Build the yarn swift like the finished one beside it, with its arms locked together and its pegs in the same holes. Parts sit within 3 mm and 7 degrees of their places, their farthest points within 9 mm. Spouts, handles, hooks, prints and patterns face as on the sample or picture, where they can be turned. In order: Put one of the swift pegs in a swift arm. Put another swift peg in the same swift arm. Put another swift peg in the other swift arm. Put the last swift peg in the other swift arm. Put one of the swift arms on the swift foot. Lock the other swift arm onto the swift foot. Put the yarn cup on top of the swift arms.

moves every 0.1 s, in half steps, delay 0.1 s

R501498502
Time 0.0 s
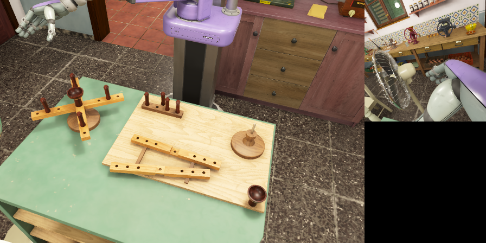C548 R383624445476556420405502530093t515490622i521603619m504605623r487605619l472601598e440604496

B498504500
B492513500
R502498501 B485526500
B478538500
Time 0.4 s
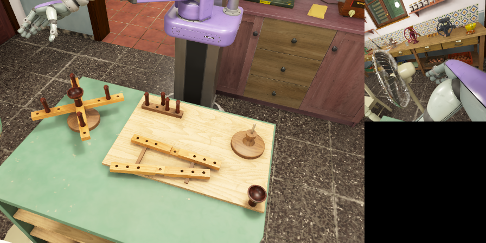C548 R386624446476556420405503530093t515490622i521603619m504605623r487605619l472602598e442604496

B474547500
B471550501
B472548501
B475544500
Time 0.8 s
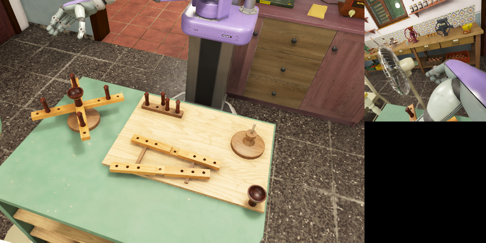C548 R405624450476556420405502530093t515490622i521603619m504605623r487605619l472602598e462604501

R498500501 B480536500
B487524500
hold
hold
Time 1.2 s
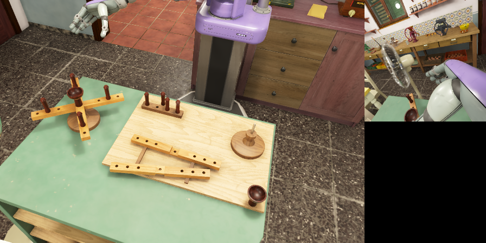C548 R423623454476555420405502530093t515490622i521603619m504605623r487605619l472602598e479604504

hold
hold
hold
hold
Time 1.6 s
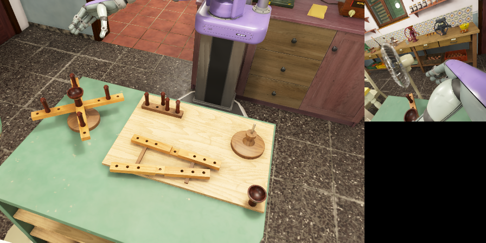C548 R422624454476556420405502530093t515490622i521603619m504605623r487605619l472602598e479604504

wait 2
Rr500499500
Ri501500500m501500500r500482503l500494503
Ri502500500m502500500r501452496l501474507
Ri502500500r502438475l507445495
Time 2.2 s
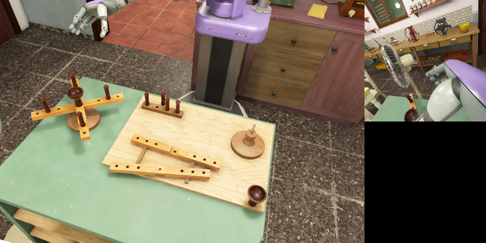C548 R422624454476556420405502530093t515490622i521603619m504605623r487601621l472600599e479604504

Rr503449462l509442475
Rr503473464l507460467
Rr501491483l504485479
Rr501498495l503496490
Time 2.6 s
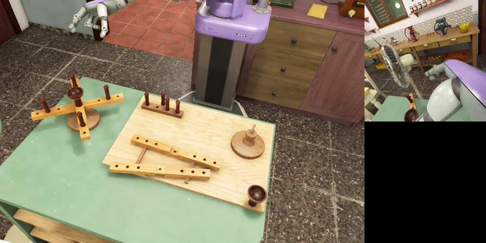C548 R422624454476556420405502530093t515490622i523603619m506605623r491533584l480534578e479604504

R502498501502498501500t500502500i500499501m500498500r500499495l502499495
R516500498511488503500t500505500i500496502m500495500
R530500496521478507500t500508500i500493502m500492500
R538502494525472508500t500510500i500491503m500490500
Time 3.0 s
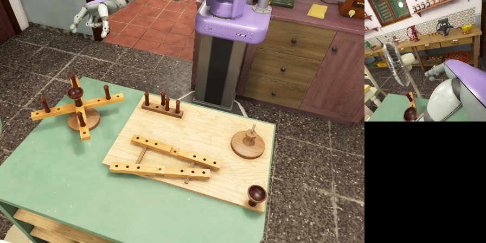C548 R424624454479559422403500526092t515494622i523601620m506602623r491531579l482532571e479603505

R538504494527472509500t500511500i500490502m500489500
R537510492527472509500t500511500i500492502m501489500
R537514492527470509500t500511500i500491501m501489500
R535516492527470507500t500509500i500491501m500489500
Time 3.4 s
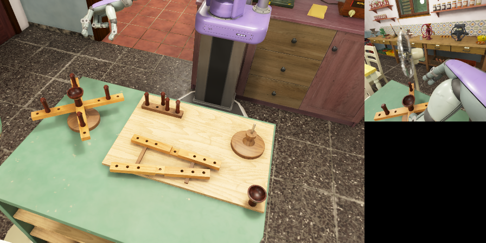C548 R432626452489572431401491506067t515507622i523589623m506588623r491531578l482532570e482601505

R533518493527470507500t500507500i500489500m500489500
R531520494527472507500t500505500i500490500m500489500
R531522494527470509500t500505500i500492500m500489500
R529524494527470509500t500506500i500492500m500495500
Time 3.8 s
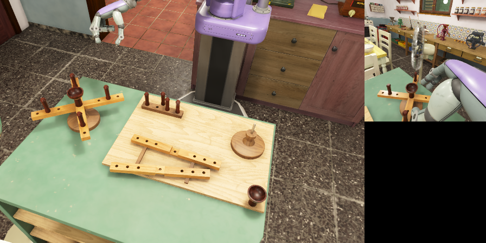C548 R439631451498583445402486484045t515516622i523577623m507574623r491531578l482532570e483601504

R531526494527470509500t500507500i500493500m500495500
R533530493525470508500t500507500i500494500
R535536492521468509500t500503500
R535542492519466509500t500505500
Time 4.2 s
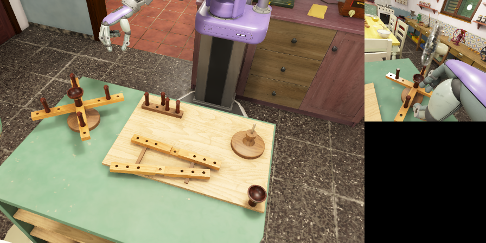C548 R446637450502592461409485461030t515523622i523568623m506568623r491531578l482532570e485602502

R537546492517466510500t500503499i500498499m500498499
R538548494517464508500t500508498i500496499m500496499r500499497l501500498
R538550494517464508500t500502500i501500500m499500500r500500499l500500501
R534550495517464508500m500501500l500500501
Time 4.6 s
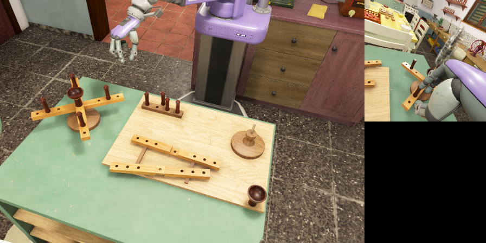C548 R452645449503596472420486441023t516528621i523566623m506566622r491531578l482532570e487607501

R533552493517464510500
R531552494517464510500i500501500
R531554494517464508500
R529554494517464508500
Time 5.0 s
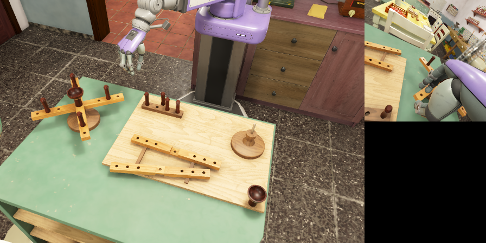C548 R460657448502599486441490420024t515528622i524567623m506567622r491531578l481532570e488613499

R529554494517464508500
R529554494517464510500
R528552495517466508500
R518532497510478506500
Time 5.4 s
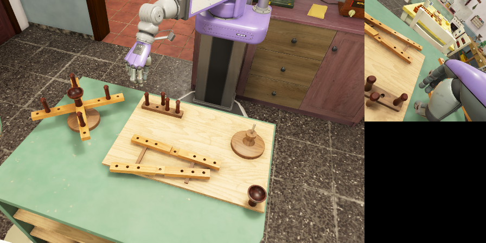C548 R465667447499600497460496408024t515528622i524567623m506567622r491531578l481532570e489620495

R506512500
hold
hold
hold
hold
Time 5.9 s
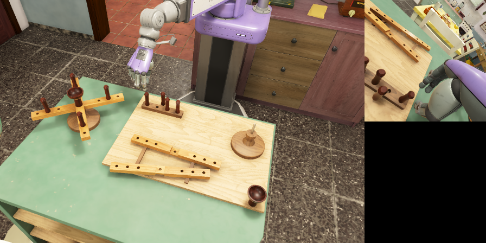C548 R467672446496600501470500405024t515528622i524567623m506567622r491531578l481532570e489623493

R501498502
R501496502
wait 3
R505520496
R511544489
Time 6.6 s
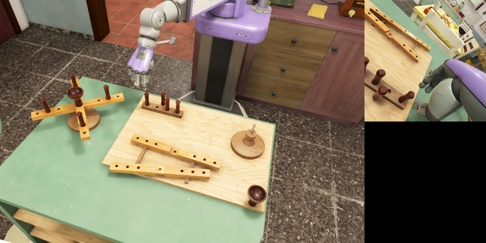C548 R467671447496600501469500405024t515528622i524567623m506567622r491531578l481532570e489622494

R511566489
R507576494
R502568501
R501552502
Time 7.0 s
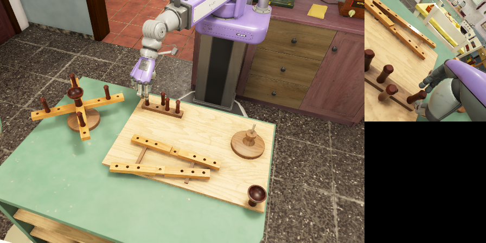C548 R469681445496600501469500405024t515528622i524567623m506567622r491531578l481532570e491632492

R499528502500500500500
hold
hold
hold
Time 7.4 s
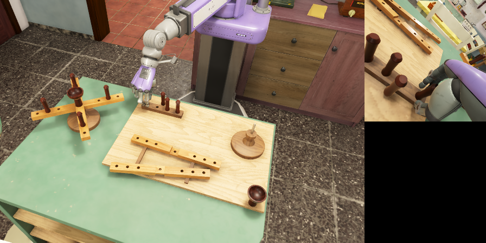C548 R469691445497600501469500405024t515528622i524567623m506567622r491531578l481532570e490638492

Rt500504500i500496500m500498501
Rt500505500i500495500m500496501
Rt500505500i500494499m500496500
Rt500505500i500495499m500494500
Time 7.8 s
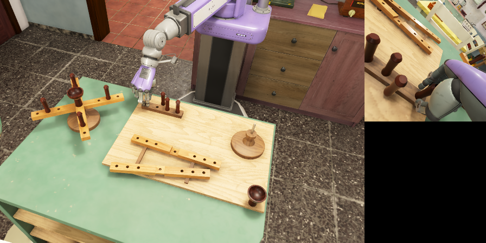C548 R469690445497600501469500405017t515532622i524563623m506564623r491531578l481532570e490638492

Rt500505500i500496499m500494500
Ri500499500m500495500
Rt499501500
Rt499500499m500499499
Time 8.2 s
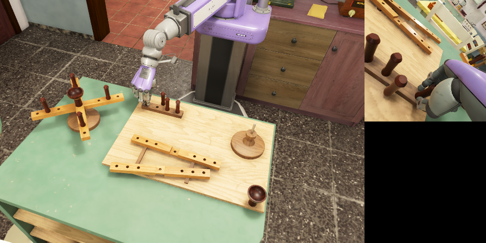C548 R469690445497600501469500405009t516535623i524560622m506559624r491531578l481532570e490637492

Ri500498499
Rt500503499i499501500m500498499
Rt501507498i499500500m500496499r500499498l501500499
Rr500499496l502499497
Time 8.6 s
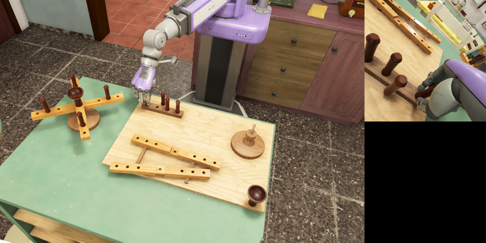C548 R469690445497600501469500405009t515535622i524560622m507559623r491531578l481532570e490637492

R499486498t500505499l502499496
R500464494r500499496
R498454469i500498500m499496498r500499496l501500497
R494460433m499495498r500499496
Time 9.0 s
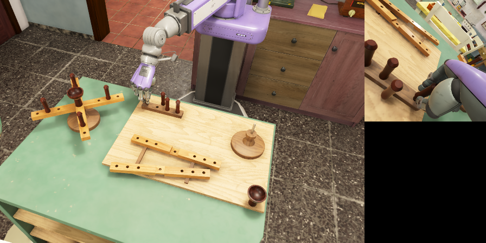C548 R469686444496600501469500405008t516536622i523560622m507558623r491530574l483531566e490635491

R490476401t500505498r500499496l501500498
R488486387r500500496l501500498
R487494385t500506498
R487498385t500507498i500498500r500500497l501500499
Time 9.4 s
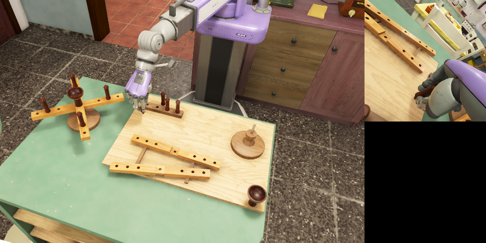C548 R467682424497600502469500405007t516536622i524560622m506558623r492530570l483531562e487631475

R489500385i499497499m500495498r500500496l501500499
R489500383t499507498l501500498
R488498387r500500496
R487498385
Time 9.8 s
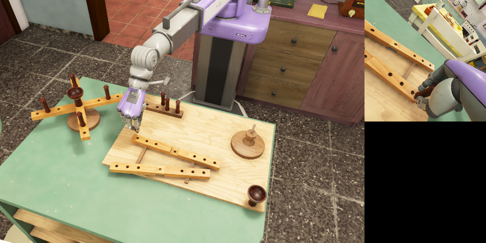C548 R464682401497600502469501405007t516537622i523559622m506558623r492529568l483531560e483631453

R488498387
R491500391
R491502405
R493506427
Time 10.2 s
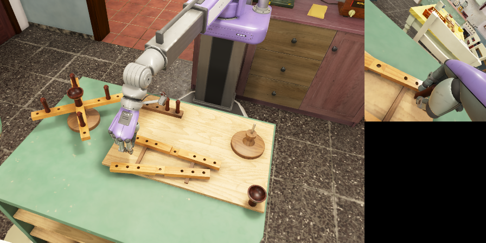C548 R462682378497600502469501405007t515537622i523559622m506558623r492529567l483531559e480631430

R495508460
R498504486
hold
hold
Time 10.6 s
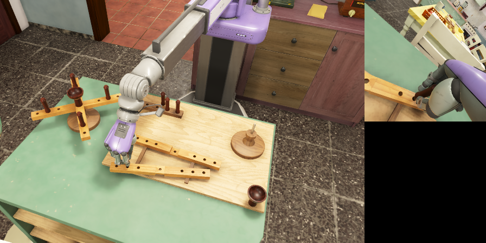C548 R461683370497600501469500405007t515537622i523559622m506558623r492529567l483531559e478632420

hold
hold
R498500501
R496504501
R497506503
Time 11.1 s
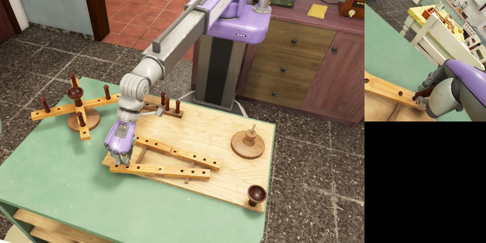C548 R461684370497600501469500405007t515537622i523559622m506558623r492529567l483531559e478632420

R497506503
R499506502
R501504502
R501502504
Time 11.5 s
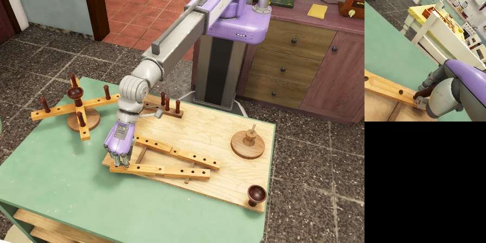C548 R460686370497600501469500405007t515537622i523559622m506558623r492529567l483531559e478634420

R500500508
R502500514
R501500520
R502500522
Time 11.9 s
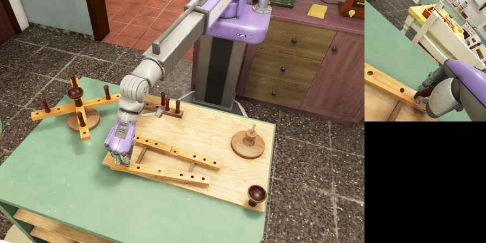C548 R460686372497600501469500405006t515537622i523560622m506558623r492529567l483531559e478634421

R502500524
R502500524
R501500520
R502500514t498507498r500500498l501500500
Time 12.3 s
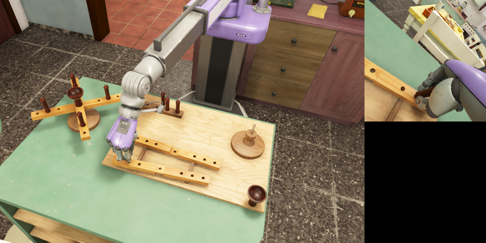C548 R461686376496600501469500405006t516537622i523560622m506557623r492529567l483531559e479634425

hold
hold
hold
R500502500
R499504498
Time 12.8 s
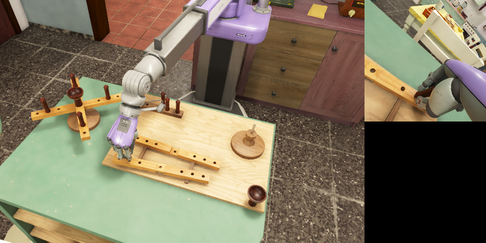C548 R461686377496600501469500405006t515537622i523560622m506557623r492529566l483531559e479634427

R499508498
R500512500
R502514499
R502516501
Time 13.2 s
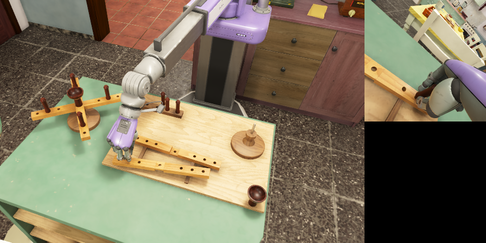C548 R461687377496600501469499405006t515537622i523559622m506557623r492529566l483531559e479635426

R501520502
R501524502
R500526500
R502528499t502508497
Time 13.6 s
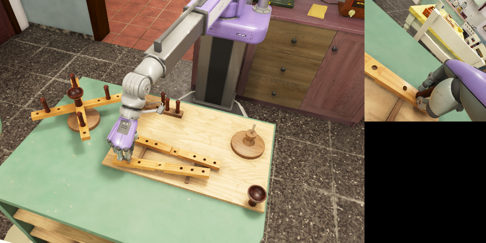C548 R461688377496600500469499405006t514537622i523559622m506557622r492529566l483531559e479636426

R502530499
R502534501
R502536501
R502538499
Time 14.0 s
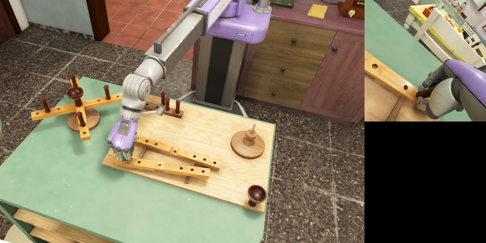C548 R461689377496600500469499405006t515536622i523559622m506556622r492529566l483531559e478638426

R502536499
R499502498500500500500
R502502499502500499500
hold
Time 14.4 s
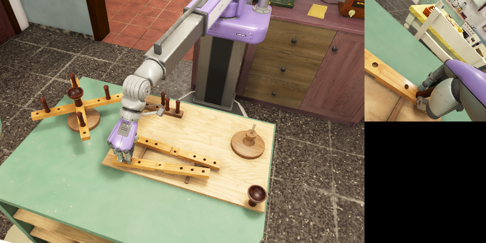C548 R460690376496600500469499405007t515536622i523560622m506557623r492529566l483531559e478639426

hold
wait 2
R504504501
R504500501
R504496501501500498500
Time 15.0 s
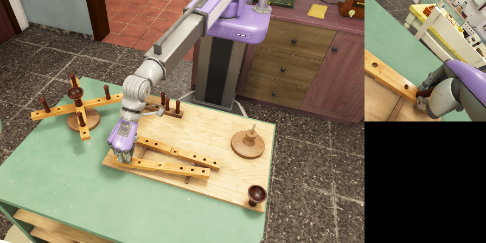C548 R461690376496600500469499405007t515537622i523560622m506557623r492529566l483531559e479638426

R502494501
R501494502
hold
hold
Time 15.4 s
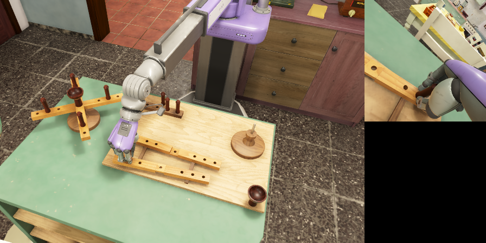C548 R461689376497600501469500405007t516537622i523560622m506557623r492529566l483531559e479637426

hold
Rt500506498i500498500m500496499
Rt500502500i500499500m500499500r500500499
Rt500499500i500500499m500501500r500500501l499500500
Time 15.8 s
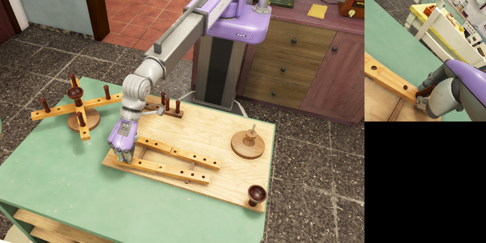C548 R461689376497600501469500405007t516536622i523560622m506557623r492529566l483531559e479637426

Ri500501500r499500500l499500500
Rm500501500r500500499l501500500
Rt500499500i500502500m500501500r500500499l501500500
Rt500497500i500507501m500504500
Rt500493500i500508500m500510500r500500503l500500502
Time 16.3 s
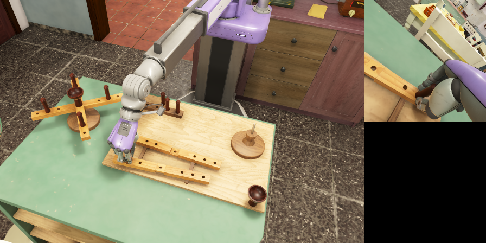C548 R461689376497600501469500405010t516535622i523561623m506558623r492529566l483530558e479637426

Rr499501507l500499505
Rm500505500l500501508
Rt499499500r499502505l500501505
Ri500499500r500501503l500501503
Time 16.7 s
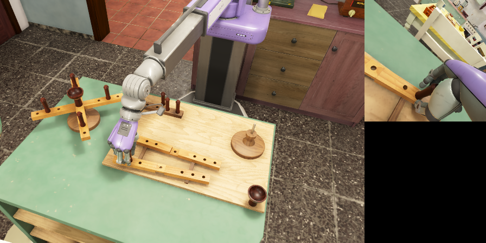C548 R461689376497600501469500405025t516528622i523569623m506568623r492530572l482530563e479637426

R501494502r500501503l500501502
R501472502i500498501l500501502
R501446502r500500503l500501505
R502420506500502500500i500499500l500501504
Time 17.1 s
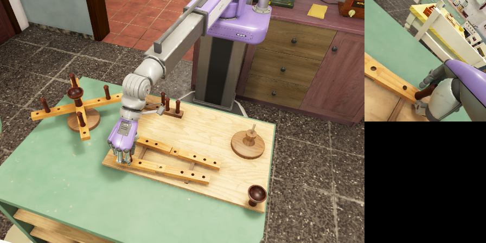C548 R461688376497600501469500405025t515528622i523568623m506568623r492531576l482531566e479636426

R504412515500508500500
R513432546500520500500
R523460577500530500500
R530482595500538500500
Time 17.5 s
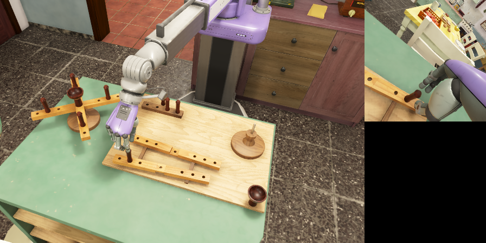C548 R462673380497600501463500407024t515528622i523567623m506568623r492531578l482532570e481623429

R531492599500540500500
R531498599500538500500
R531500599502538501500
R531498599502540501500
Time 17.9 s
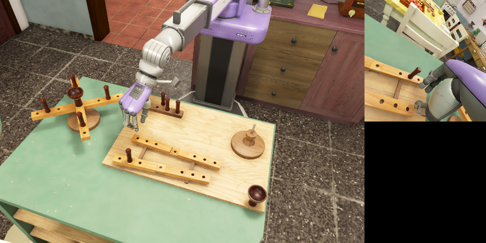C548 R469670399498600501441500419024t515528622i523567623m506568623r492531578l482532570e493621446

R531498597502540499500
R529498598502538499500
R529500598502538499500
R531500597502538499500
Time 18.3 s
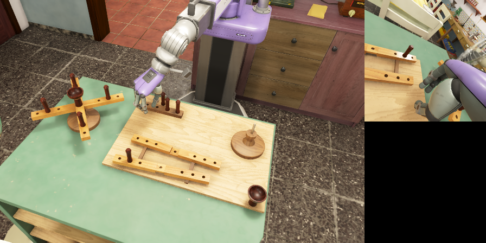C548 R475670418498600502421500438024t515528622i523567623m506568623r492531578l482532570e505621460

R531502599500540500500
R531504597502538499500
R529508592502538499500
R520520567502530499500
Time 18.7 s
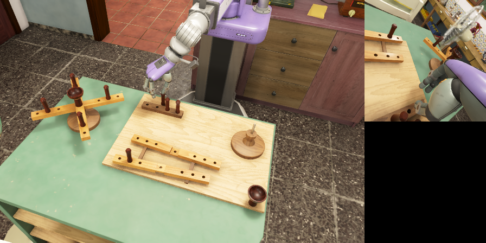C548 R481671437499600503408500461024t515528622i523567623m506568623r492531578l482532570e515622474

R512532542502524499500
R505526519
R502512506
hold
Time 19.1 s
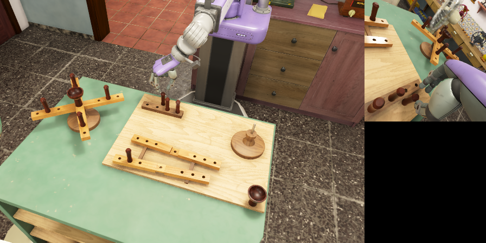C548 R485675447499600503403500477024t515528622i523567623m506568623r492531578l482532570e519625479

hold
hold
R500516500
R499536498
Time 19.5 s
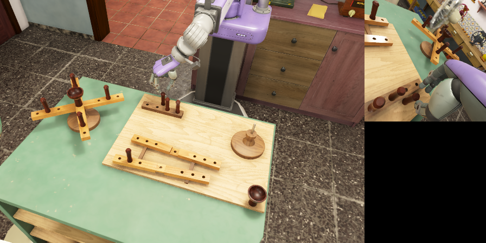C548 R485676447499600504403500477024t515528622i523567623m506568623r492531578l482532570e519625479

R499556498500502500500
R500560500
R501554502
R499540502
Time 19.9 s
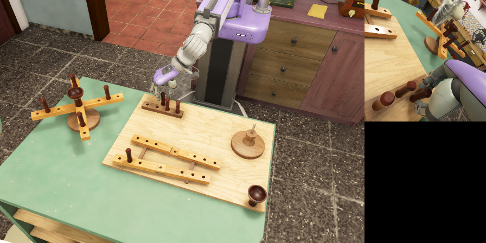C548 R485687446499600504403500478024t515528622i523567623m506568623r492531578l482532570e519633478

R498520501
hold
R501498502
hold
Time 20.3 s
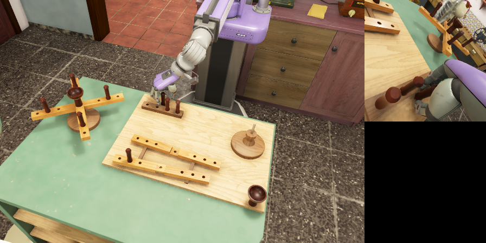C548 R485691446499600504403500478024t515528622i523567623m506568623r492531578l482532570e519638478

hold
Rt500504500i500496500m500496500
Rt500506500i500494500m500494500
Ri500494499
Rt500505500i500495499m500494500
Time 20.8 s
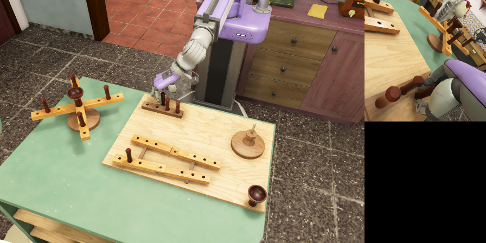C548 R485691446499600504403500478017t515531622i524564623m506564623r492531578l482532570e519638478

Rt500504500m500494500
Rt500504500
Rt500500499m500499500
Rt500500499m500500499
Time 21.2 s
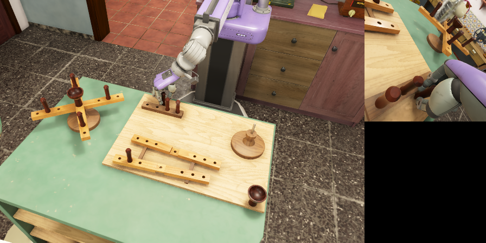C548 R485691446499600504403500478009t515535623i524559622m506559624r492531578l482532570e519637478

hold
hold
Rt500504499i500503501m500497499r500500499
Rt501509497i500501500m500495498r500499496l501499497
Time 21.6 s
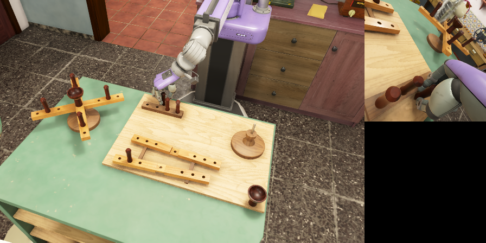C548 R485691446499600504403500478010t515534622i524559622m506559623r492531578l482532570e519638478

R498486501t501506498i500501500m500496499l501499496
R500462500500498500500t500503499r500499496
R503432495r500499496l501500497
R506408484500496500500r500499496
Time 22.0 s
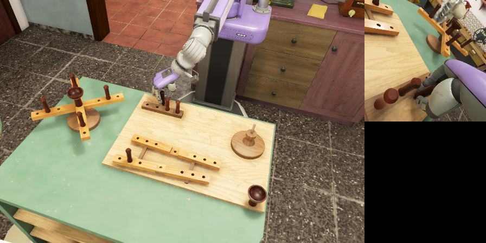C548 R485688446499600504403500477008t516537621i524561622m506559623r492530575l482531567e519635478

R513400463500496500500l501500498
R521412440500494500500t499504499r500500497
R529434417500494500500m500496498r500500497l501500499
R535458399500494500500t499505498i500499500r500500497l501500498
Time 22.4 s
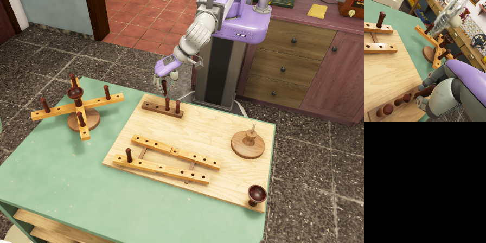C548 R487670440499600504403500475008t516536622i524561622m506558623r492529572l483531564e521621472

R537480393498496501500t499506498m500495498r500500496l501500498
R538490390498496501500l501500498
R538496390498494501500i499499500r500500496l501500498
R539498392500494500500
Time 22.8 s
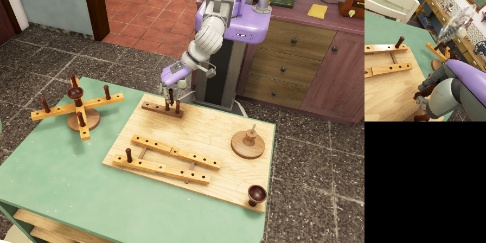C548 R494664418499600504404500471008t516537621i524561622m507558623r492529569l483531561e526616453

R539498392499494498500
R539496392498494499500
R539496392498494499500
R540498390498494501500
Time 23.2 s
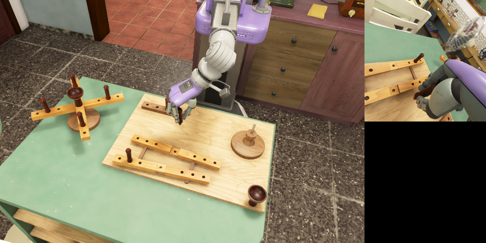C548 R502664396499600504405500468008t515537621i523561623m507558623r492529567l483531559e531615431

R539506392498494501500r499500498
R538516394
R532538411498494499500
R521568438
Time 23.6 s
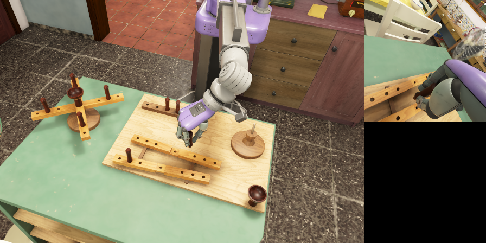C548 R510665374498600504407500464008t515537621i523561623m507558623r492529566l483531559e537617410

R510582468498494499500
R502574491
R501548502500498500500
R499524504t498504499i501499500
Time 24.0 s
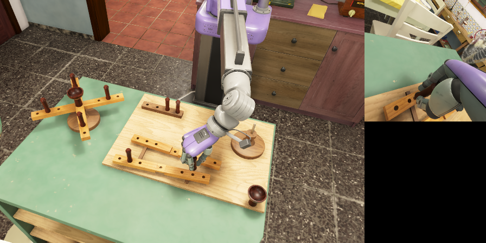C548 R513680364499600503408500461008t515537621i523561623m507558623r492529566l483531559e539629402

Rt498503499i501500500m499496498r500500499l501500502
Rr500500501
Rt500504499l501500503
Rt500505499i499499500m500495499
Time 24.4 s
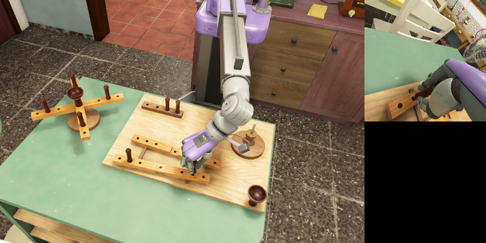C548 R513683365499600504408500461008t515536622i524561623m506558623r492529567l483531560e539632402

hold
R497496503
Rm500495498
Rt499506498
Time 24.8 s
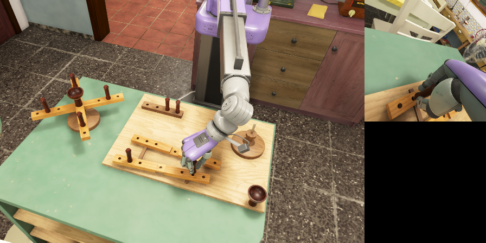C548 R513683365499600504408500461008t515536622i523560622m506558624r492529568l483531561e539632402

hold
Ri500499500r499500498
Rm500494498l501500500
hold
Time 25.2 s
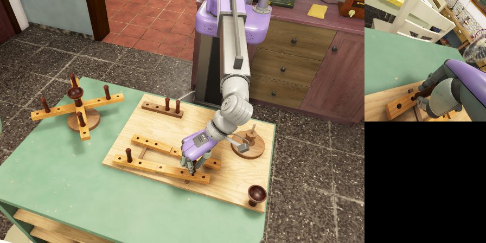C548 R513683365499600504408500461007t515536622i523560622m506558624r492529568l483531561e539632403

R499500502r500500497
R499506502t500507498m500494497
R499508502i500499500
R500510500l500501500
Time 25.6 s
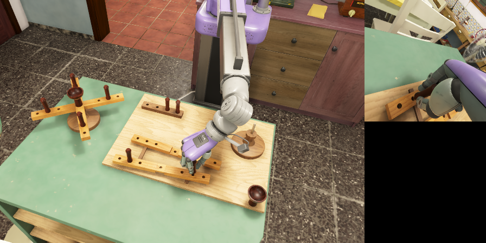C548 R513683365499600504408500461007t515536622i523560622m506558624r492529568l483530560e539632403

R500510500m499494497
R499510502
R499510502
R499514502
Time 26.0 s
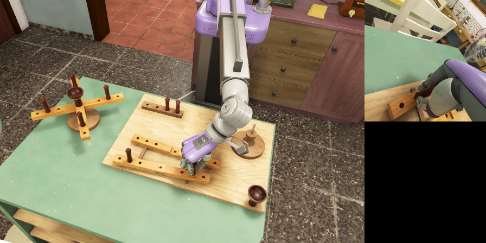C548 R513686365498600504408500461007t515537622i523560622m506557623r492529567l482531559e539634402

R499516502
R499518502
R498520501
R498522501
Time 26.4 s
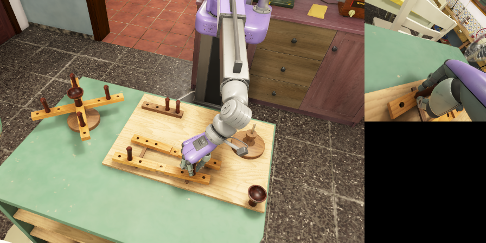C548 R513687365498600503408500461006t515537622i523560622m506557622r492529567l482531559e539636402

R498524501m500497499r500500498l501500500
R498526501
R498528501t502508497m500497499
R498530501
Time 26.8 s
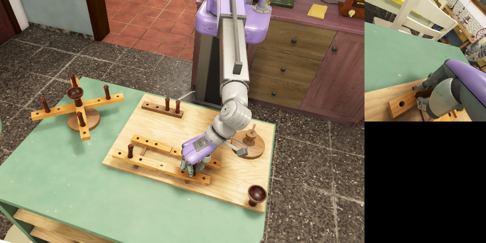C548 R513689365498600503408500461007t514536622i523560622m506556622r492529566l483531559e539637402

R498526501
R498524501
R498526501
R498502499500500500500
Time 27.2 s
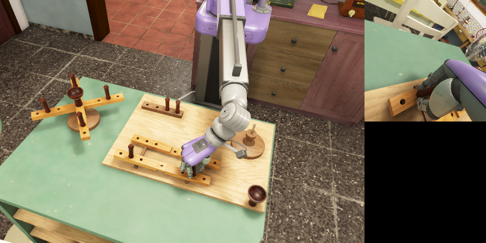C548 R513690365498600503408499461008t514535622i524562623m506555621r492529566l483531559e539639402

hold
hold
R501504502501500498500
hold
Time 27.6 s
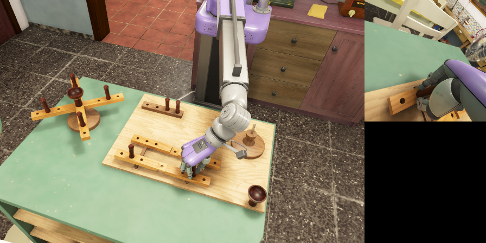C548 R513690365498600503408499461008t514535622i524562623m506555622r492529566l483531559e539638403

Rt501508498i499495499m500497499
hold
R499500502
R499498502
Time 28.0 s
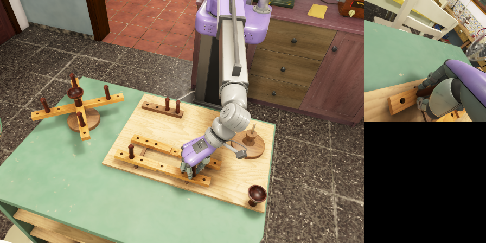C548 R513690365498600503408500461008t514536622i524563623m506555622r492529566l483531559e539638402

R499496502
R501494502
hold
hold
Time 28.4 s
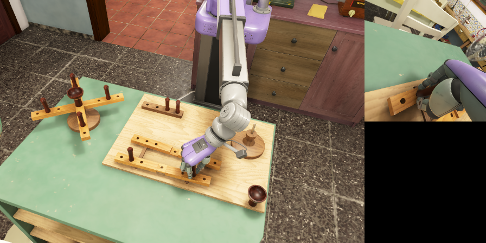C548 R513690365499600503408500461008t514536622i524563623m506555622r492529566l483531559e539638403

hold
Rt501506498i499497499m500497499
Rt500502500i500499500m500499500r500500499
Rt500499500i500501500m500501500r501500500
Rr499500500
Rt500499499i500501500m500501499r499500500
Rt500499500i500501500m500501500
Rt500497500i500505500m500504500
Rt501494500i500507500m500509500r500500503l500500504
Rt501495500i500505500m500509500r500501507l500500506
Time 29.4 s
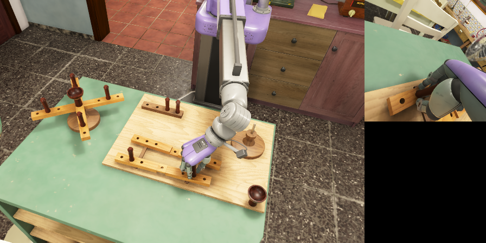C548 R513690365499600503408500461014t514533622i524565623m506558622r492529567l483531559e539637403

Ri500500499l500501505
Ri500497500r499502506l500501506
Rr499501503l500501506
R499496502500498500500r499501503
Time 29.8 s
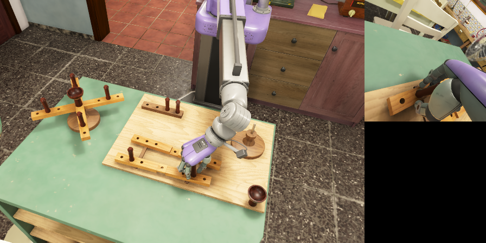C548 R513690365499600503408500461024t515528622i524569623m506567622r492530574l482532565e539637403

R498494501500486500500r500500502
R498490501500476500500r500500501l500501502
R500492500500474500500
R500494500498476501500
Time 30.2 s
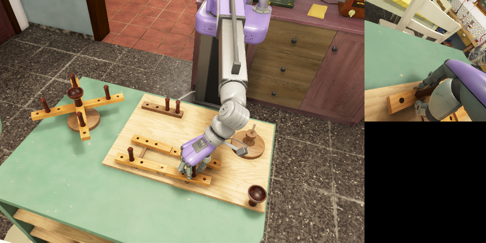C548 R513689364498600504412500453024t515528622i524567623m506567622r491531578l482532569e538637404

R500494500498478501500
R499494502499478498500
R501494502499478498500
R499496502500478500500
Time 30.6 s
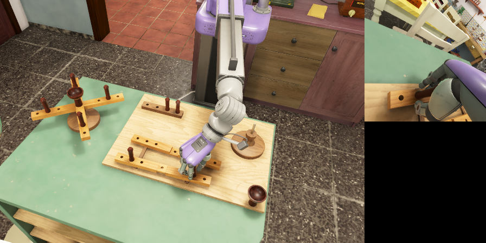C548 R513688364498600503420500440024t515528622i524567623m506567622r491531578l482532570e536636408

R499496502500478500500
R499496502500478500500
R499496502498470499500
R499496502498466501500
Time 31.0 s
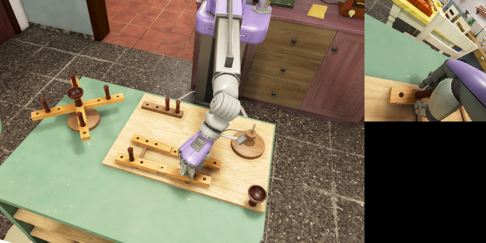C548 R513688364497600503430500428024t515528622i524567623m506567622r491531578l482532570e534636410

R499498502500478500500
hold
R499498502
hold
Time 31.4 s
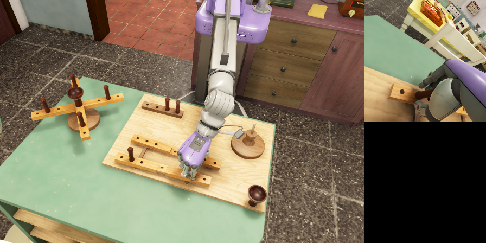C548 R513688364497600502442500418024t515528622i524567623m506567622r491531578l482532570e531636413

Rt500501500i500499500m500501501
Rt500504500i500492499m500497501
Rt500506500i500491499m500496501
Rm500494500
Rt500505500i500496499m500494499
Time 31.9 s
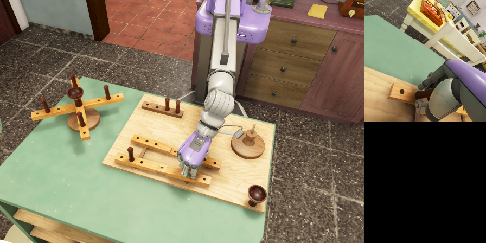C548 R513688364497600502442500418016t515531622i524561623m506565623r491531578l482532570e531636413

Rt500504500m500494500
Rt501502499m500499499
Rt501506497i499496499m500498498r500499497l501499498
Rr500499496l501499496
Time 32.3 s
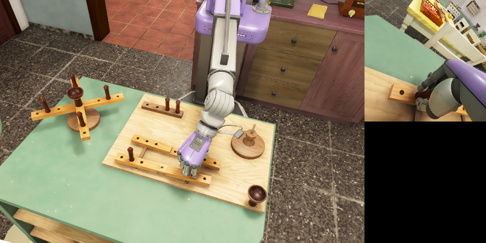C548 R513688364497600502442500418009t515534622i524558622m506559623r491531578l482532570e531636413

R495496504t501505498m500499499r500499496l502499496
R489496505t501503499r500499496l501499496
R485498506t501505499r500499496l501499496
R483498507t501506498i499496499m500498500r500499496l501500496
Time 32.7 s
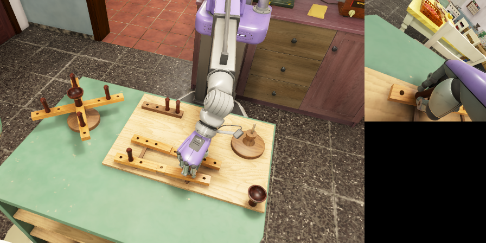C548 R512688364497600502442500418008t515535621i524558622m506558621r491530574l483531565e530636413

R486498508r500499496l501500497
Rt501507498i499495499m500498500r500499496l501500497
Ri499494498m500497499r500499496l501500497
Rt501508498r500499496
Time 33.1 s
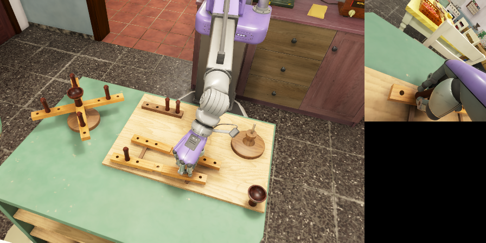C548 R510688365497600502442500418007t515535621i524558622m506558622r492529570l483531561e528636414

Rr500500496l500500498
Rt501509497m500497499
R500498500r500500497
R499502498r500500497
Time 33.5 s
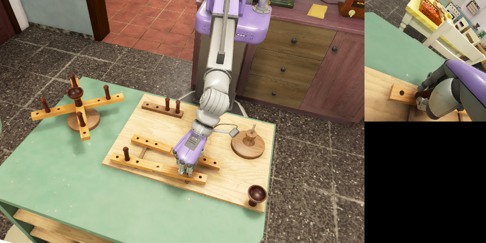C548 R510688365497600502442500418007t515535622i524557622m506557622r492528566l483531557e528636414

R499506498
R500508500t501509497i498494499r500501498
R501512502t502511496i498494498m500497498r500501498
R501516502
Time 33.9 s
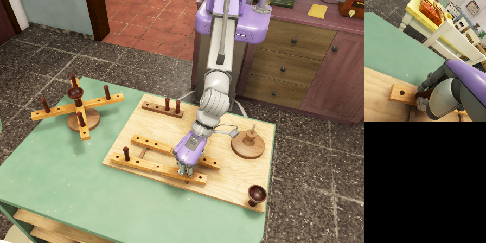C548 R510688365497600502442500418006t514535622i524557622m506557622r492529565l483531557e528636413

R501518502i499493498m500496499
R500522500
R498524501
R498528501
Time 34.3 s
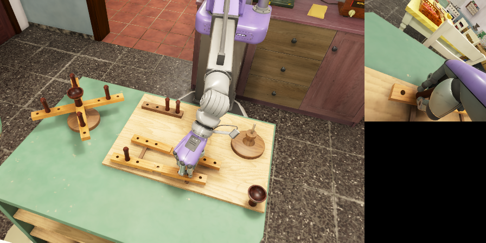C548 R510689365497600501442499418006t514535621i524556622m506556622r492529564l483531557e528637413

R499530502
R501530502
R501530502
R500534500
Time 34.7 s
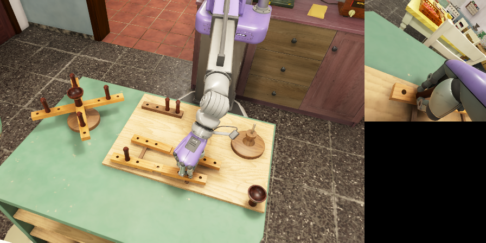C548 R510690365497600501442499418006t514535621i524556622m506556622r492529564l483531557e528638413

R498502499500500500500
R498500501
hold
hold
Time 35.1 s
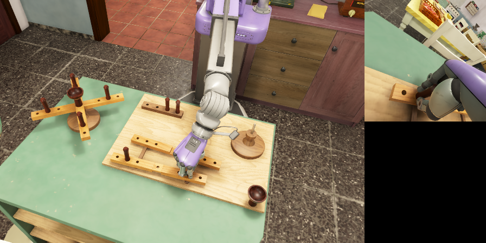C548 R510690364496600501442499418006t514535621i524556622m506556622r492529564l483531557e528638413

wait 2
R501500502502498499500
R501498502
R499496502
R499494502
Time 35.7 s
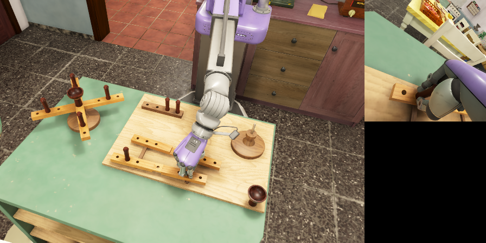C548 R510689364497600502443500418006t514535621i524556622m506556622r492529564l483531557e528637413

Rt502510497i498495499m500497499
Rt501508498i499496499m500498499
hold
Ri499496499
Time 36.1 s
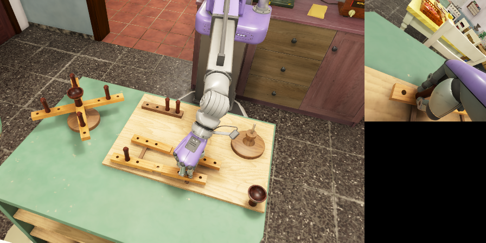C548 R510689364497600502443500418006t514535622i524556622m506557622r492529564l483531557e528637413

hold
Rt501504499i499498500m500499500r500500499
Rt500500499i501500500m500499500r500501500
Rt500499500i500501500m500501500r499500500
Rr500500499
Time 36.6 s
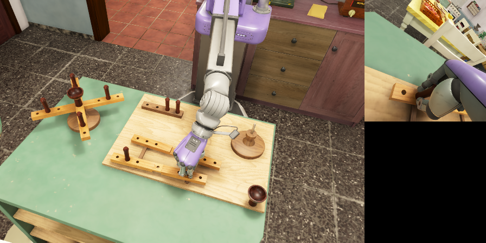C548 R510689364497600502443500418007t514535622i524557622m507557623r492529564l483531557e528637413

Rt500499500i500501500m500502500r500500499
Rt500499500i500501500
Rt500495500i500505501m500505500r500500501l500500501
Rt501494500i499509501m500507500r500500505l500500502
Rt501496500m500507500r499499506l500501508
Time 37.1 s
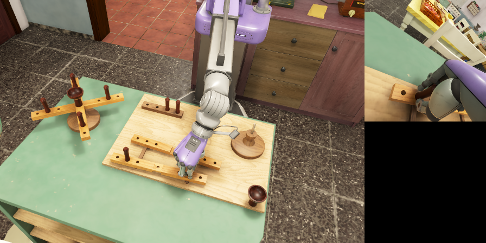C548 R510689364497600502443500418015t514531622i524561623m507561623r492529565l483531557e528637413

Rr499501508
Rr499502508l500501506
hold
R499482504l500500502
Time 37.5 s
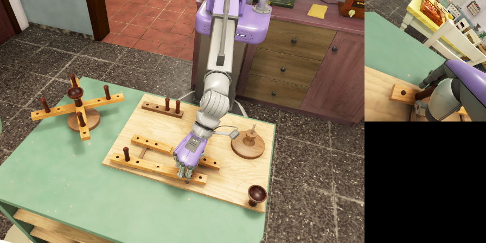C548 R510689364497600502443500418024t515528622i524567623m507567623r492530574l483531565e528637413

R499456504r500501502l500501505
R498428509
R495410518500496500500l500501502
R485420545500488500500l500500502
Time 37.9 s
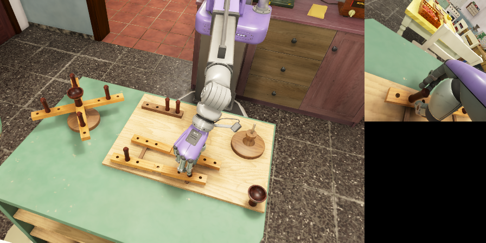C548 R510680365497600502443500418024t515528622i524567623m507567623r491531578l482532569e528631414

R474448580499480498500
R467476606499474498500
R464492618500472500500
R466498617500472500500
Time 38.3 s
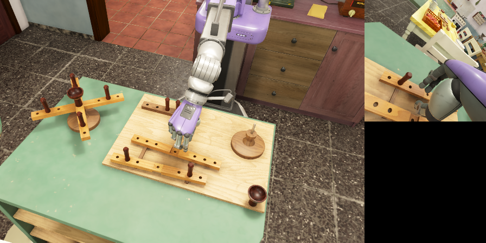C548 R506671378497600501453500412024t515528622i524567623m507567623r491531579l482532570e522621429

R464498618500472500500
R465498615502472499500
R465498615502472499500
R466498613502472499500
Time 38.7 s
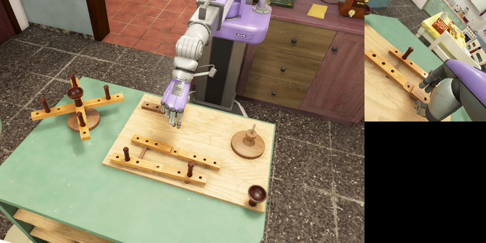C548 R499671402496600500471499404024t515528622i524567623m507567623r491531579l482532570e513621453

R465500615500472500500
R465502615500472500500
R465504615502472499500
R470512595502476499500
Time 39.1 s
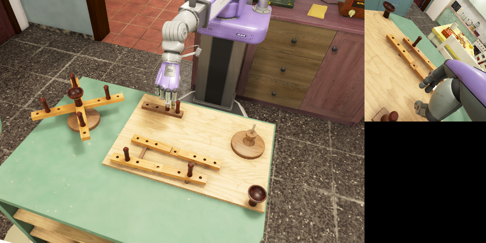C548 R492671427496600499493499400024t515528622i524567623m507567623r491531579l482532570e505622475

R480526563502482499500
R489528534502488499500
R495518514
hold
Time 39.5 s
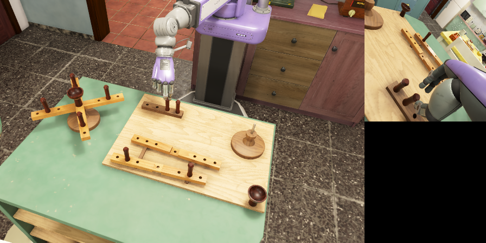C548 R489675439497600499504499400024t515528622i524567623m507567623r491531579l482532570e499625488

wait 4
R500500500
hold
hold
hold
R501518502
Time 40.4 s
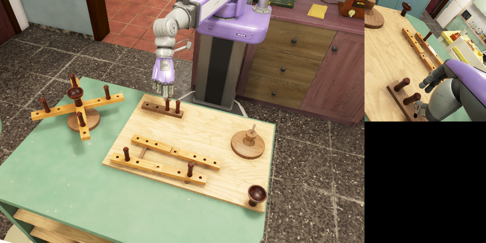C548 R489676439497600500505500400024t515528622i524567623m507567623r491531579l482532570e499626488

R501536502
R500554500
R500558500
R500554500
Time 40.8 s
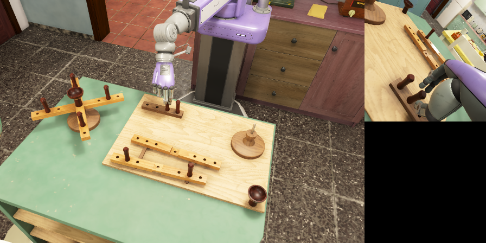C548 R489682439497600500505500400024t515528622i524567623m507567623r491531579l482532570e499631488

R501538502
R501520502
hold
hold
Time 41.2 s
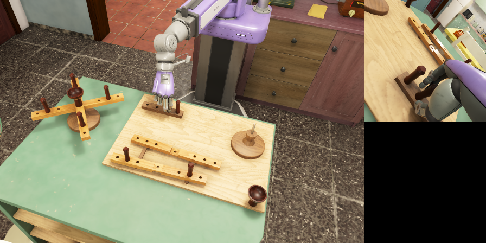C548 R489691439497600500505500400024t515528622i524567623m507567623r491531579l482532570e499638488

hold
Rt500503500i500496500m500497500
Rt500505500i500494499m500496500
Ri500494499m500496500
Rt500504500i500495499m500496500
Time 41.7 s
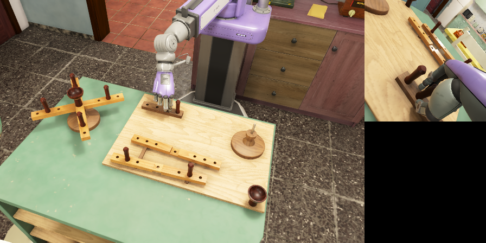C548 R489691439497600500505500400017t515531622i524563623m507564623r491531579l482532570e499638488

Rt500504500i500498500m500496500
Rt500504500m500496500
Rt500504500i500499500m500496500
Rt500499500i500497499m499500500
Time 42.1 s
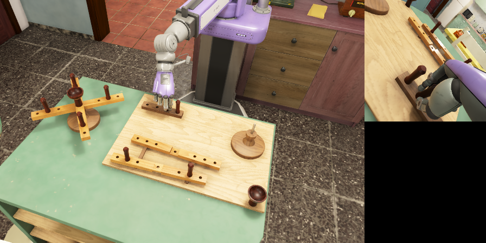C548 R489691439497600500505500400010t515535622i524560622m507560623r491531579l482532570e499638488

Rt500503499i500499500m500498499r500500499
Rt501508497i499498500m500496498r500499496l501500498
R498488501i499499500m500497499l501499496
R497470497t500505498r500499496
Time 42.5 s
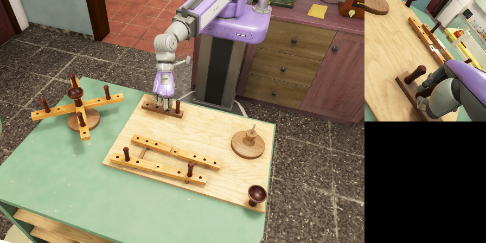C548 R489691439497600500505500400007t515536622i523559622m507559623r491531577l482532569e499638488

R492458477t500505498i500497499r500499496l501499496
R481462447m500496498r500499496l501499496
R470472421500498500500t500506498r500499496
R464486406r500499496l501500497
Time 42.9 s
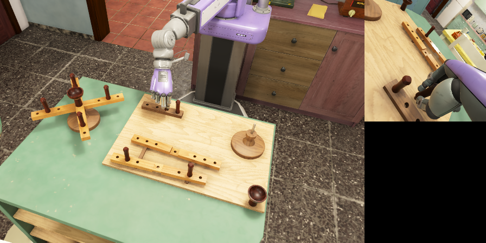C548 R487684434497600500505500400007t516537621i524559622m506559623r492530573l483530564e497632483

R463492402r500499496
R465496402t500507498r500499496l501500498
R466496406t500508497i499497499m500495498r500499496l501500498
R467498409t500509497i499496499r500499496l500500498
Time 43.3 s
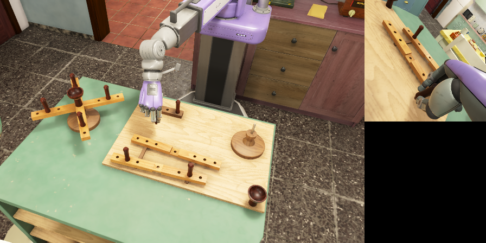C548 R479682412497600500506501400007t516537621i524559622m506559622r492529569l483530560e489631464

R471500423r500500496
R478506444m499495498l500501499
R487508468r500500497l501501499
Rt499505499i500498500m499496499r500500497
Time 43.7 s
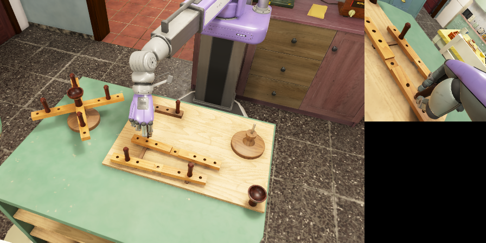C548 R474683398497600500506501400006t515537621i523558622m506559622r492528566l483531558e483631448

R500498500m500496499r500501498l501500501
Rt499505498
hold
hold
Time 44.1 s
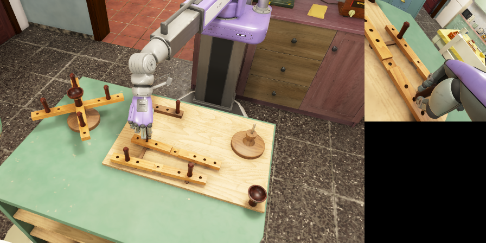C548 R474684397497600500505500400007t515537622i524558622m506559623r492529565l483531557e482632447

hold
R499498502
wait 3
R499500502
R499504502
R499508502
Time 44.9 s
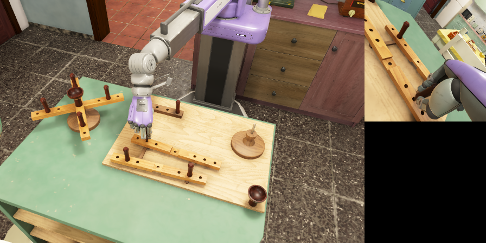C548 R473684397497600500505500400007t515536621i524558622m506559623r492529565l483531557e482632447

R501508502
R501508502
R501508502
R501506502
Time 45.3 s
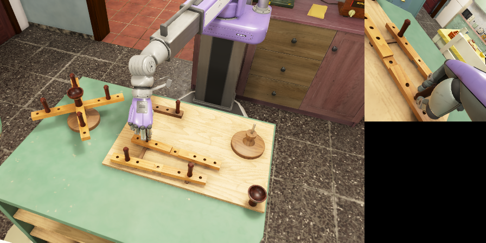C548 R473686397497600500505500400007t515536621i524558622m506559623r492529565l483531557e482634447

hold
Rt501507498i499497499m500495498
Rt501508498
hold
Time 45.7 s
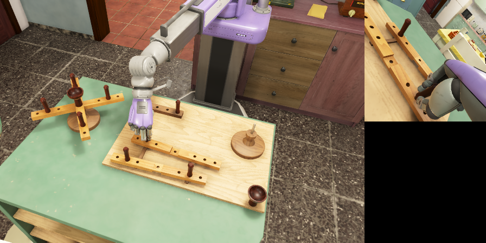C548 R473686397496600500505500400006t515537621i523558622m506558623r492529565l483531557e482634447

R499504502l501500500
R499508502t500508497r499500498
R501512502i499496499
R501514502
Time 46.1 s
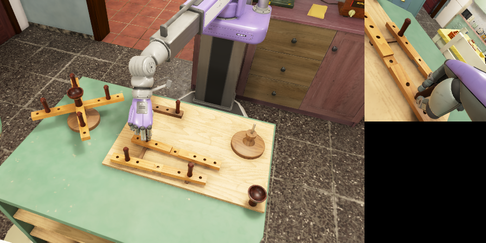C548 R473686397496600499505500400006t515537621i523558622m506558623r492529565l483531557e482635447

R501518502
R501520502
R501522502
R501524502
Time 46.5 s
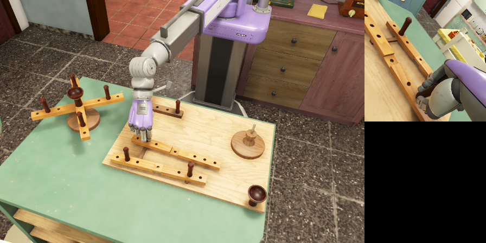C548 R473687397496600499505499400006t515537621i523558622m506558622r492529565l483531557e482636447

R501526502t501509497i500497499r500500498l500500501
R501528502
R499532502
R500534500
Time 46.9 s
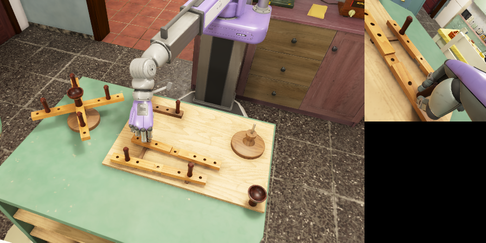C548 R473689397496600499505499400006t515537621i524558622m506558622r492529564l483531557e482637447

R500532500
R501532502
R501532502
R500534500
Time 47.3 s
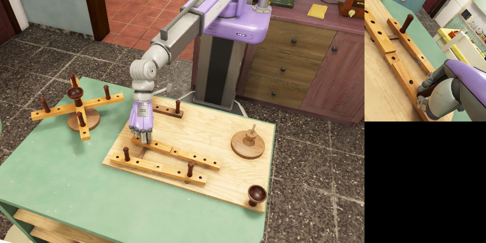C548 R473690397496600499505499400006t515537620i524558622m506558622r492529564l483531557e482638447

R499502498502500499500
hold
hold
R501506502
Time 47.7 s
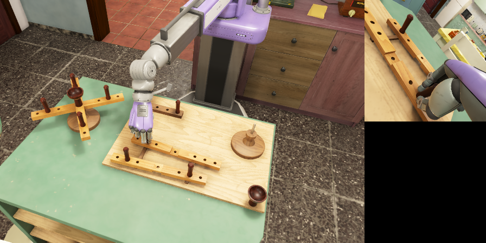C548 R473690397496600499505499400006t515537621i524558622m506558622r492529564l483531557e482638447

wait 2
R501502504
R501498504
R501498502
R501498502
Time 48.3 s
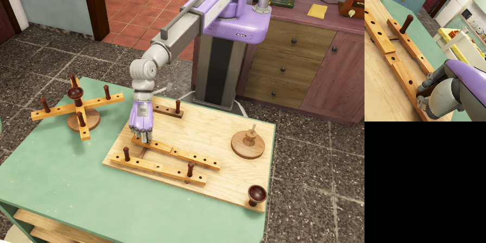C548 R473689397496600499505500400006t515537621i524558622m507559623r492529564l483531557e482637447

Rt500506498i499499500m499496498
R501498502r500501499
Rl501500502
Rr499501500
hold
R497498503
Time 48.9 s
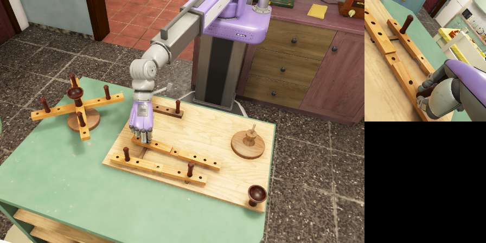C548 R474689397496600499505500400007t515537621i523559622m506559622r492530565l483531558e482637447

R489498505
R477498508
R470498512
R468498513
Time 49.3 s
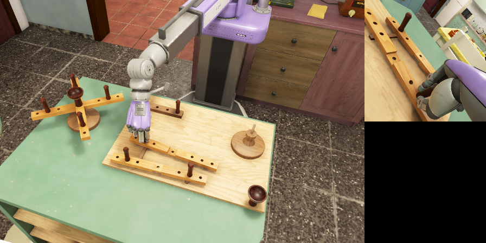C548 R472689398496600499505500400007t515537621i523559622m506559622r492530565l483531558e480637447

R472498512
R479498508
hold
R499498502
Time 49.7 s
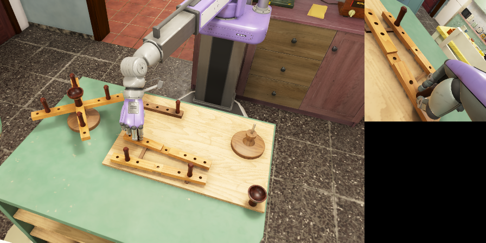C548 R466689400496600499505500400007t515537621i523559622m506559622r492530565l483531558e476637449

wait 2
Rt500503499i500499500m500498499l500500501
Rt499500500i500499500m500501500r500500501l501500500
Rt500499500i500501500r501500500l501500500
Rm500501500r500500499l501500500
Rt500499500i500502500m500501500r500500499
Rt500499500m500502500
Rt500495500i500506501m500505500r499500501l500500501
Rt500494500i500506500m500507500r499500505l500499504
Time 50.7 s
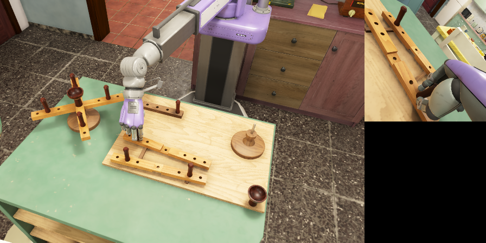C548 R466689400496600499505500400011t515535621i524561623m506561622r492530565l483530558e475637449

Ri500505500m501504500r500500506l500501508
Rt500497501r500500506
Rr500500505
Rt500499500r500500504l500501502
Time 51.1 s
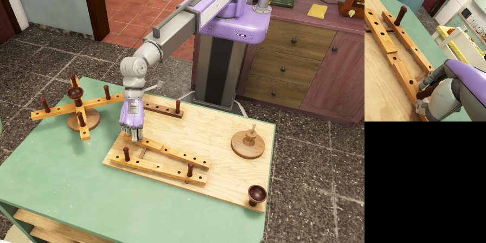C548 R466689400496600499505500400022t515529622i524566623m506567622r492530573l482531565e475637449

R501484502m500501500r500501503l500501502
R501460502r499502503l500501505
R502432506
R506412509l500501502
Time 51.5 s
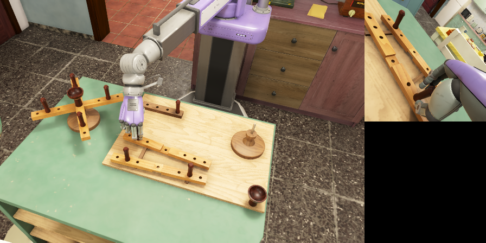C548 R466684400496600499505500400023t515528622i524567623m506567622r491531577l482532569e476634449

R522420529500496500500l500500501
R548446555500492500500
R569474577500490500500
R575490585501492498500
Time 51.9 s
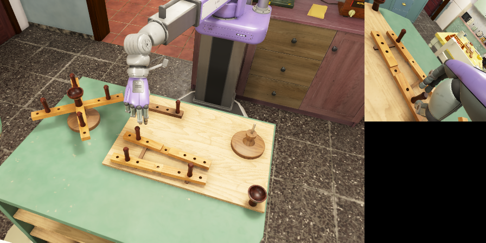C548 R470672405496600499508499400024t515528622i524567623m506567622r491532578l482532570e479622454

R575498585501492498500
R576500587500490500500
R575502585500490500500
R574504583502490499500
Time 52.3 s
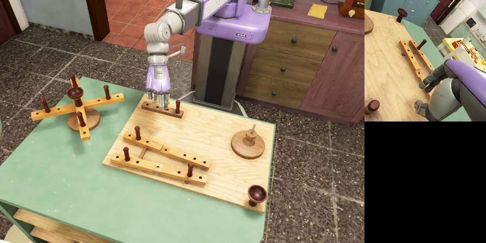C548 R488671423496600499515499401024t515528622i524567623m506567622r491532578l482532570e492622471

R560512569501492498500
R542526549501494498500
R519528524502496499500
R506516509
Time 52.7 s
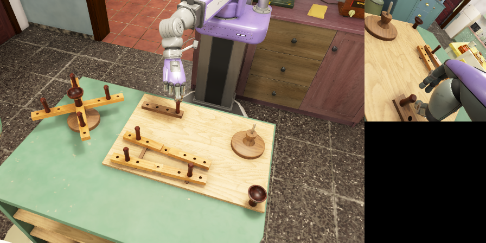C548 R499674435497600499519500402024t515528622i524567623m506567622r491532578l482532570e503624484

R501502502500498500500
hold
hold
R499518502
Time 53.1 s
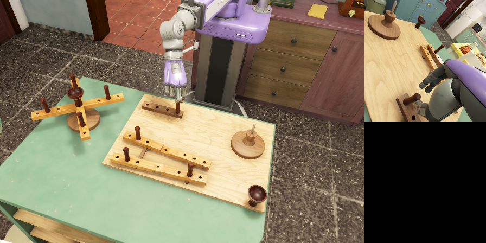C548 R499675436496600499521500402024t515528622i524567623m506567622r491532578l482532570e503625485

R499538502
R500554500
R500558500
R500554500
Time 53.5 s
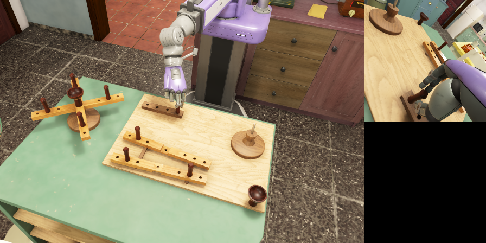C548 R499683436497600499521500402024t515528622i524567623m506567622r491532578l482532570e503630485

R499540502
R501520502
hold
R500498500
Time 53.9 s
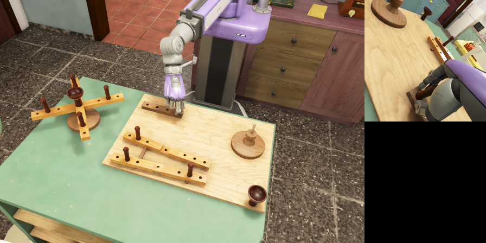C548 R499691436497600499521500402024t515528622i524567623m506567622r491532578l482532570e503638484

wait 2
Rt500503500i500498500m500498500
Rt500504500i500497500m500496500
Rt500504500i500497500
Rt500504500i500496500m500496500
Ri500496500m500496501
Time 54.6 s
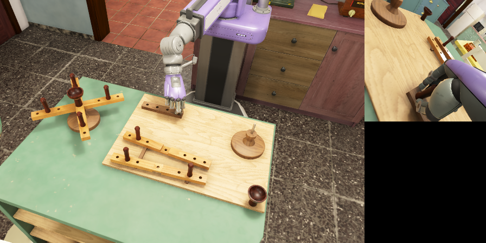C548 R499691436497600499521500402017t515532622i524564623m506564622r491532578l482532570e503637484

Rt500503500i500496499m500496500
Rt500503500i500496499m500495500
Rt500503501i500498500
Rt500499500i500500501m499500500
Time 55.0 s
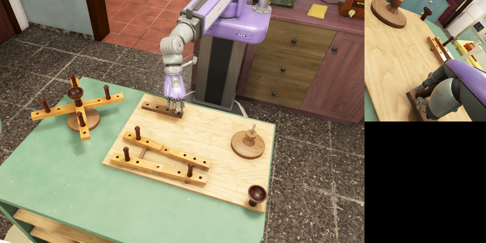C548 R499691436497600499521500402009t515535622i524559622m506560623r491532578l482532570e503637484

Rm500501500
Ri500498499
Rt500507499i500499500m500496499
Rt501510497i499497499m500494498r501499496l501500497
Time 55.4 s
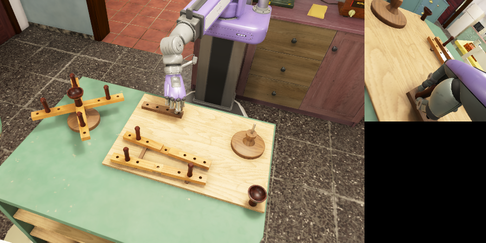C548 R499690436497600499521500402010t515534622i524559622m506560623r491532578l482532570e503637484

Rl502499496
R500488500i499496499r500499496
R501468496t500507498r500499496l501500496
R507458473r500499496l501499496
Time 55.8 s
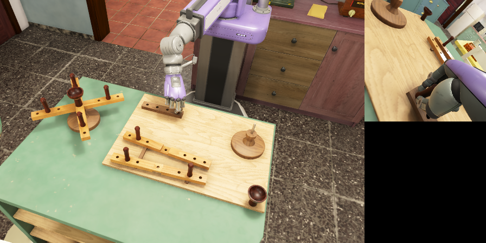C548 R499690435497600499520500402007t516537622i523559622m507559623r492531575l483531566e503637484

R517464441r500499496l501500496
R525478410r500499496l501500496
R528488399r500499496
R530494397t500508497r500499496l500500498
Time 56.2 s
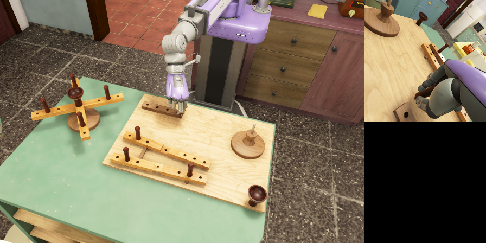C548 R502683425496600500521500402007t515536622i523558622m507559623r492529570l483531561e505632474

R530496397t500509497m499494498r500499496l500500498
R530498397t500510496i499495499m499494497r500500496
R529498395
R530498397r500500497l501500499
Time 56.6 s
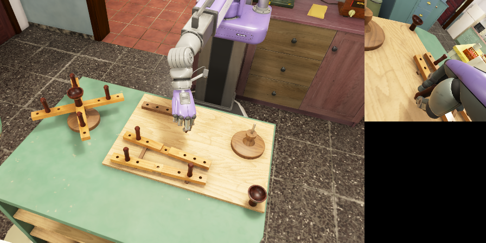C548 R508683404497600500521501402006t515537622i523558622m506558623r492528566l483531558e508631454

R530498398r500500497
R524502415
R517508439
R509508466
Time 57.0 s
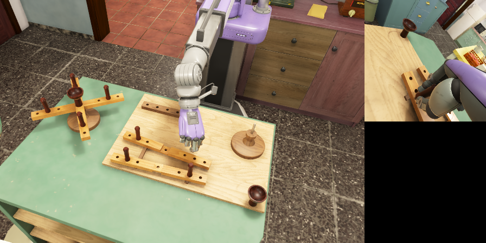C548 R513683383496600500521501402006t515537622i523558622m506558623r492528564l483531556e512631434

Rt499507498i500498500m500496499l500500501
R500498500r499501499l500500502
hold
Rl501500502
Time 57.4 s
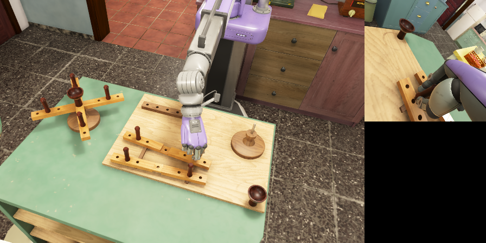C548 R515684379497600500521500402007t515536622i523558622m506559623r492529564l483531556e513633430

hold
R498498509
R497500513
R497504513
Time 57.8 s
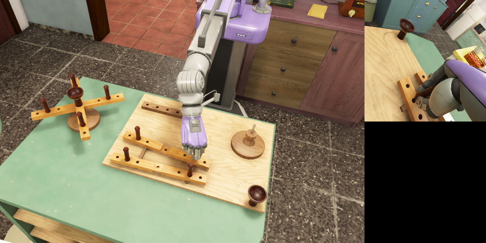C548 R515684379497600499521500402007t514536622i523558622m506559623r492529565l483531557e513633430

R498506507t501508497
R499508502
R499508502
Rt500508497i499497499m500495497
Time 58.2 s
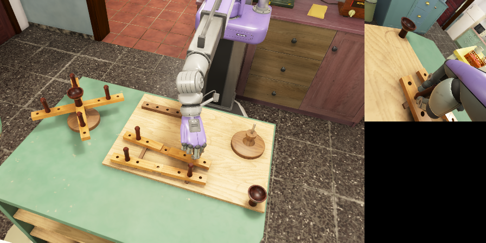C548 R514686380497600499520500402006t515537622i523558622m506559623r492529565l483531557e513634432

Rt500509497i499496499m500494497r500500498l501500500
hold
R501504502
hold
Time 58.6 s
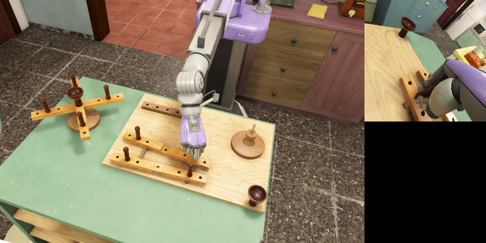C548 R514686380497600499520500402006t515537621i523558622m506558623r492529565l483531557e513634432

R501506502
R499508502
R499512502
R499516502
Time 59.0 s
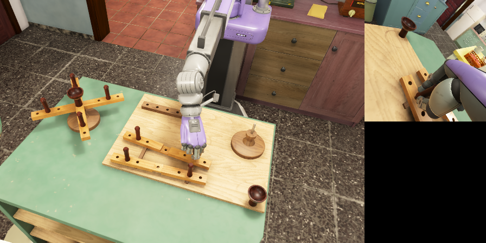C548 R514686380497600499520500402005t515537621i523557622m506558623r492529564l483531557e513635432

R501518502
R501522502
R501524502
R501526502t502510496i500498499
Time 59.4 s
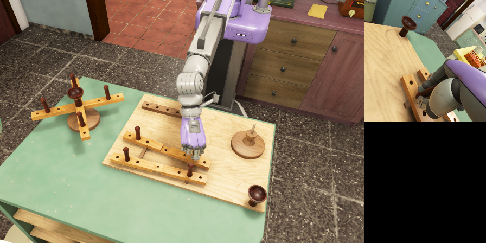C548 R514687380496600499520499402005t515537621i523557622m506558622r492529564l483531557e513636432

R499528502
R499530502
R498532501
R500534500
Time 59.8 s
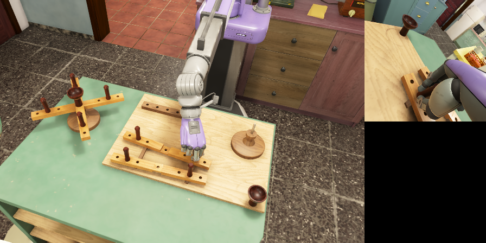C548 R514688381496600498520499402005t515538621i524558622m506558622r492529564l483531557e513637432

R501536502
R501536502
R501536502
R499502498500500500500
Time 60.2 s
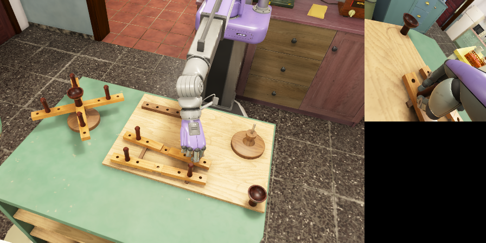C548 R514690380496600498520499402005t516538620i524558622m506558622r492529564l483531557e513638432

R500502500502500499500
hold
hold
hold
hold
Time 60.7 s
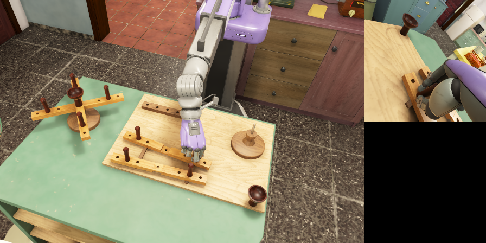C548 R514689380496600498520499402006t516538621i524558622m506558622r492529564l483531557e513638432

R501502504502500499500
R501498504
R501498502
R499496502
hold
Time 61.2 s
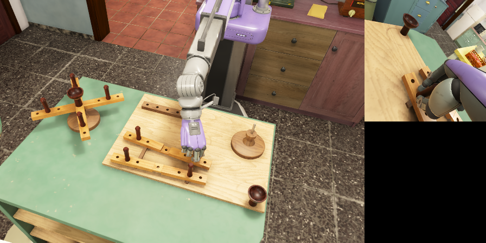C548 R515689380497600499520500402006t516538621i524558622m506558622r492529564l483531557e513637432

hold
hold
Rt500505499i499498500m500497499r500500499
R501498502t500499500i500499500m500499500r500500499l500500499
Ri500501500m500501500r499500500l499500500
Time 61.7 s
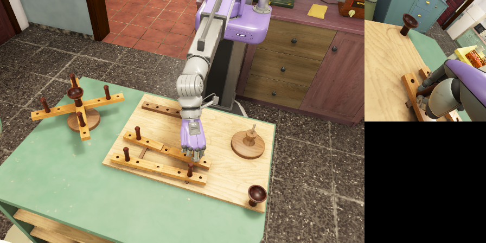C548 R515689381497600499520500402006t516538621i524559622m506559623r492529564l483531557e513637432

Rr499500500l500500501
Rt500500499i500502500m500502500r500500501l501500501
Rt500499500i500502500m500502500r501500500l501500500
Rt500495500i500506500m500506500l501500501
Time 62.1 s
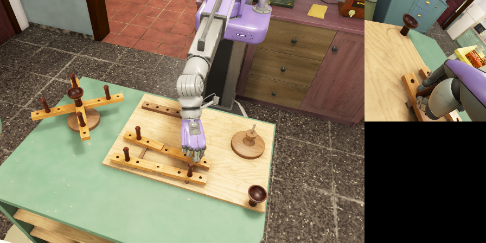C548 R515689380497600499520500402009t516536621i524560622m506560623r492529565l482531557e513637432

Rt499490501i500511501m500511500r500500504l500500502
Rt499487501i500514501m500512500r499499506l500500508
Rt499489501i500511501m500509500r499502509l500500506
Ri500506500r499501504l500501507
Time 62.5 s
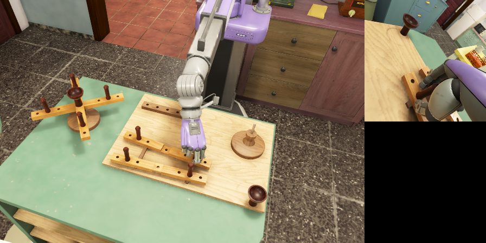C548 R515689380497600499520500402024t516529622i524569623m506568623r492529567l483531558e513637432

Rt500497500i500501500r500501503
Rr500501503l499502506
Ri500498500r500501503l500501505
R499484502i500499500r500501502
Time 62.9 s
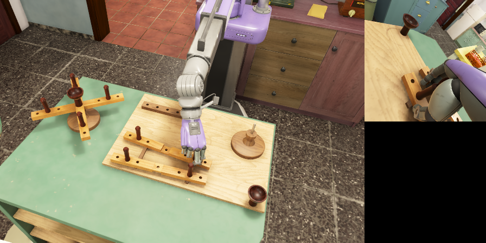C548 R515689380497600499520500402040t515521622i524576623m506575623r492530575l482531567e513637432

R499460502r500501501
R497434503
R495416504501504502500
R484424509501510510500
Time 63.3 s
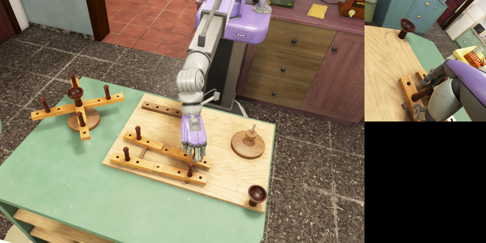C548 R515683381497600499520500402039t515520622i524575623m506575623r492531578l482532570e513631432

R465458516501518518500l500501501
R448492522502524524500
R442508524503528526500
R442514524502528529500
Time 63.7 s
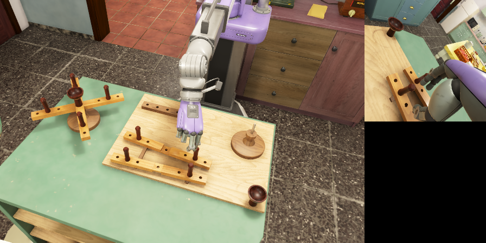C548 R508673383486599501509502400039t515520622i524575623m506575623r492532578l482532570e515623434

R444516522502528529500
R442520522502528529500
R444522522502528529500
R446528523502528529500
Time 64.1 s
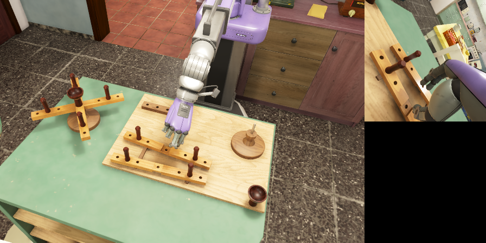C548 R496676387469595507489504401039t515520622i524575623m506575623r492532578l482533570e517626436

R449532520502528529500
R461540515503526526500
R479550508502522522500
R495542504500516516500
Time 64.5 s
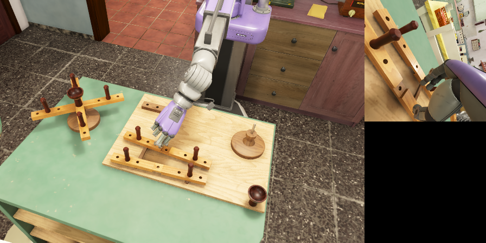C548 R486682391455588516470502405039t515520622i524575623m506575623r492532578l482533570e519635436

R499522502501508510500
R501506502
hold
hold
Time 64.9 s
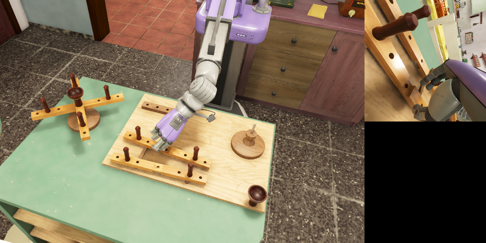C548 R485688392449584520463500407039t515520622i524575623m506575623r492532578l482533570e522641434

R499512502
R501526502
R501532502
R501526502
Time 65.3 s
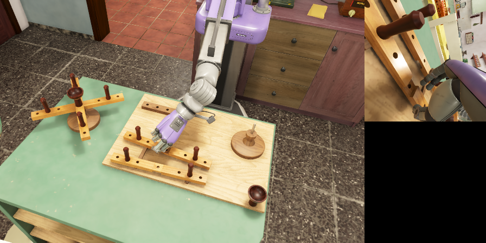C548 R485691392449584520463500407039t515520622i524575623m506575623r492532578l482533570e523644434

R499514502
hold
hold
hold
Rt500504500i500495500m500496500
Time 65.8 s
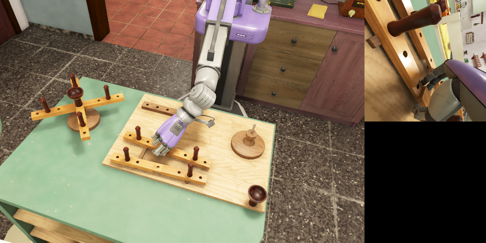C548 R485695392449584520463500407039t515520622i524575623m506575623r492532578l482533570e523647434

Rt500507500i500492500m500493500
Rt500510500i500489500m500490500
Rt500510500i500493500m500490500
Rt500499500m500495500
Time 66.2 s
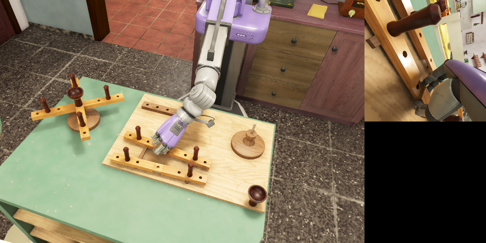C548 R485695392449584520463500407025t515527622i524567623m506567623r492532578l482533570e523647434

Rt501507497i499494499m500497498r500499499
Rt502516494i498491498m500494497r500499496l501499497
Rt503524491i498489497m500492496l501499496
R501484502499496498500r500499496l502499496
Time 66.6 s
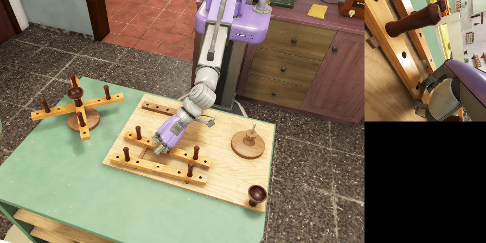C548 R485695392449584520463500407023t515527622i524565623m506566623r492531576l482532568e523647433

R501458502499494498500i498488497m499490496r500499496l502499496
R505428505500486500500t502521493i498487497r500499496l501499496
R512404507500478500500r500499496l501499496
R529392509500470500500r500499496l501499496
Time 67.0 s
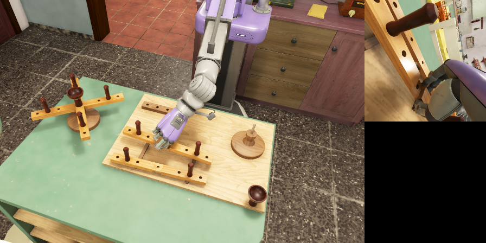C548 R485688392449584517468500405023t515528621i523566623m506566623r492530573l484531564e522641435

R548394510500468500500r500499496
R573414511500468500500r500499496l500500498
R594438512498468501500i499487497r500499496
R608464514498468501500
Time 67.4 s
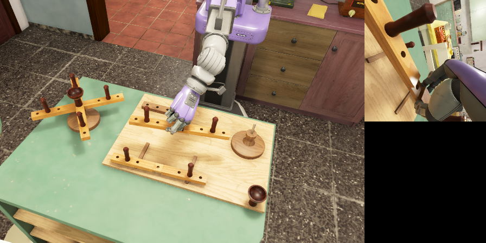C548 R497666393446584505491500400023t515528622i523565623m506566623r492528568l484530559e526624442

R614484515500468500500r500500496l500501499
R618494516500468500500
R618498516500468500500
R618498516499468498500
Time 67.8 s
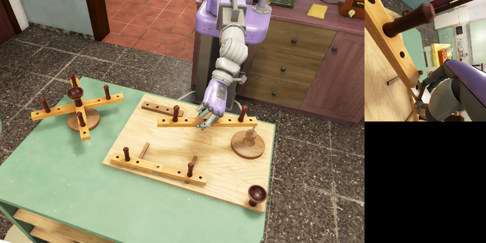C548 R517663394445583494511500401023t515528622i524565623m506566623r492528565l483531557e541621450

R616498514499468498500
R616500514499466498500
R612500515500468500500
R599502513500472500500
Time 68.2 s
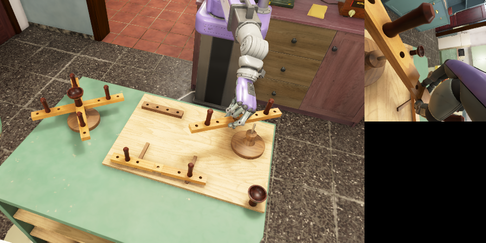C548 R544663396448583480536499407023t515528622i524565623m506566623r492528565l483531557e554621456

R575508509499480498500
R543510507501486498500
hold
R503500503
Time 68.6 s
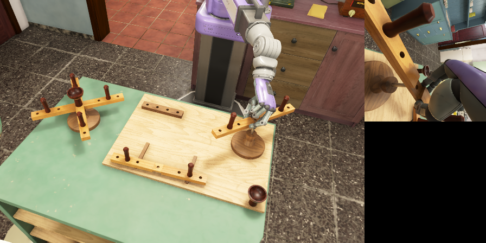C548 R558665398451583473548500412023t515528622i524565623m506566623r492528565l483531557e563622459

R500498500499500498500
hold
R498498501
R496502501503500495500
R498508501506500492500
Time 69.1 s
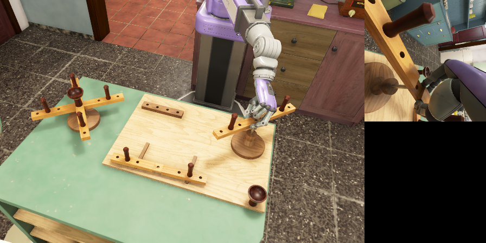C548 R558665397452583473548500412023t515528622i524565623m506566623r492528565l483531557e563622459

R498512501506500492500
R498514501
R496516501
R499522502
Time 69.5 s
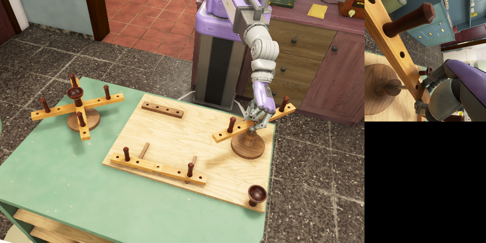C548 R558667397455586476548500412023t515528622i524565623m506566623r492528565l483531557e561623457

R499532502
R499542502
R499542502
R499536502
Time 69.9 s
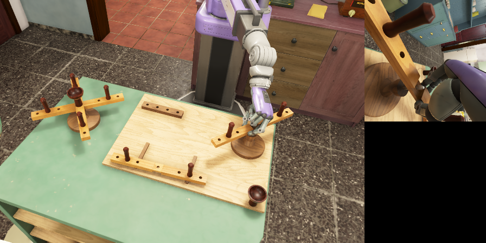C548 R558674397455586476548500412023t515528622i524565623m506566623r492528565l483531557e561628457

R499520502
hold
hold
Rt501516495i498490498m500493498l501500500
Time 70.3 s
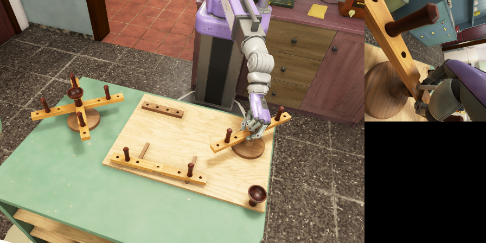C548 R558679397455586476548500412023t515528622i524565623m506566623r492528565l483531557e561633457

Rt500506498i499497499m500498499r500500499l501500500
Rt500499500i500501500m500501500r500500501l499500500
Rr500500501l500500501
Rt500499500i500501500m500501500r499500500
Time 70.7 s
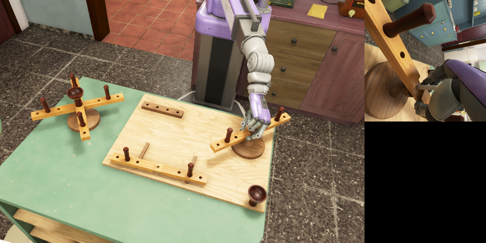C548 R558679397455586476548500412025t515526622i524566623m506567623r492528565l483531557e561632457

Rm500501500r500500499
Rt500498500i500503500m500503500
Rt500494500i500507500m500506500r500500503l500500502
Ri500507500m500506500r499501506l500499505
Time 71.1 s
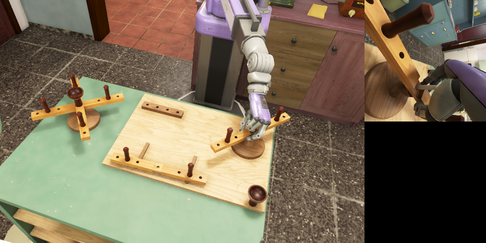C548 R558679397455586476548500412029t515524622i524569623m506569623r492528565l483531557e561632457

Rt500497500l500501508
Rm500502500l500501505
Rr500501503l500501503
R501494502r500501503l500501502
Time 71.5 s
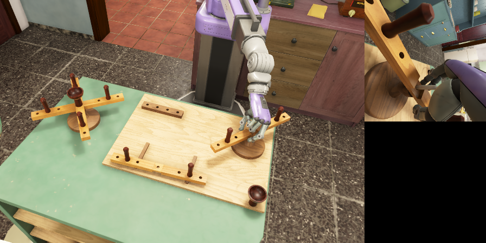C548 R558679397455586476548500412039t515520622i524575623m506574623r492529572l482531564e561632457

R499472502r500501503l500501502
R498446501r500501503l500501502
R498416501r500501503l500501505
R496400499
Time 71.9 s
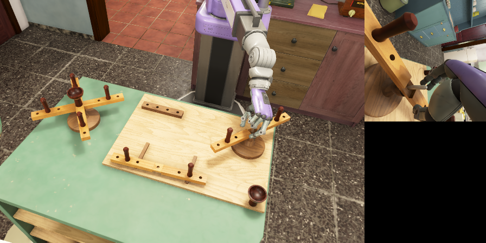C548 R558672397455586476548500412039t515520622i524575623m506575623r492531576l482532566e561628457

R476400494500508494500
R450418485501516487500
R422454472500522484500l500500501
R405488464502524483500
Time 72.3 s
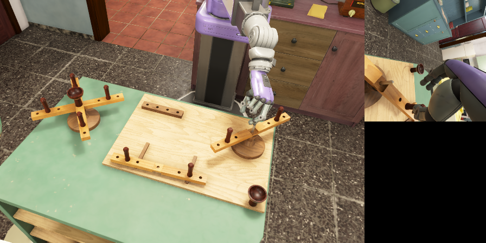C548 R554656396458588478544499410039t515520622i524575623m506575623r492531578l482532570e558613455

R394514460502526483500
R394524460501526481500
R394530462499526482500
R393530463499526482500
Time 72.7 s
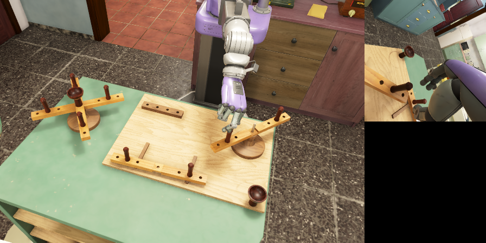C548 R531658387468594487525495403039t515520622i524575623m506575623r492531578l482532570e542613446

R394530462501526481500
R396528462501524481500
R394528462501526481500
R393530465500526484500
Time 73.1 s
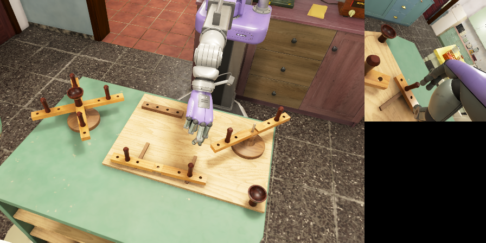C548 R514664381478597492509493401039t515520622i524575623m506575623r492531578l482532570e523617437

R395536464500526484500
R401540465500524484500
R417556471501524481500
R434570479501524481500
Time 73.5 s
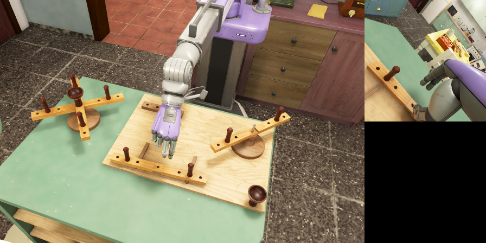C548 R491672373490599495489494401039t515520622i524575623m506575623r492531578l482532570e505623428

R462572490500520485500
R485560498500514492500
R499534502499508496500
hold
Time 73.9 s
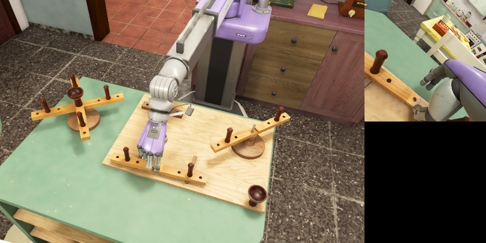C548 R484686370499600497476497403039t515520622i524575623m506575623r492531578l482532570e496634424

hold
R501498502
hold
R501506502
R501518502
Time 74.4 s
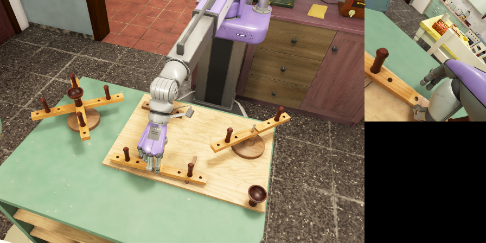C548 R485687370499600496475496403039t515520622i524575623m506575623r492531578l482532570e497636424

R501526502500498500500
R501528502
R499520502
hold
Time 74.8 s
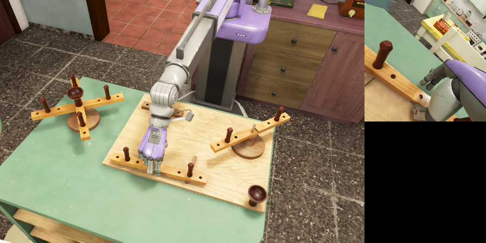C548 R485692370499600496476496403039t515520622i524575623m506575623r492531578l482532570e497640424

hold
hold
Rt500503500i500494500m500497500
Rt500507500i500490500m500493500
Rt500510500i500490500m500490500
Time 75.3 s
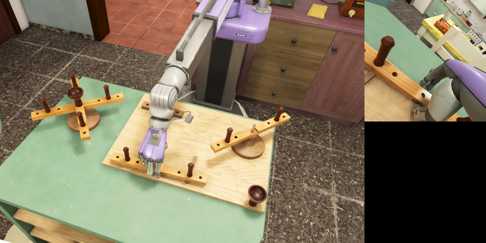C548 R485693370499600496476496403038t515521622i524574623m506574623r492531578l482532570e497641424

Rt500511500i500492499m500490500
Rt500499500i500497500m500495500
Rt501504498i499495499m500499499
Rt502512496i498492499m500496498r500499497l501500498
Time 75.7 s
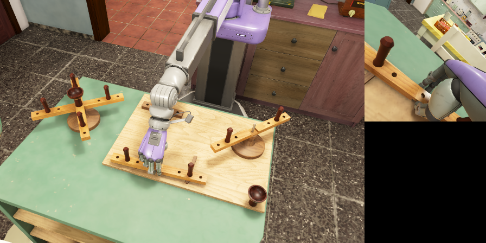C548 R485693370499600496476496403024t514526623i524566623m506566624r492531578l482532570e497641424

Rt502520494i498490498m500493497r500499496l501499496
R501484502500502500500t502520494i498489498m500492497r500499496l502499496
R501460504500504500500i499488498m500491497r500499496l502499496
R508428506500510500500r500499496l502500496
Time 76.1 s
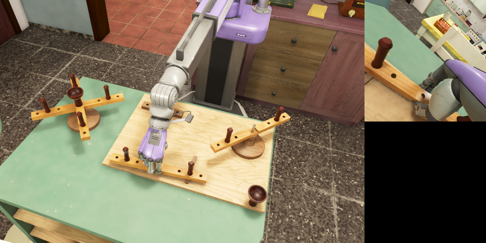C548 R485691370499600497475497403023t514527622i524564623m506565623r492530575l483531566e497641424

R517404508500516500500i499490498r500499496l501499496
R535394515500522500500t504520494r500499496l501499496
R554398523500524500500r500499496l500499496
R572414530500524500500r500499496
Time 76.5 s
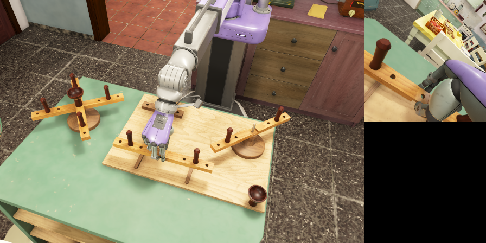C548 R490673372499600497464497407023t514526622i524563623m507565623r492529570l484530561e502627425

R587432537500524500500r500499496
R598446542500524500500r500500496l500501499
R603458544500524500500
R605464542500524500500
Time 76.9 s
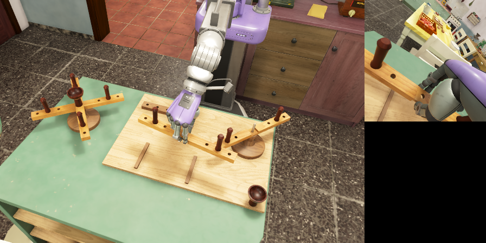C548 R505662378498600497451496413023t514526622i524563623m507565623r492528567l483530558e521614431

R607468543502526499500r500500497
R605466544502524499500
R607466543502524499500
R607466543500524500500
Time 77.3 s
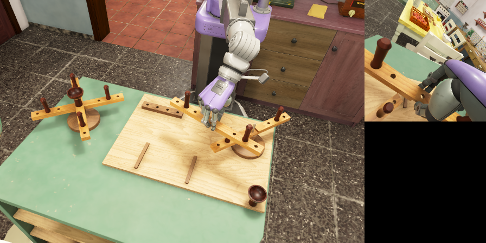C548 R529654387498600497435496424023t514526622i524563623m507565623r492528565l483531557e543609437

R605468544500524500500
R608472545502524499500
R605484544502524499500
R593510537501524498500
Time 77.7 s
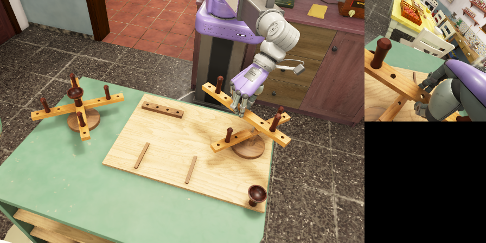C548 R550649396497600497423496437023t514526622i524563623m507565623r492528565l483531557e565604442

R566550528501522498500
R538574517502520499500
R517574508502516499500
R503550503502510499500
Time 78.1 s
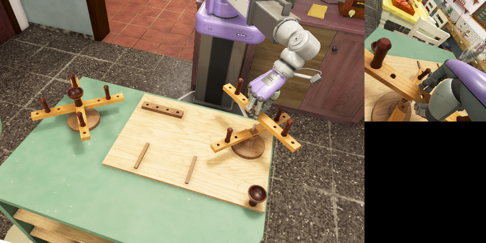C548 R563659400496600498414496449023t514526622i524563623m507565623r492528565l483531557e580611444

hold
R498504501
Rt504520493m499492497l501500500
hold
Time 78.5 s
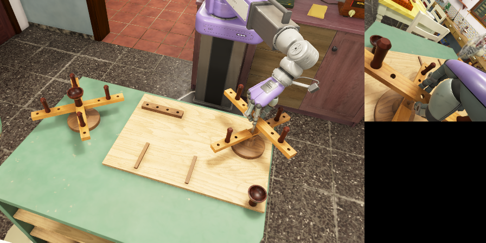C548 R563664400497600499412496452023t514526622i524563623m507565623r492528565l483531557e581616442

R497498503499500498500
R496502501501504496500
R494506500502506493500
R494510500502506493500
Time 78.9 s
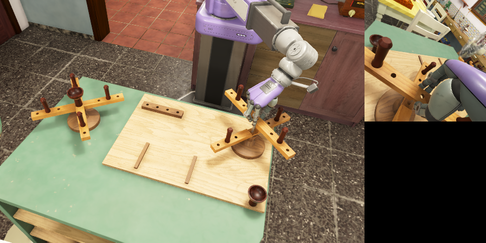C548 R562664400499600499412498453023t515526622i524563623m506564623r492528564l483531557e580616442

R494512502
R496512501
R498512501
R499512502
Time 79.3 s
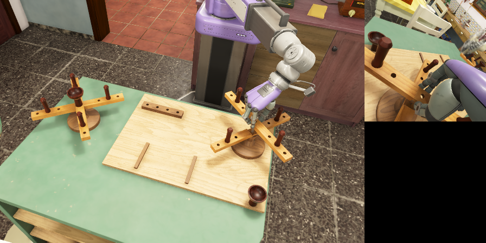C548 R562667400501600500411501455023t515526622i524563623m506564623r492528564l483531557e579618441

R499514502
R499518502
R499522502
R499514504
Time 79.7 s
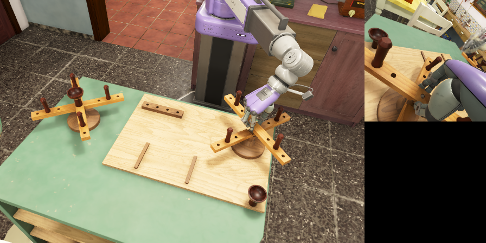C548 R562671400501600500411501455023t515526622i524563623m506564623r492528564l483531557e579621440

hold
R499498502
hold
hold
R499502502500496500500
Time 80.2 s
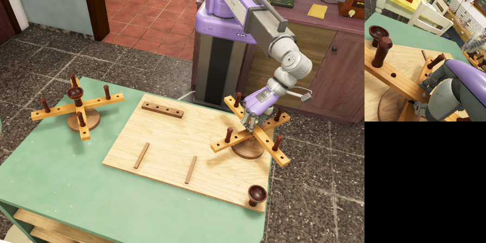C548 R562673400501600500411501455023t515526622i524563623m506564623r492528564l483531557e579623441

R499506502502494499500
R498506501
R498502501500498500500
R499500502
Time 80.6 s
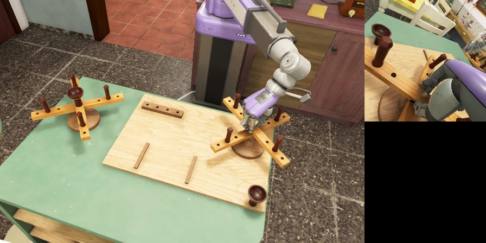C548 R562674400501600501412501452023t516526622i524563623m506564623r492528564l483531557e579624441

R499500502
hold
hold
R499498502
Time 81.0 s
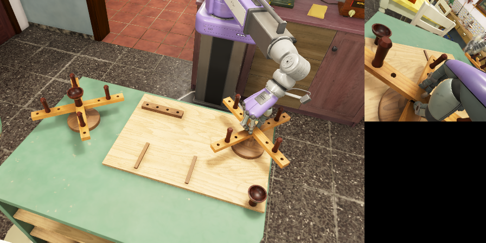C548 R562674400501600501412501452023t516526622i524563623m506564623r492528564l483531557e579624441

Rt502521493i498491498m499493497
hold
Rt501511497i499495499m500496499r500500499
Rt501500500i501500500m501500500r500500501
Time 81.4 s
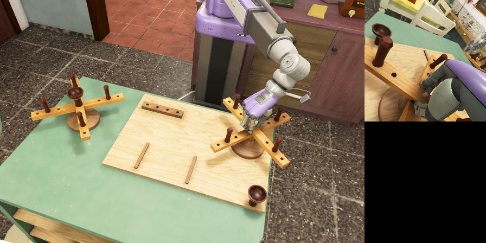C548 R562674400501600501412501452023t515526622i524564623m506564623r492528564l483531557e579624441

Rt500499500m501501500r499500500
Ri500501500m500501500r500500499
Rt500499500m500501500r500500499
Ri500501500m500501500
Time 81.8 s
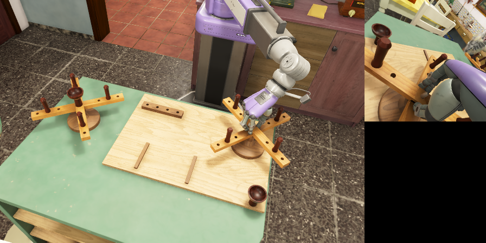C548 R562674400501600501412501452026t515524622i525565623m506566623r492528565l483531557e578624441

Rt500495500i500508501m500505500r500500501l500500501
Rt500492500i500511500m500508500r499501506l499500506
Rt500489499i499510500m500511500l500499507
Rt500490499i499510499m500511500r499502509l500501508
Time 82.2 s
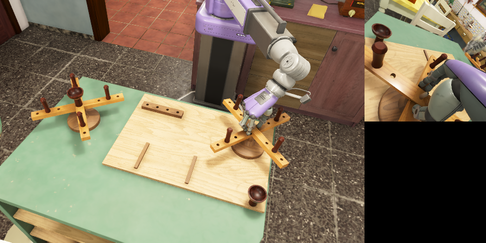C548 R562674400501600501412501452036t515520622i525572624m506570623r492528567l483531558e579624441

Rt500491500i500510499m500512500
Rt500491500i500511499m500511500r500502505l500501503
Rt500494500m500508500l500501502
Rt500498500r500501502l499501505
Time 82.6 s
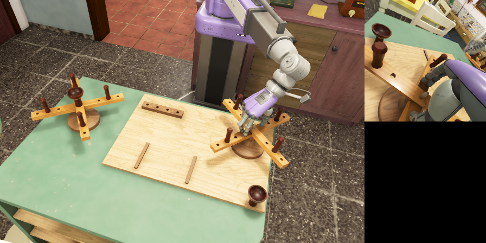C548 R562674400501600501412501452065t515506622i524587623m507586623r492531576l483531566e579624441

hold
Rl500501503
R499484502
R499458502
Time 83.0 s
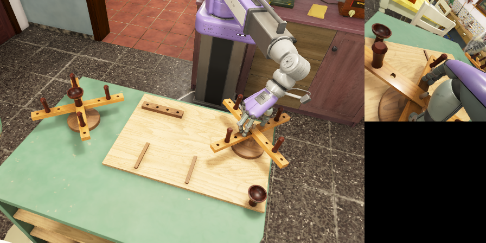C548 R562674400501600501412501452068t515506622i524589623m507589623r492532578l482532570e579624441

R499438498500496500500
R499440490501488502500
R498456478500478506500
R500480469499470511500
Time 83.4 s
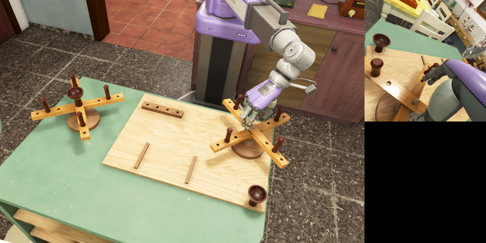C548 R562664398500600501415500448068t515506622i524589623m507589623r492532578l482532570e578616441

R498500463499464513500
R500508463501460512500
R498508463499460513500
R498506463499462513500
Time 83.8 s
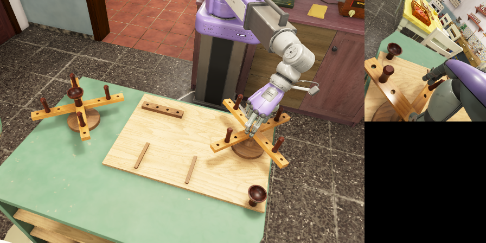C548 R562664391491600501431494428068t515506622i524589623m507589623r492532578l482532570e578616438

R498506463499462513500
R498508463499460511500
R498508463499460511500
R498508463499462513500
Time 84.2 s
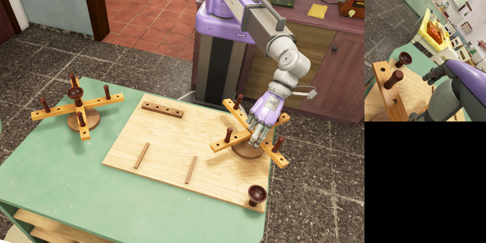C548 R561666383483599497453489412068t515506622i524589623m507589623r492532578l482532570e575619436

R500506463499462513500
R499506465499462511500
R497506466499462511500
R496508464499460513500
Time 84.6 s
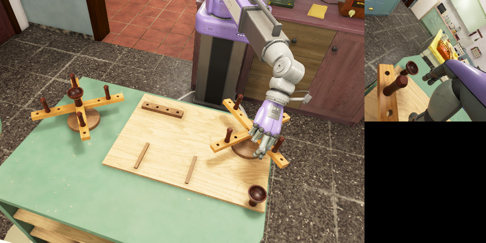C548 R561667375476597492479487403068t515506622i524589623m507589623r492532578l482532570e572622432

R498508463499462513500
R498508463501462510500
R499506465501462510500
R499506465499460511500
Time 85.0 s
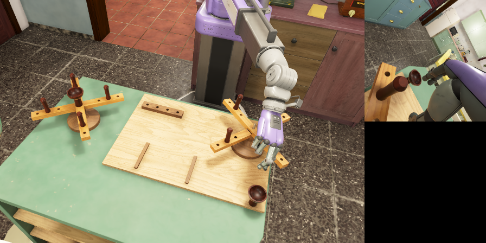C548 R560669367471595486507487401068t515506622i524589623m507589623r492532578l482532570e567624427

R499506465499460513500
R496508464499460513500
R496508464501462512500
R497508466499462511500
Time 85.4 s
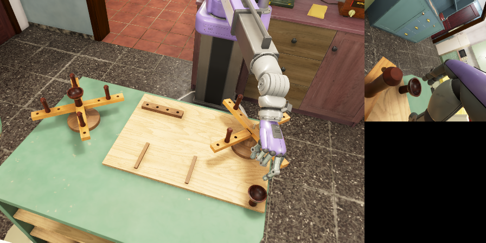C548 R560671359468592477535489407068t515506622i524589623m507589623r492532578l482532570e562626421

R497510466499462511500
R497510466499460513500
R497510466501460512500
R497512466501462512500
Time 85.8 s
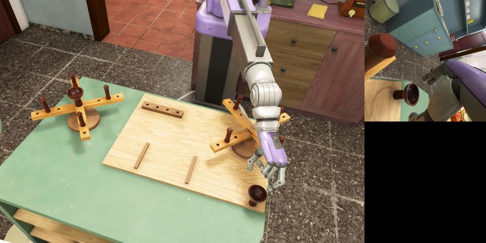C548 R560673351467589469559494419068t515506622i524589623m507589623r492532578l482532570e557628414

R497518472501464510500
R498526484499466511500
R497524497500474506500
R499514502
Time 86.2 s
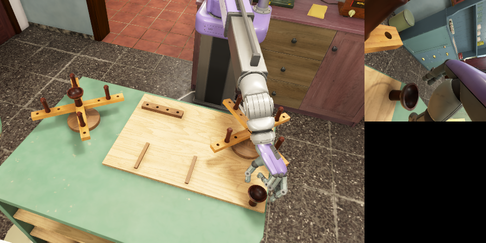C548 R560677346468587462575499434068t515506622i524589623m507589623r492532578l482532570e552631406

R499502502500496500500
R499498502
hold
hold
hold
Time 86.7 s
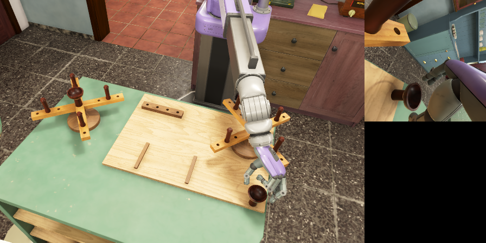C548 R560679346470587460579500439068t515506622i524589623m507589623r492532578l482532570e551633405

R499510502
R497520503
R497526503
R497520503
R499512502
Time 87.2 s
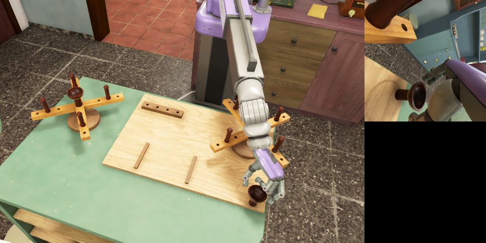C548 R559683346470587461579500439068t515506622i524589623m507589623r492532578l482532570e550636405

hold
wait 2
Rt500504500i500496500m500497500
Rt500507500i500493500m500493500
Rt500510500i500490500m500490500
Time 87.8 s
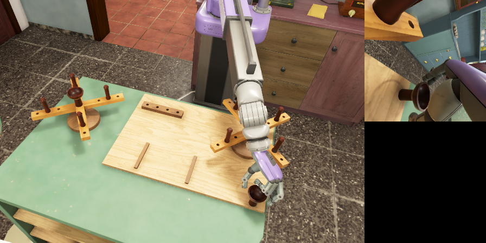C548 R559685346470587461579500439066t515507622i524588623m507588623r492532578l482532570e550638405

Rt500510500i500490500m500489500
Ri500495500m500495500
Rt500496500i500501500m500499500
Rt500501499i500499500m500497499r500499497l501500499
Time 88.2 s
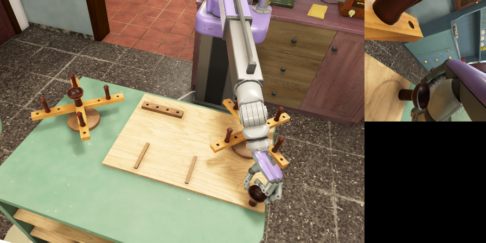C548 R559685346470587461579500439049t515515622i524578623m507579623r492532578l482532570e550638405

Rt500503499i499497500r500499496l501499496
R499484504t500507499i499494500m500494499r500499496
R498460507t500507499m500493499r500499496l501499496
R501434525t500507499i500495499r500499496l501499496
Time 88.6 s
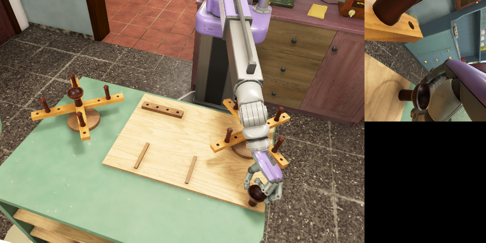C548 R559684346470587461579500439048t515514622i523577623m507578623r492531575l482532567e550637406

R502422553r500499496l501500496
R506422581r500499496l501500496
R504428598i500496500r500499496l501500497
R504438607r500499496l501500497
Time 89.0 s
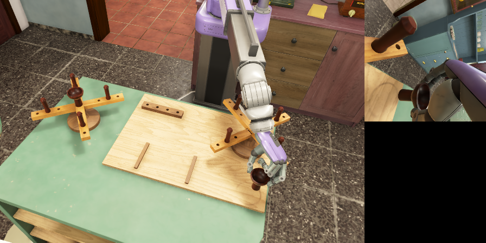C548 R560671355470587460579499439047t515514622i524575623m507577623r492530571l483531562e551625415

R505444609
R507446610r500500497
R507446610
R507448610
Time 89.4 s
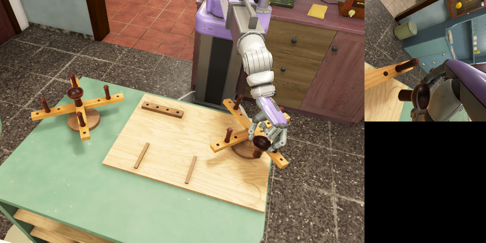C548 R561660373470586460579499439047t515514622i524575623m507577623r492529568l483531559e552616436

R507450610
R505464594r499501498
R501492564
R499510534
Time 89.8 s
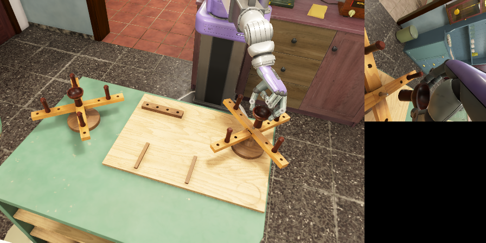C548 R563650397470586460579499439047t515514622i524575623m507577623r492529566l483531558e554609456

R500510515
hold
hold
hold
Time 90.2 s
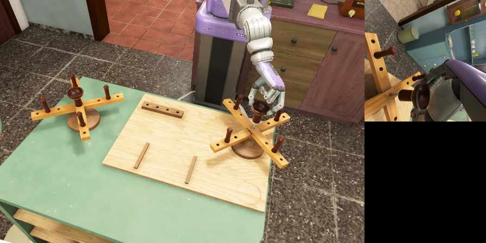C548 R564652401470587460579500439047t515514622i524575623m507577623r492529566l483531558e554610460

hold
hold
R496498501
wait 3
R499504502502500501500
R499510502
R499512502
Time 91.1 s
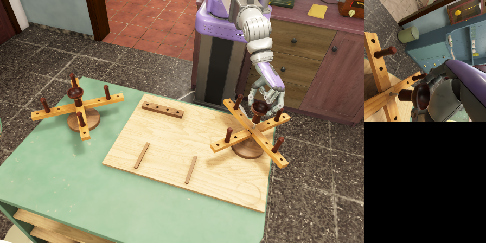C548 R563652401469587461579500439047t515514622i524575623m507577623r492529566l483531558e554610460

R499512504502500499500
R499514502
R499518502
R499522502
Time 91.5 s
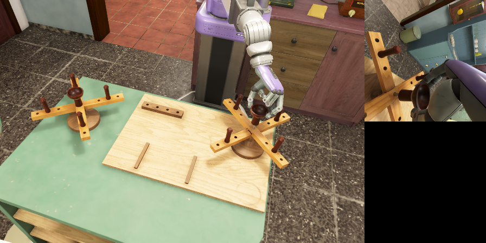C548 R563655401469587462579501439047t515514622i524575623m507577623r492529566l483531558e554612459

R499524502
R499516502
hold
hold
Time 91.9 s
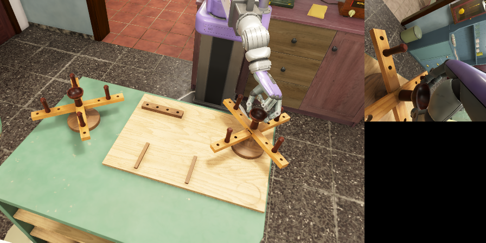C548 R564660401469587462579501439047t515514622i524576623m507577623r492529566l483531558e554616459

hold
Rt500504500i500498500m500497500r500500499
Rt499500500i500499500m500499500r500500501l501500500
Rt500499500i500501500m500501500r499500500l499500500
Rr500500499l499500500
Rt500499500i500501500m500501500r500500499l501500500
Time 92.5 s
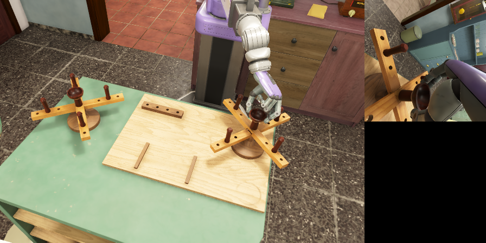C548 R564660401469587462579501439049t515513622i524576623m507578623r492529567l483531558e554616460

Rt500499500i500501500m500501500l501500500
Rt500495500i500505500m500505500r500500501l501500501
Rt500493500i500510500m500509500r500500503l500501504
Ri500510500r500501505l500500508
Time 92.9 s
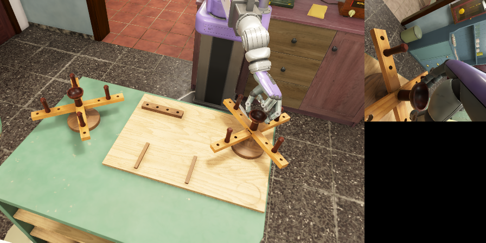C548 R564660401469587462579501439057t515509622i524580623m507582623r492529567l483531558e554616460

Rt500499500r499501506l500500505
Rr499502505l500500506
Rr500501503l500500505
R496490501503500495500r500501503
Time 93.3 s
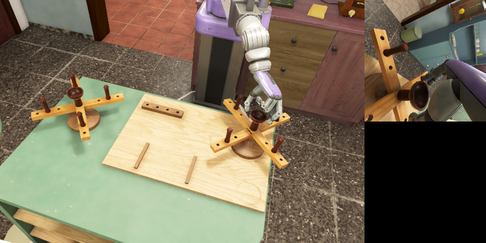C548 R564660401469587462579501439067t515506622i524589623m507588623r491531574l482531566e554616460

R496476501511500487500r500500502l500501502
R499468496518500481500r500500502l500501502
R507464488521500478500
R515474477520498476500l500501502
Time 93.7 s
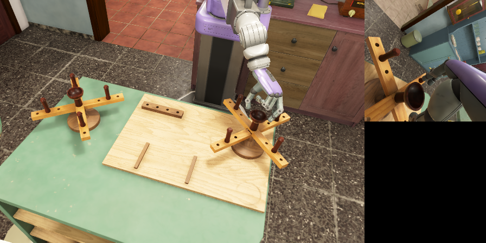C548 R564656401477593470579499439066t515507622i524589623m507588623r491531578l482531569e551612456

R519484472522498473500
R521498471520500476500
R522510473519500478500
R518520481512500484500
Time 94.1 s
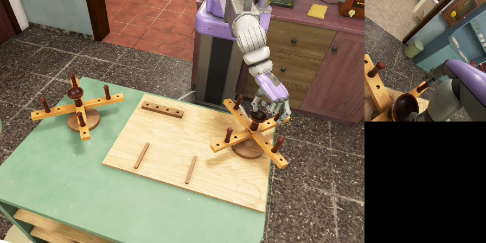C548 R569654395494598483579495438066t515507622i524589623m507588623r492531578l482532570e548608444

R508526492
R502524499501500498500
hold
hold
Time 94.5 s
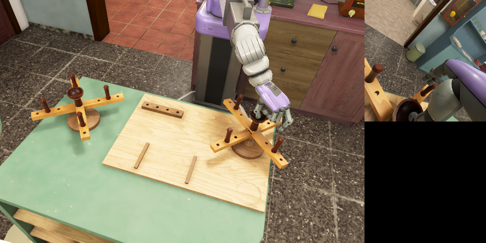C548 R571659393499599488578493438066t515507622i524589623m507588623r492531578l482532570e548613439

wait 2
R497502503
R497506503
R499510502
R499510502
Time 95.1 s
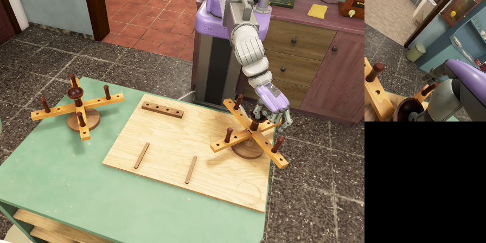C548 R571660393499599488578493438066t515507622i524589623m507588623r492531578l482532570e547614439

R499510502
R499508502
R499508502
R499508502
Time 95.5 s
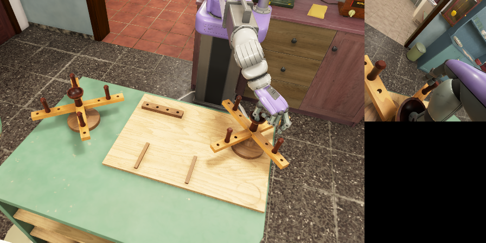C548 R571662393499599488578493438066t515507622i524589623m507588623r492531578l482532570e548616439

R499510502
R499510502
R498514501t502501500
R498518501
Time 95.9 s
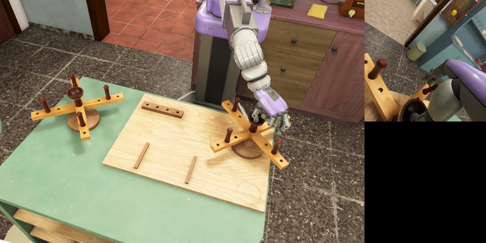C548 R571663394499599488578494438067t513506622i524589623m507588623r492531578l482532570e548617439

R500522500
R500526500t504500500
R499530498
R499502498500500500500t506499501
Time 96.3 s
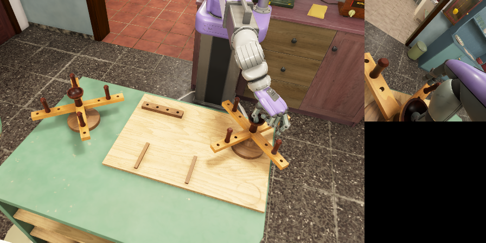C548 R571664394497599489578495438065t512508621i524589623m507588623r492531578l482532570e548617438

R501500496499500496500
Rt506497502
R499502502
hold
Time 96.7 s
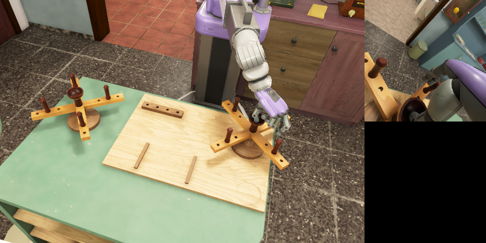C548 R571664393497599489578496438066t515507622i524589623m507588623r492531578l482532570e548616438

Rt504499500
R499504502497500497500
R499488502491500496500
R499466504483500498500
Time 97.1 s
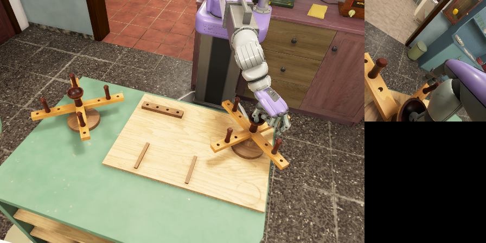C548 R571663393498599488579495438066t515507622i524589623m507588623r492531578l482532570e548616438

R500436508475502501500t501500500
R499414513472504503500t498501500
R496416530470506504500t497501500
R494428553468504505500
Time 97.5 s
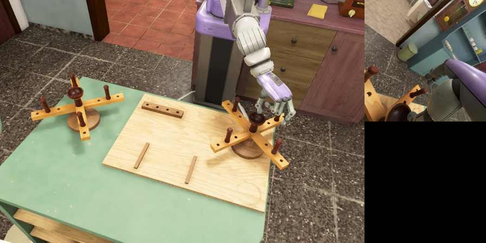C548 R571651394496596472578486439067t517506622i524589623m507588623r492531578l482532570e549610446

R493448566472504503500
R492464562476502502500t499500500
R495480541484502502500
R495492520
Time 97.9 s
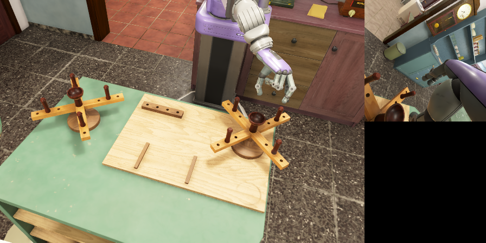C548 R570641405493589455577476440066t515507622i524589623m507588623r492531578l482532570e550606464

hold
R498500501
hold
hold
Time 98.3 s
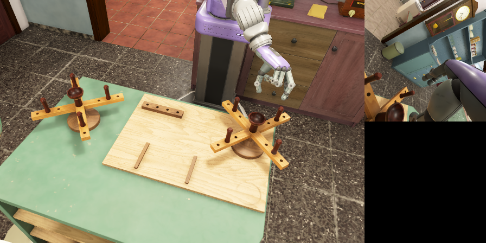C548 R570641406492588454577476440066t515507622i524589623m507588623r492531578l482532570e550606468

hold
hold
hold
hold
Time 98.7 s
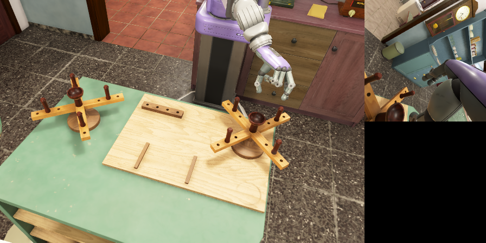C548 R570641406492588454577476440066t515507622i524589623m507588623r492531578l482532570e550606468

hold
hold
hold
hold
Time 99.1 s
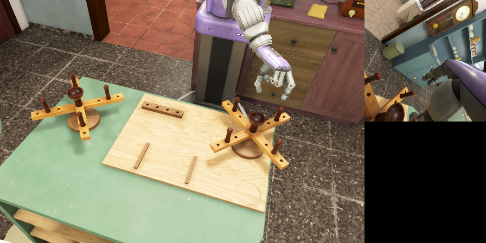C548 R570641406492589454577476440066t515507622i524589623m507588623r492531578l482532570e550606468

done
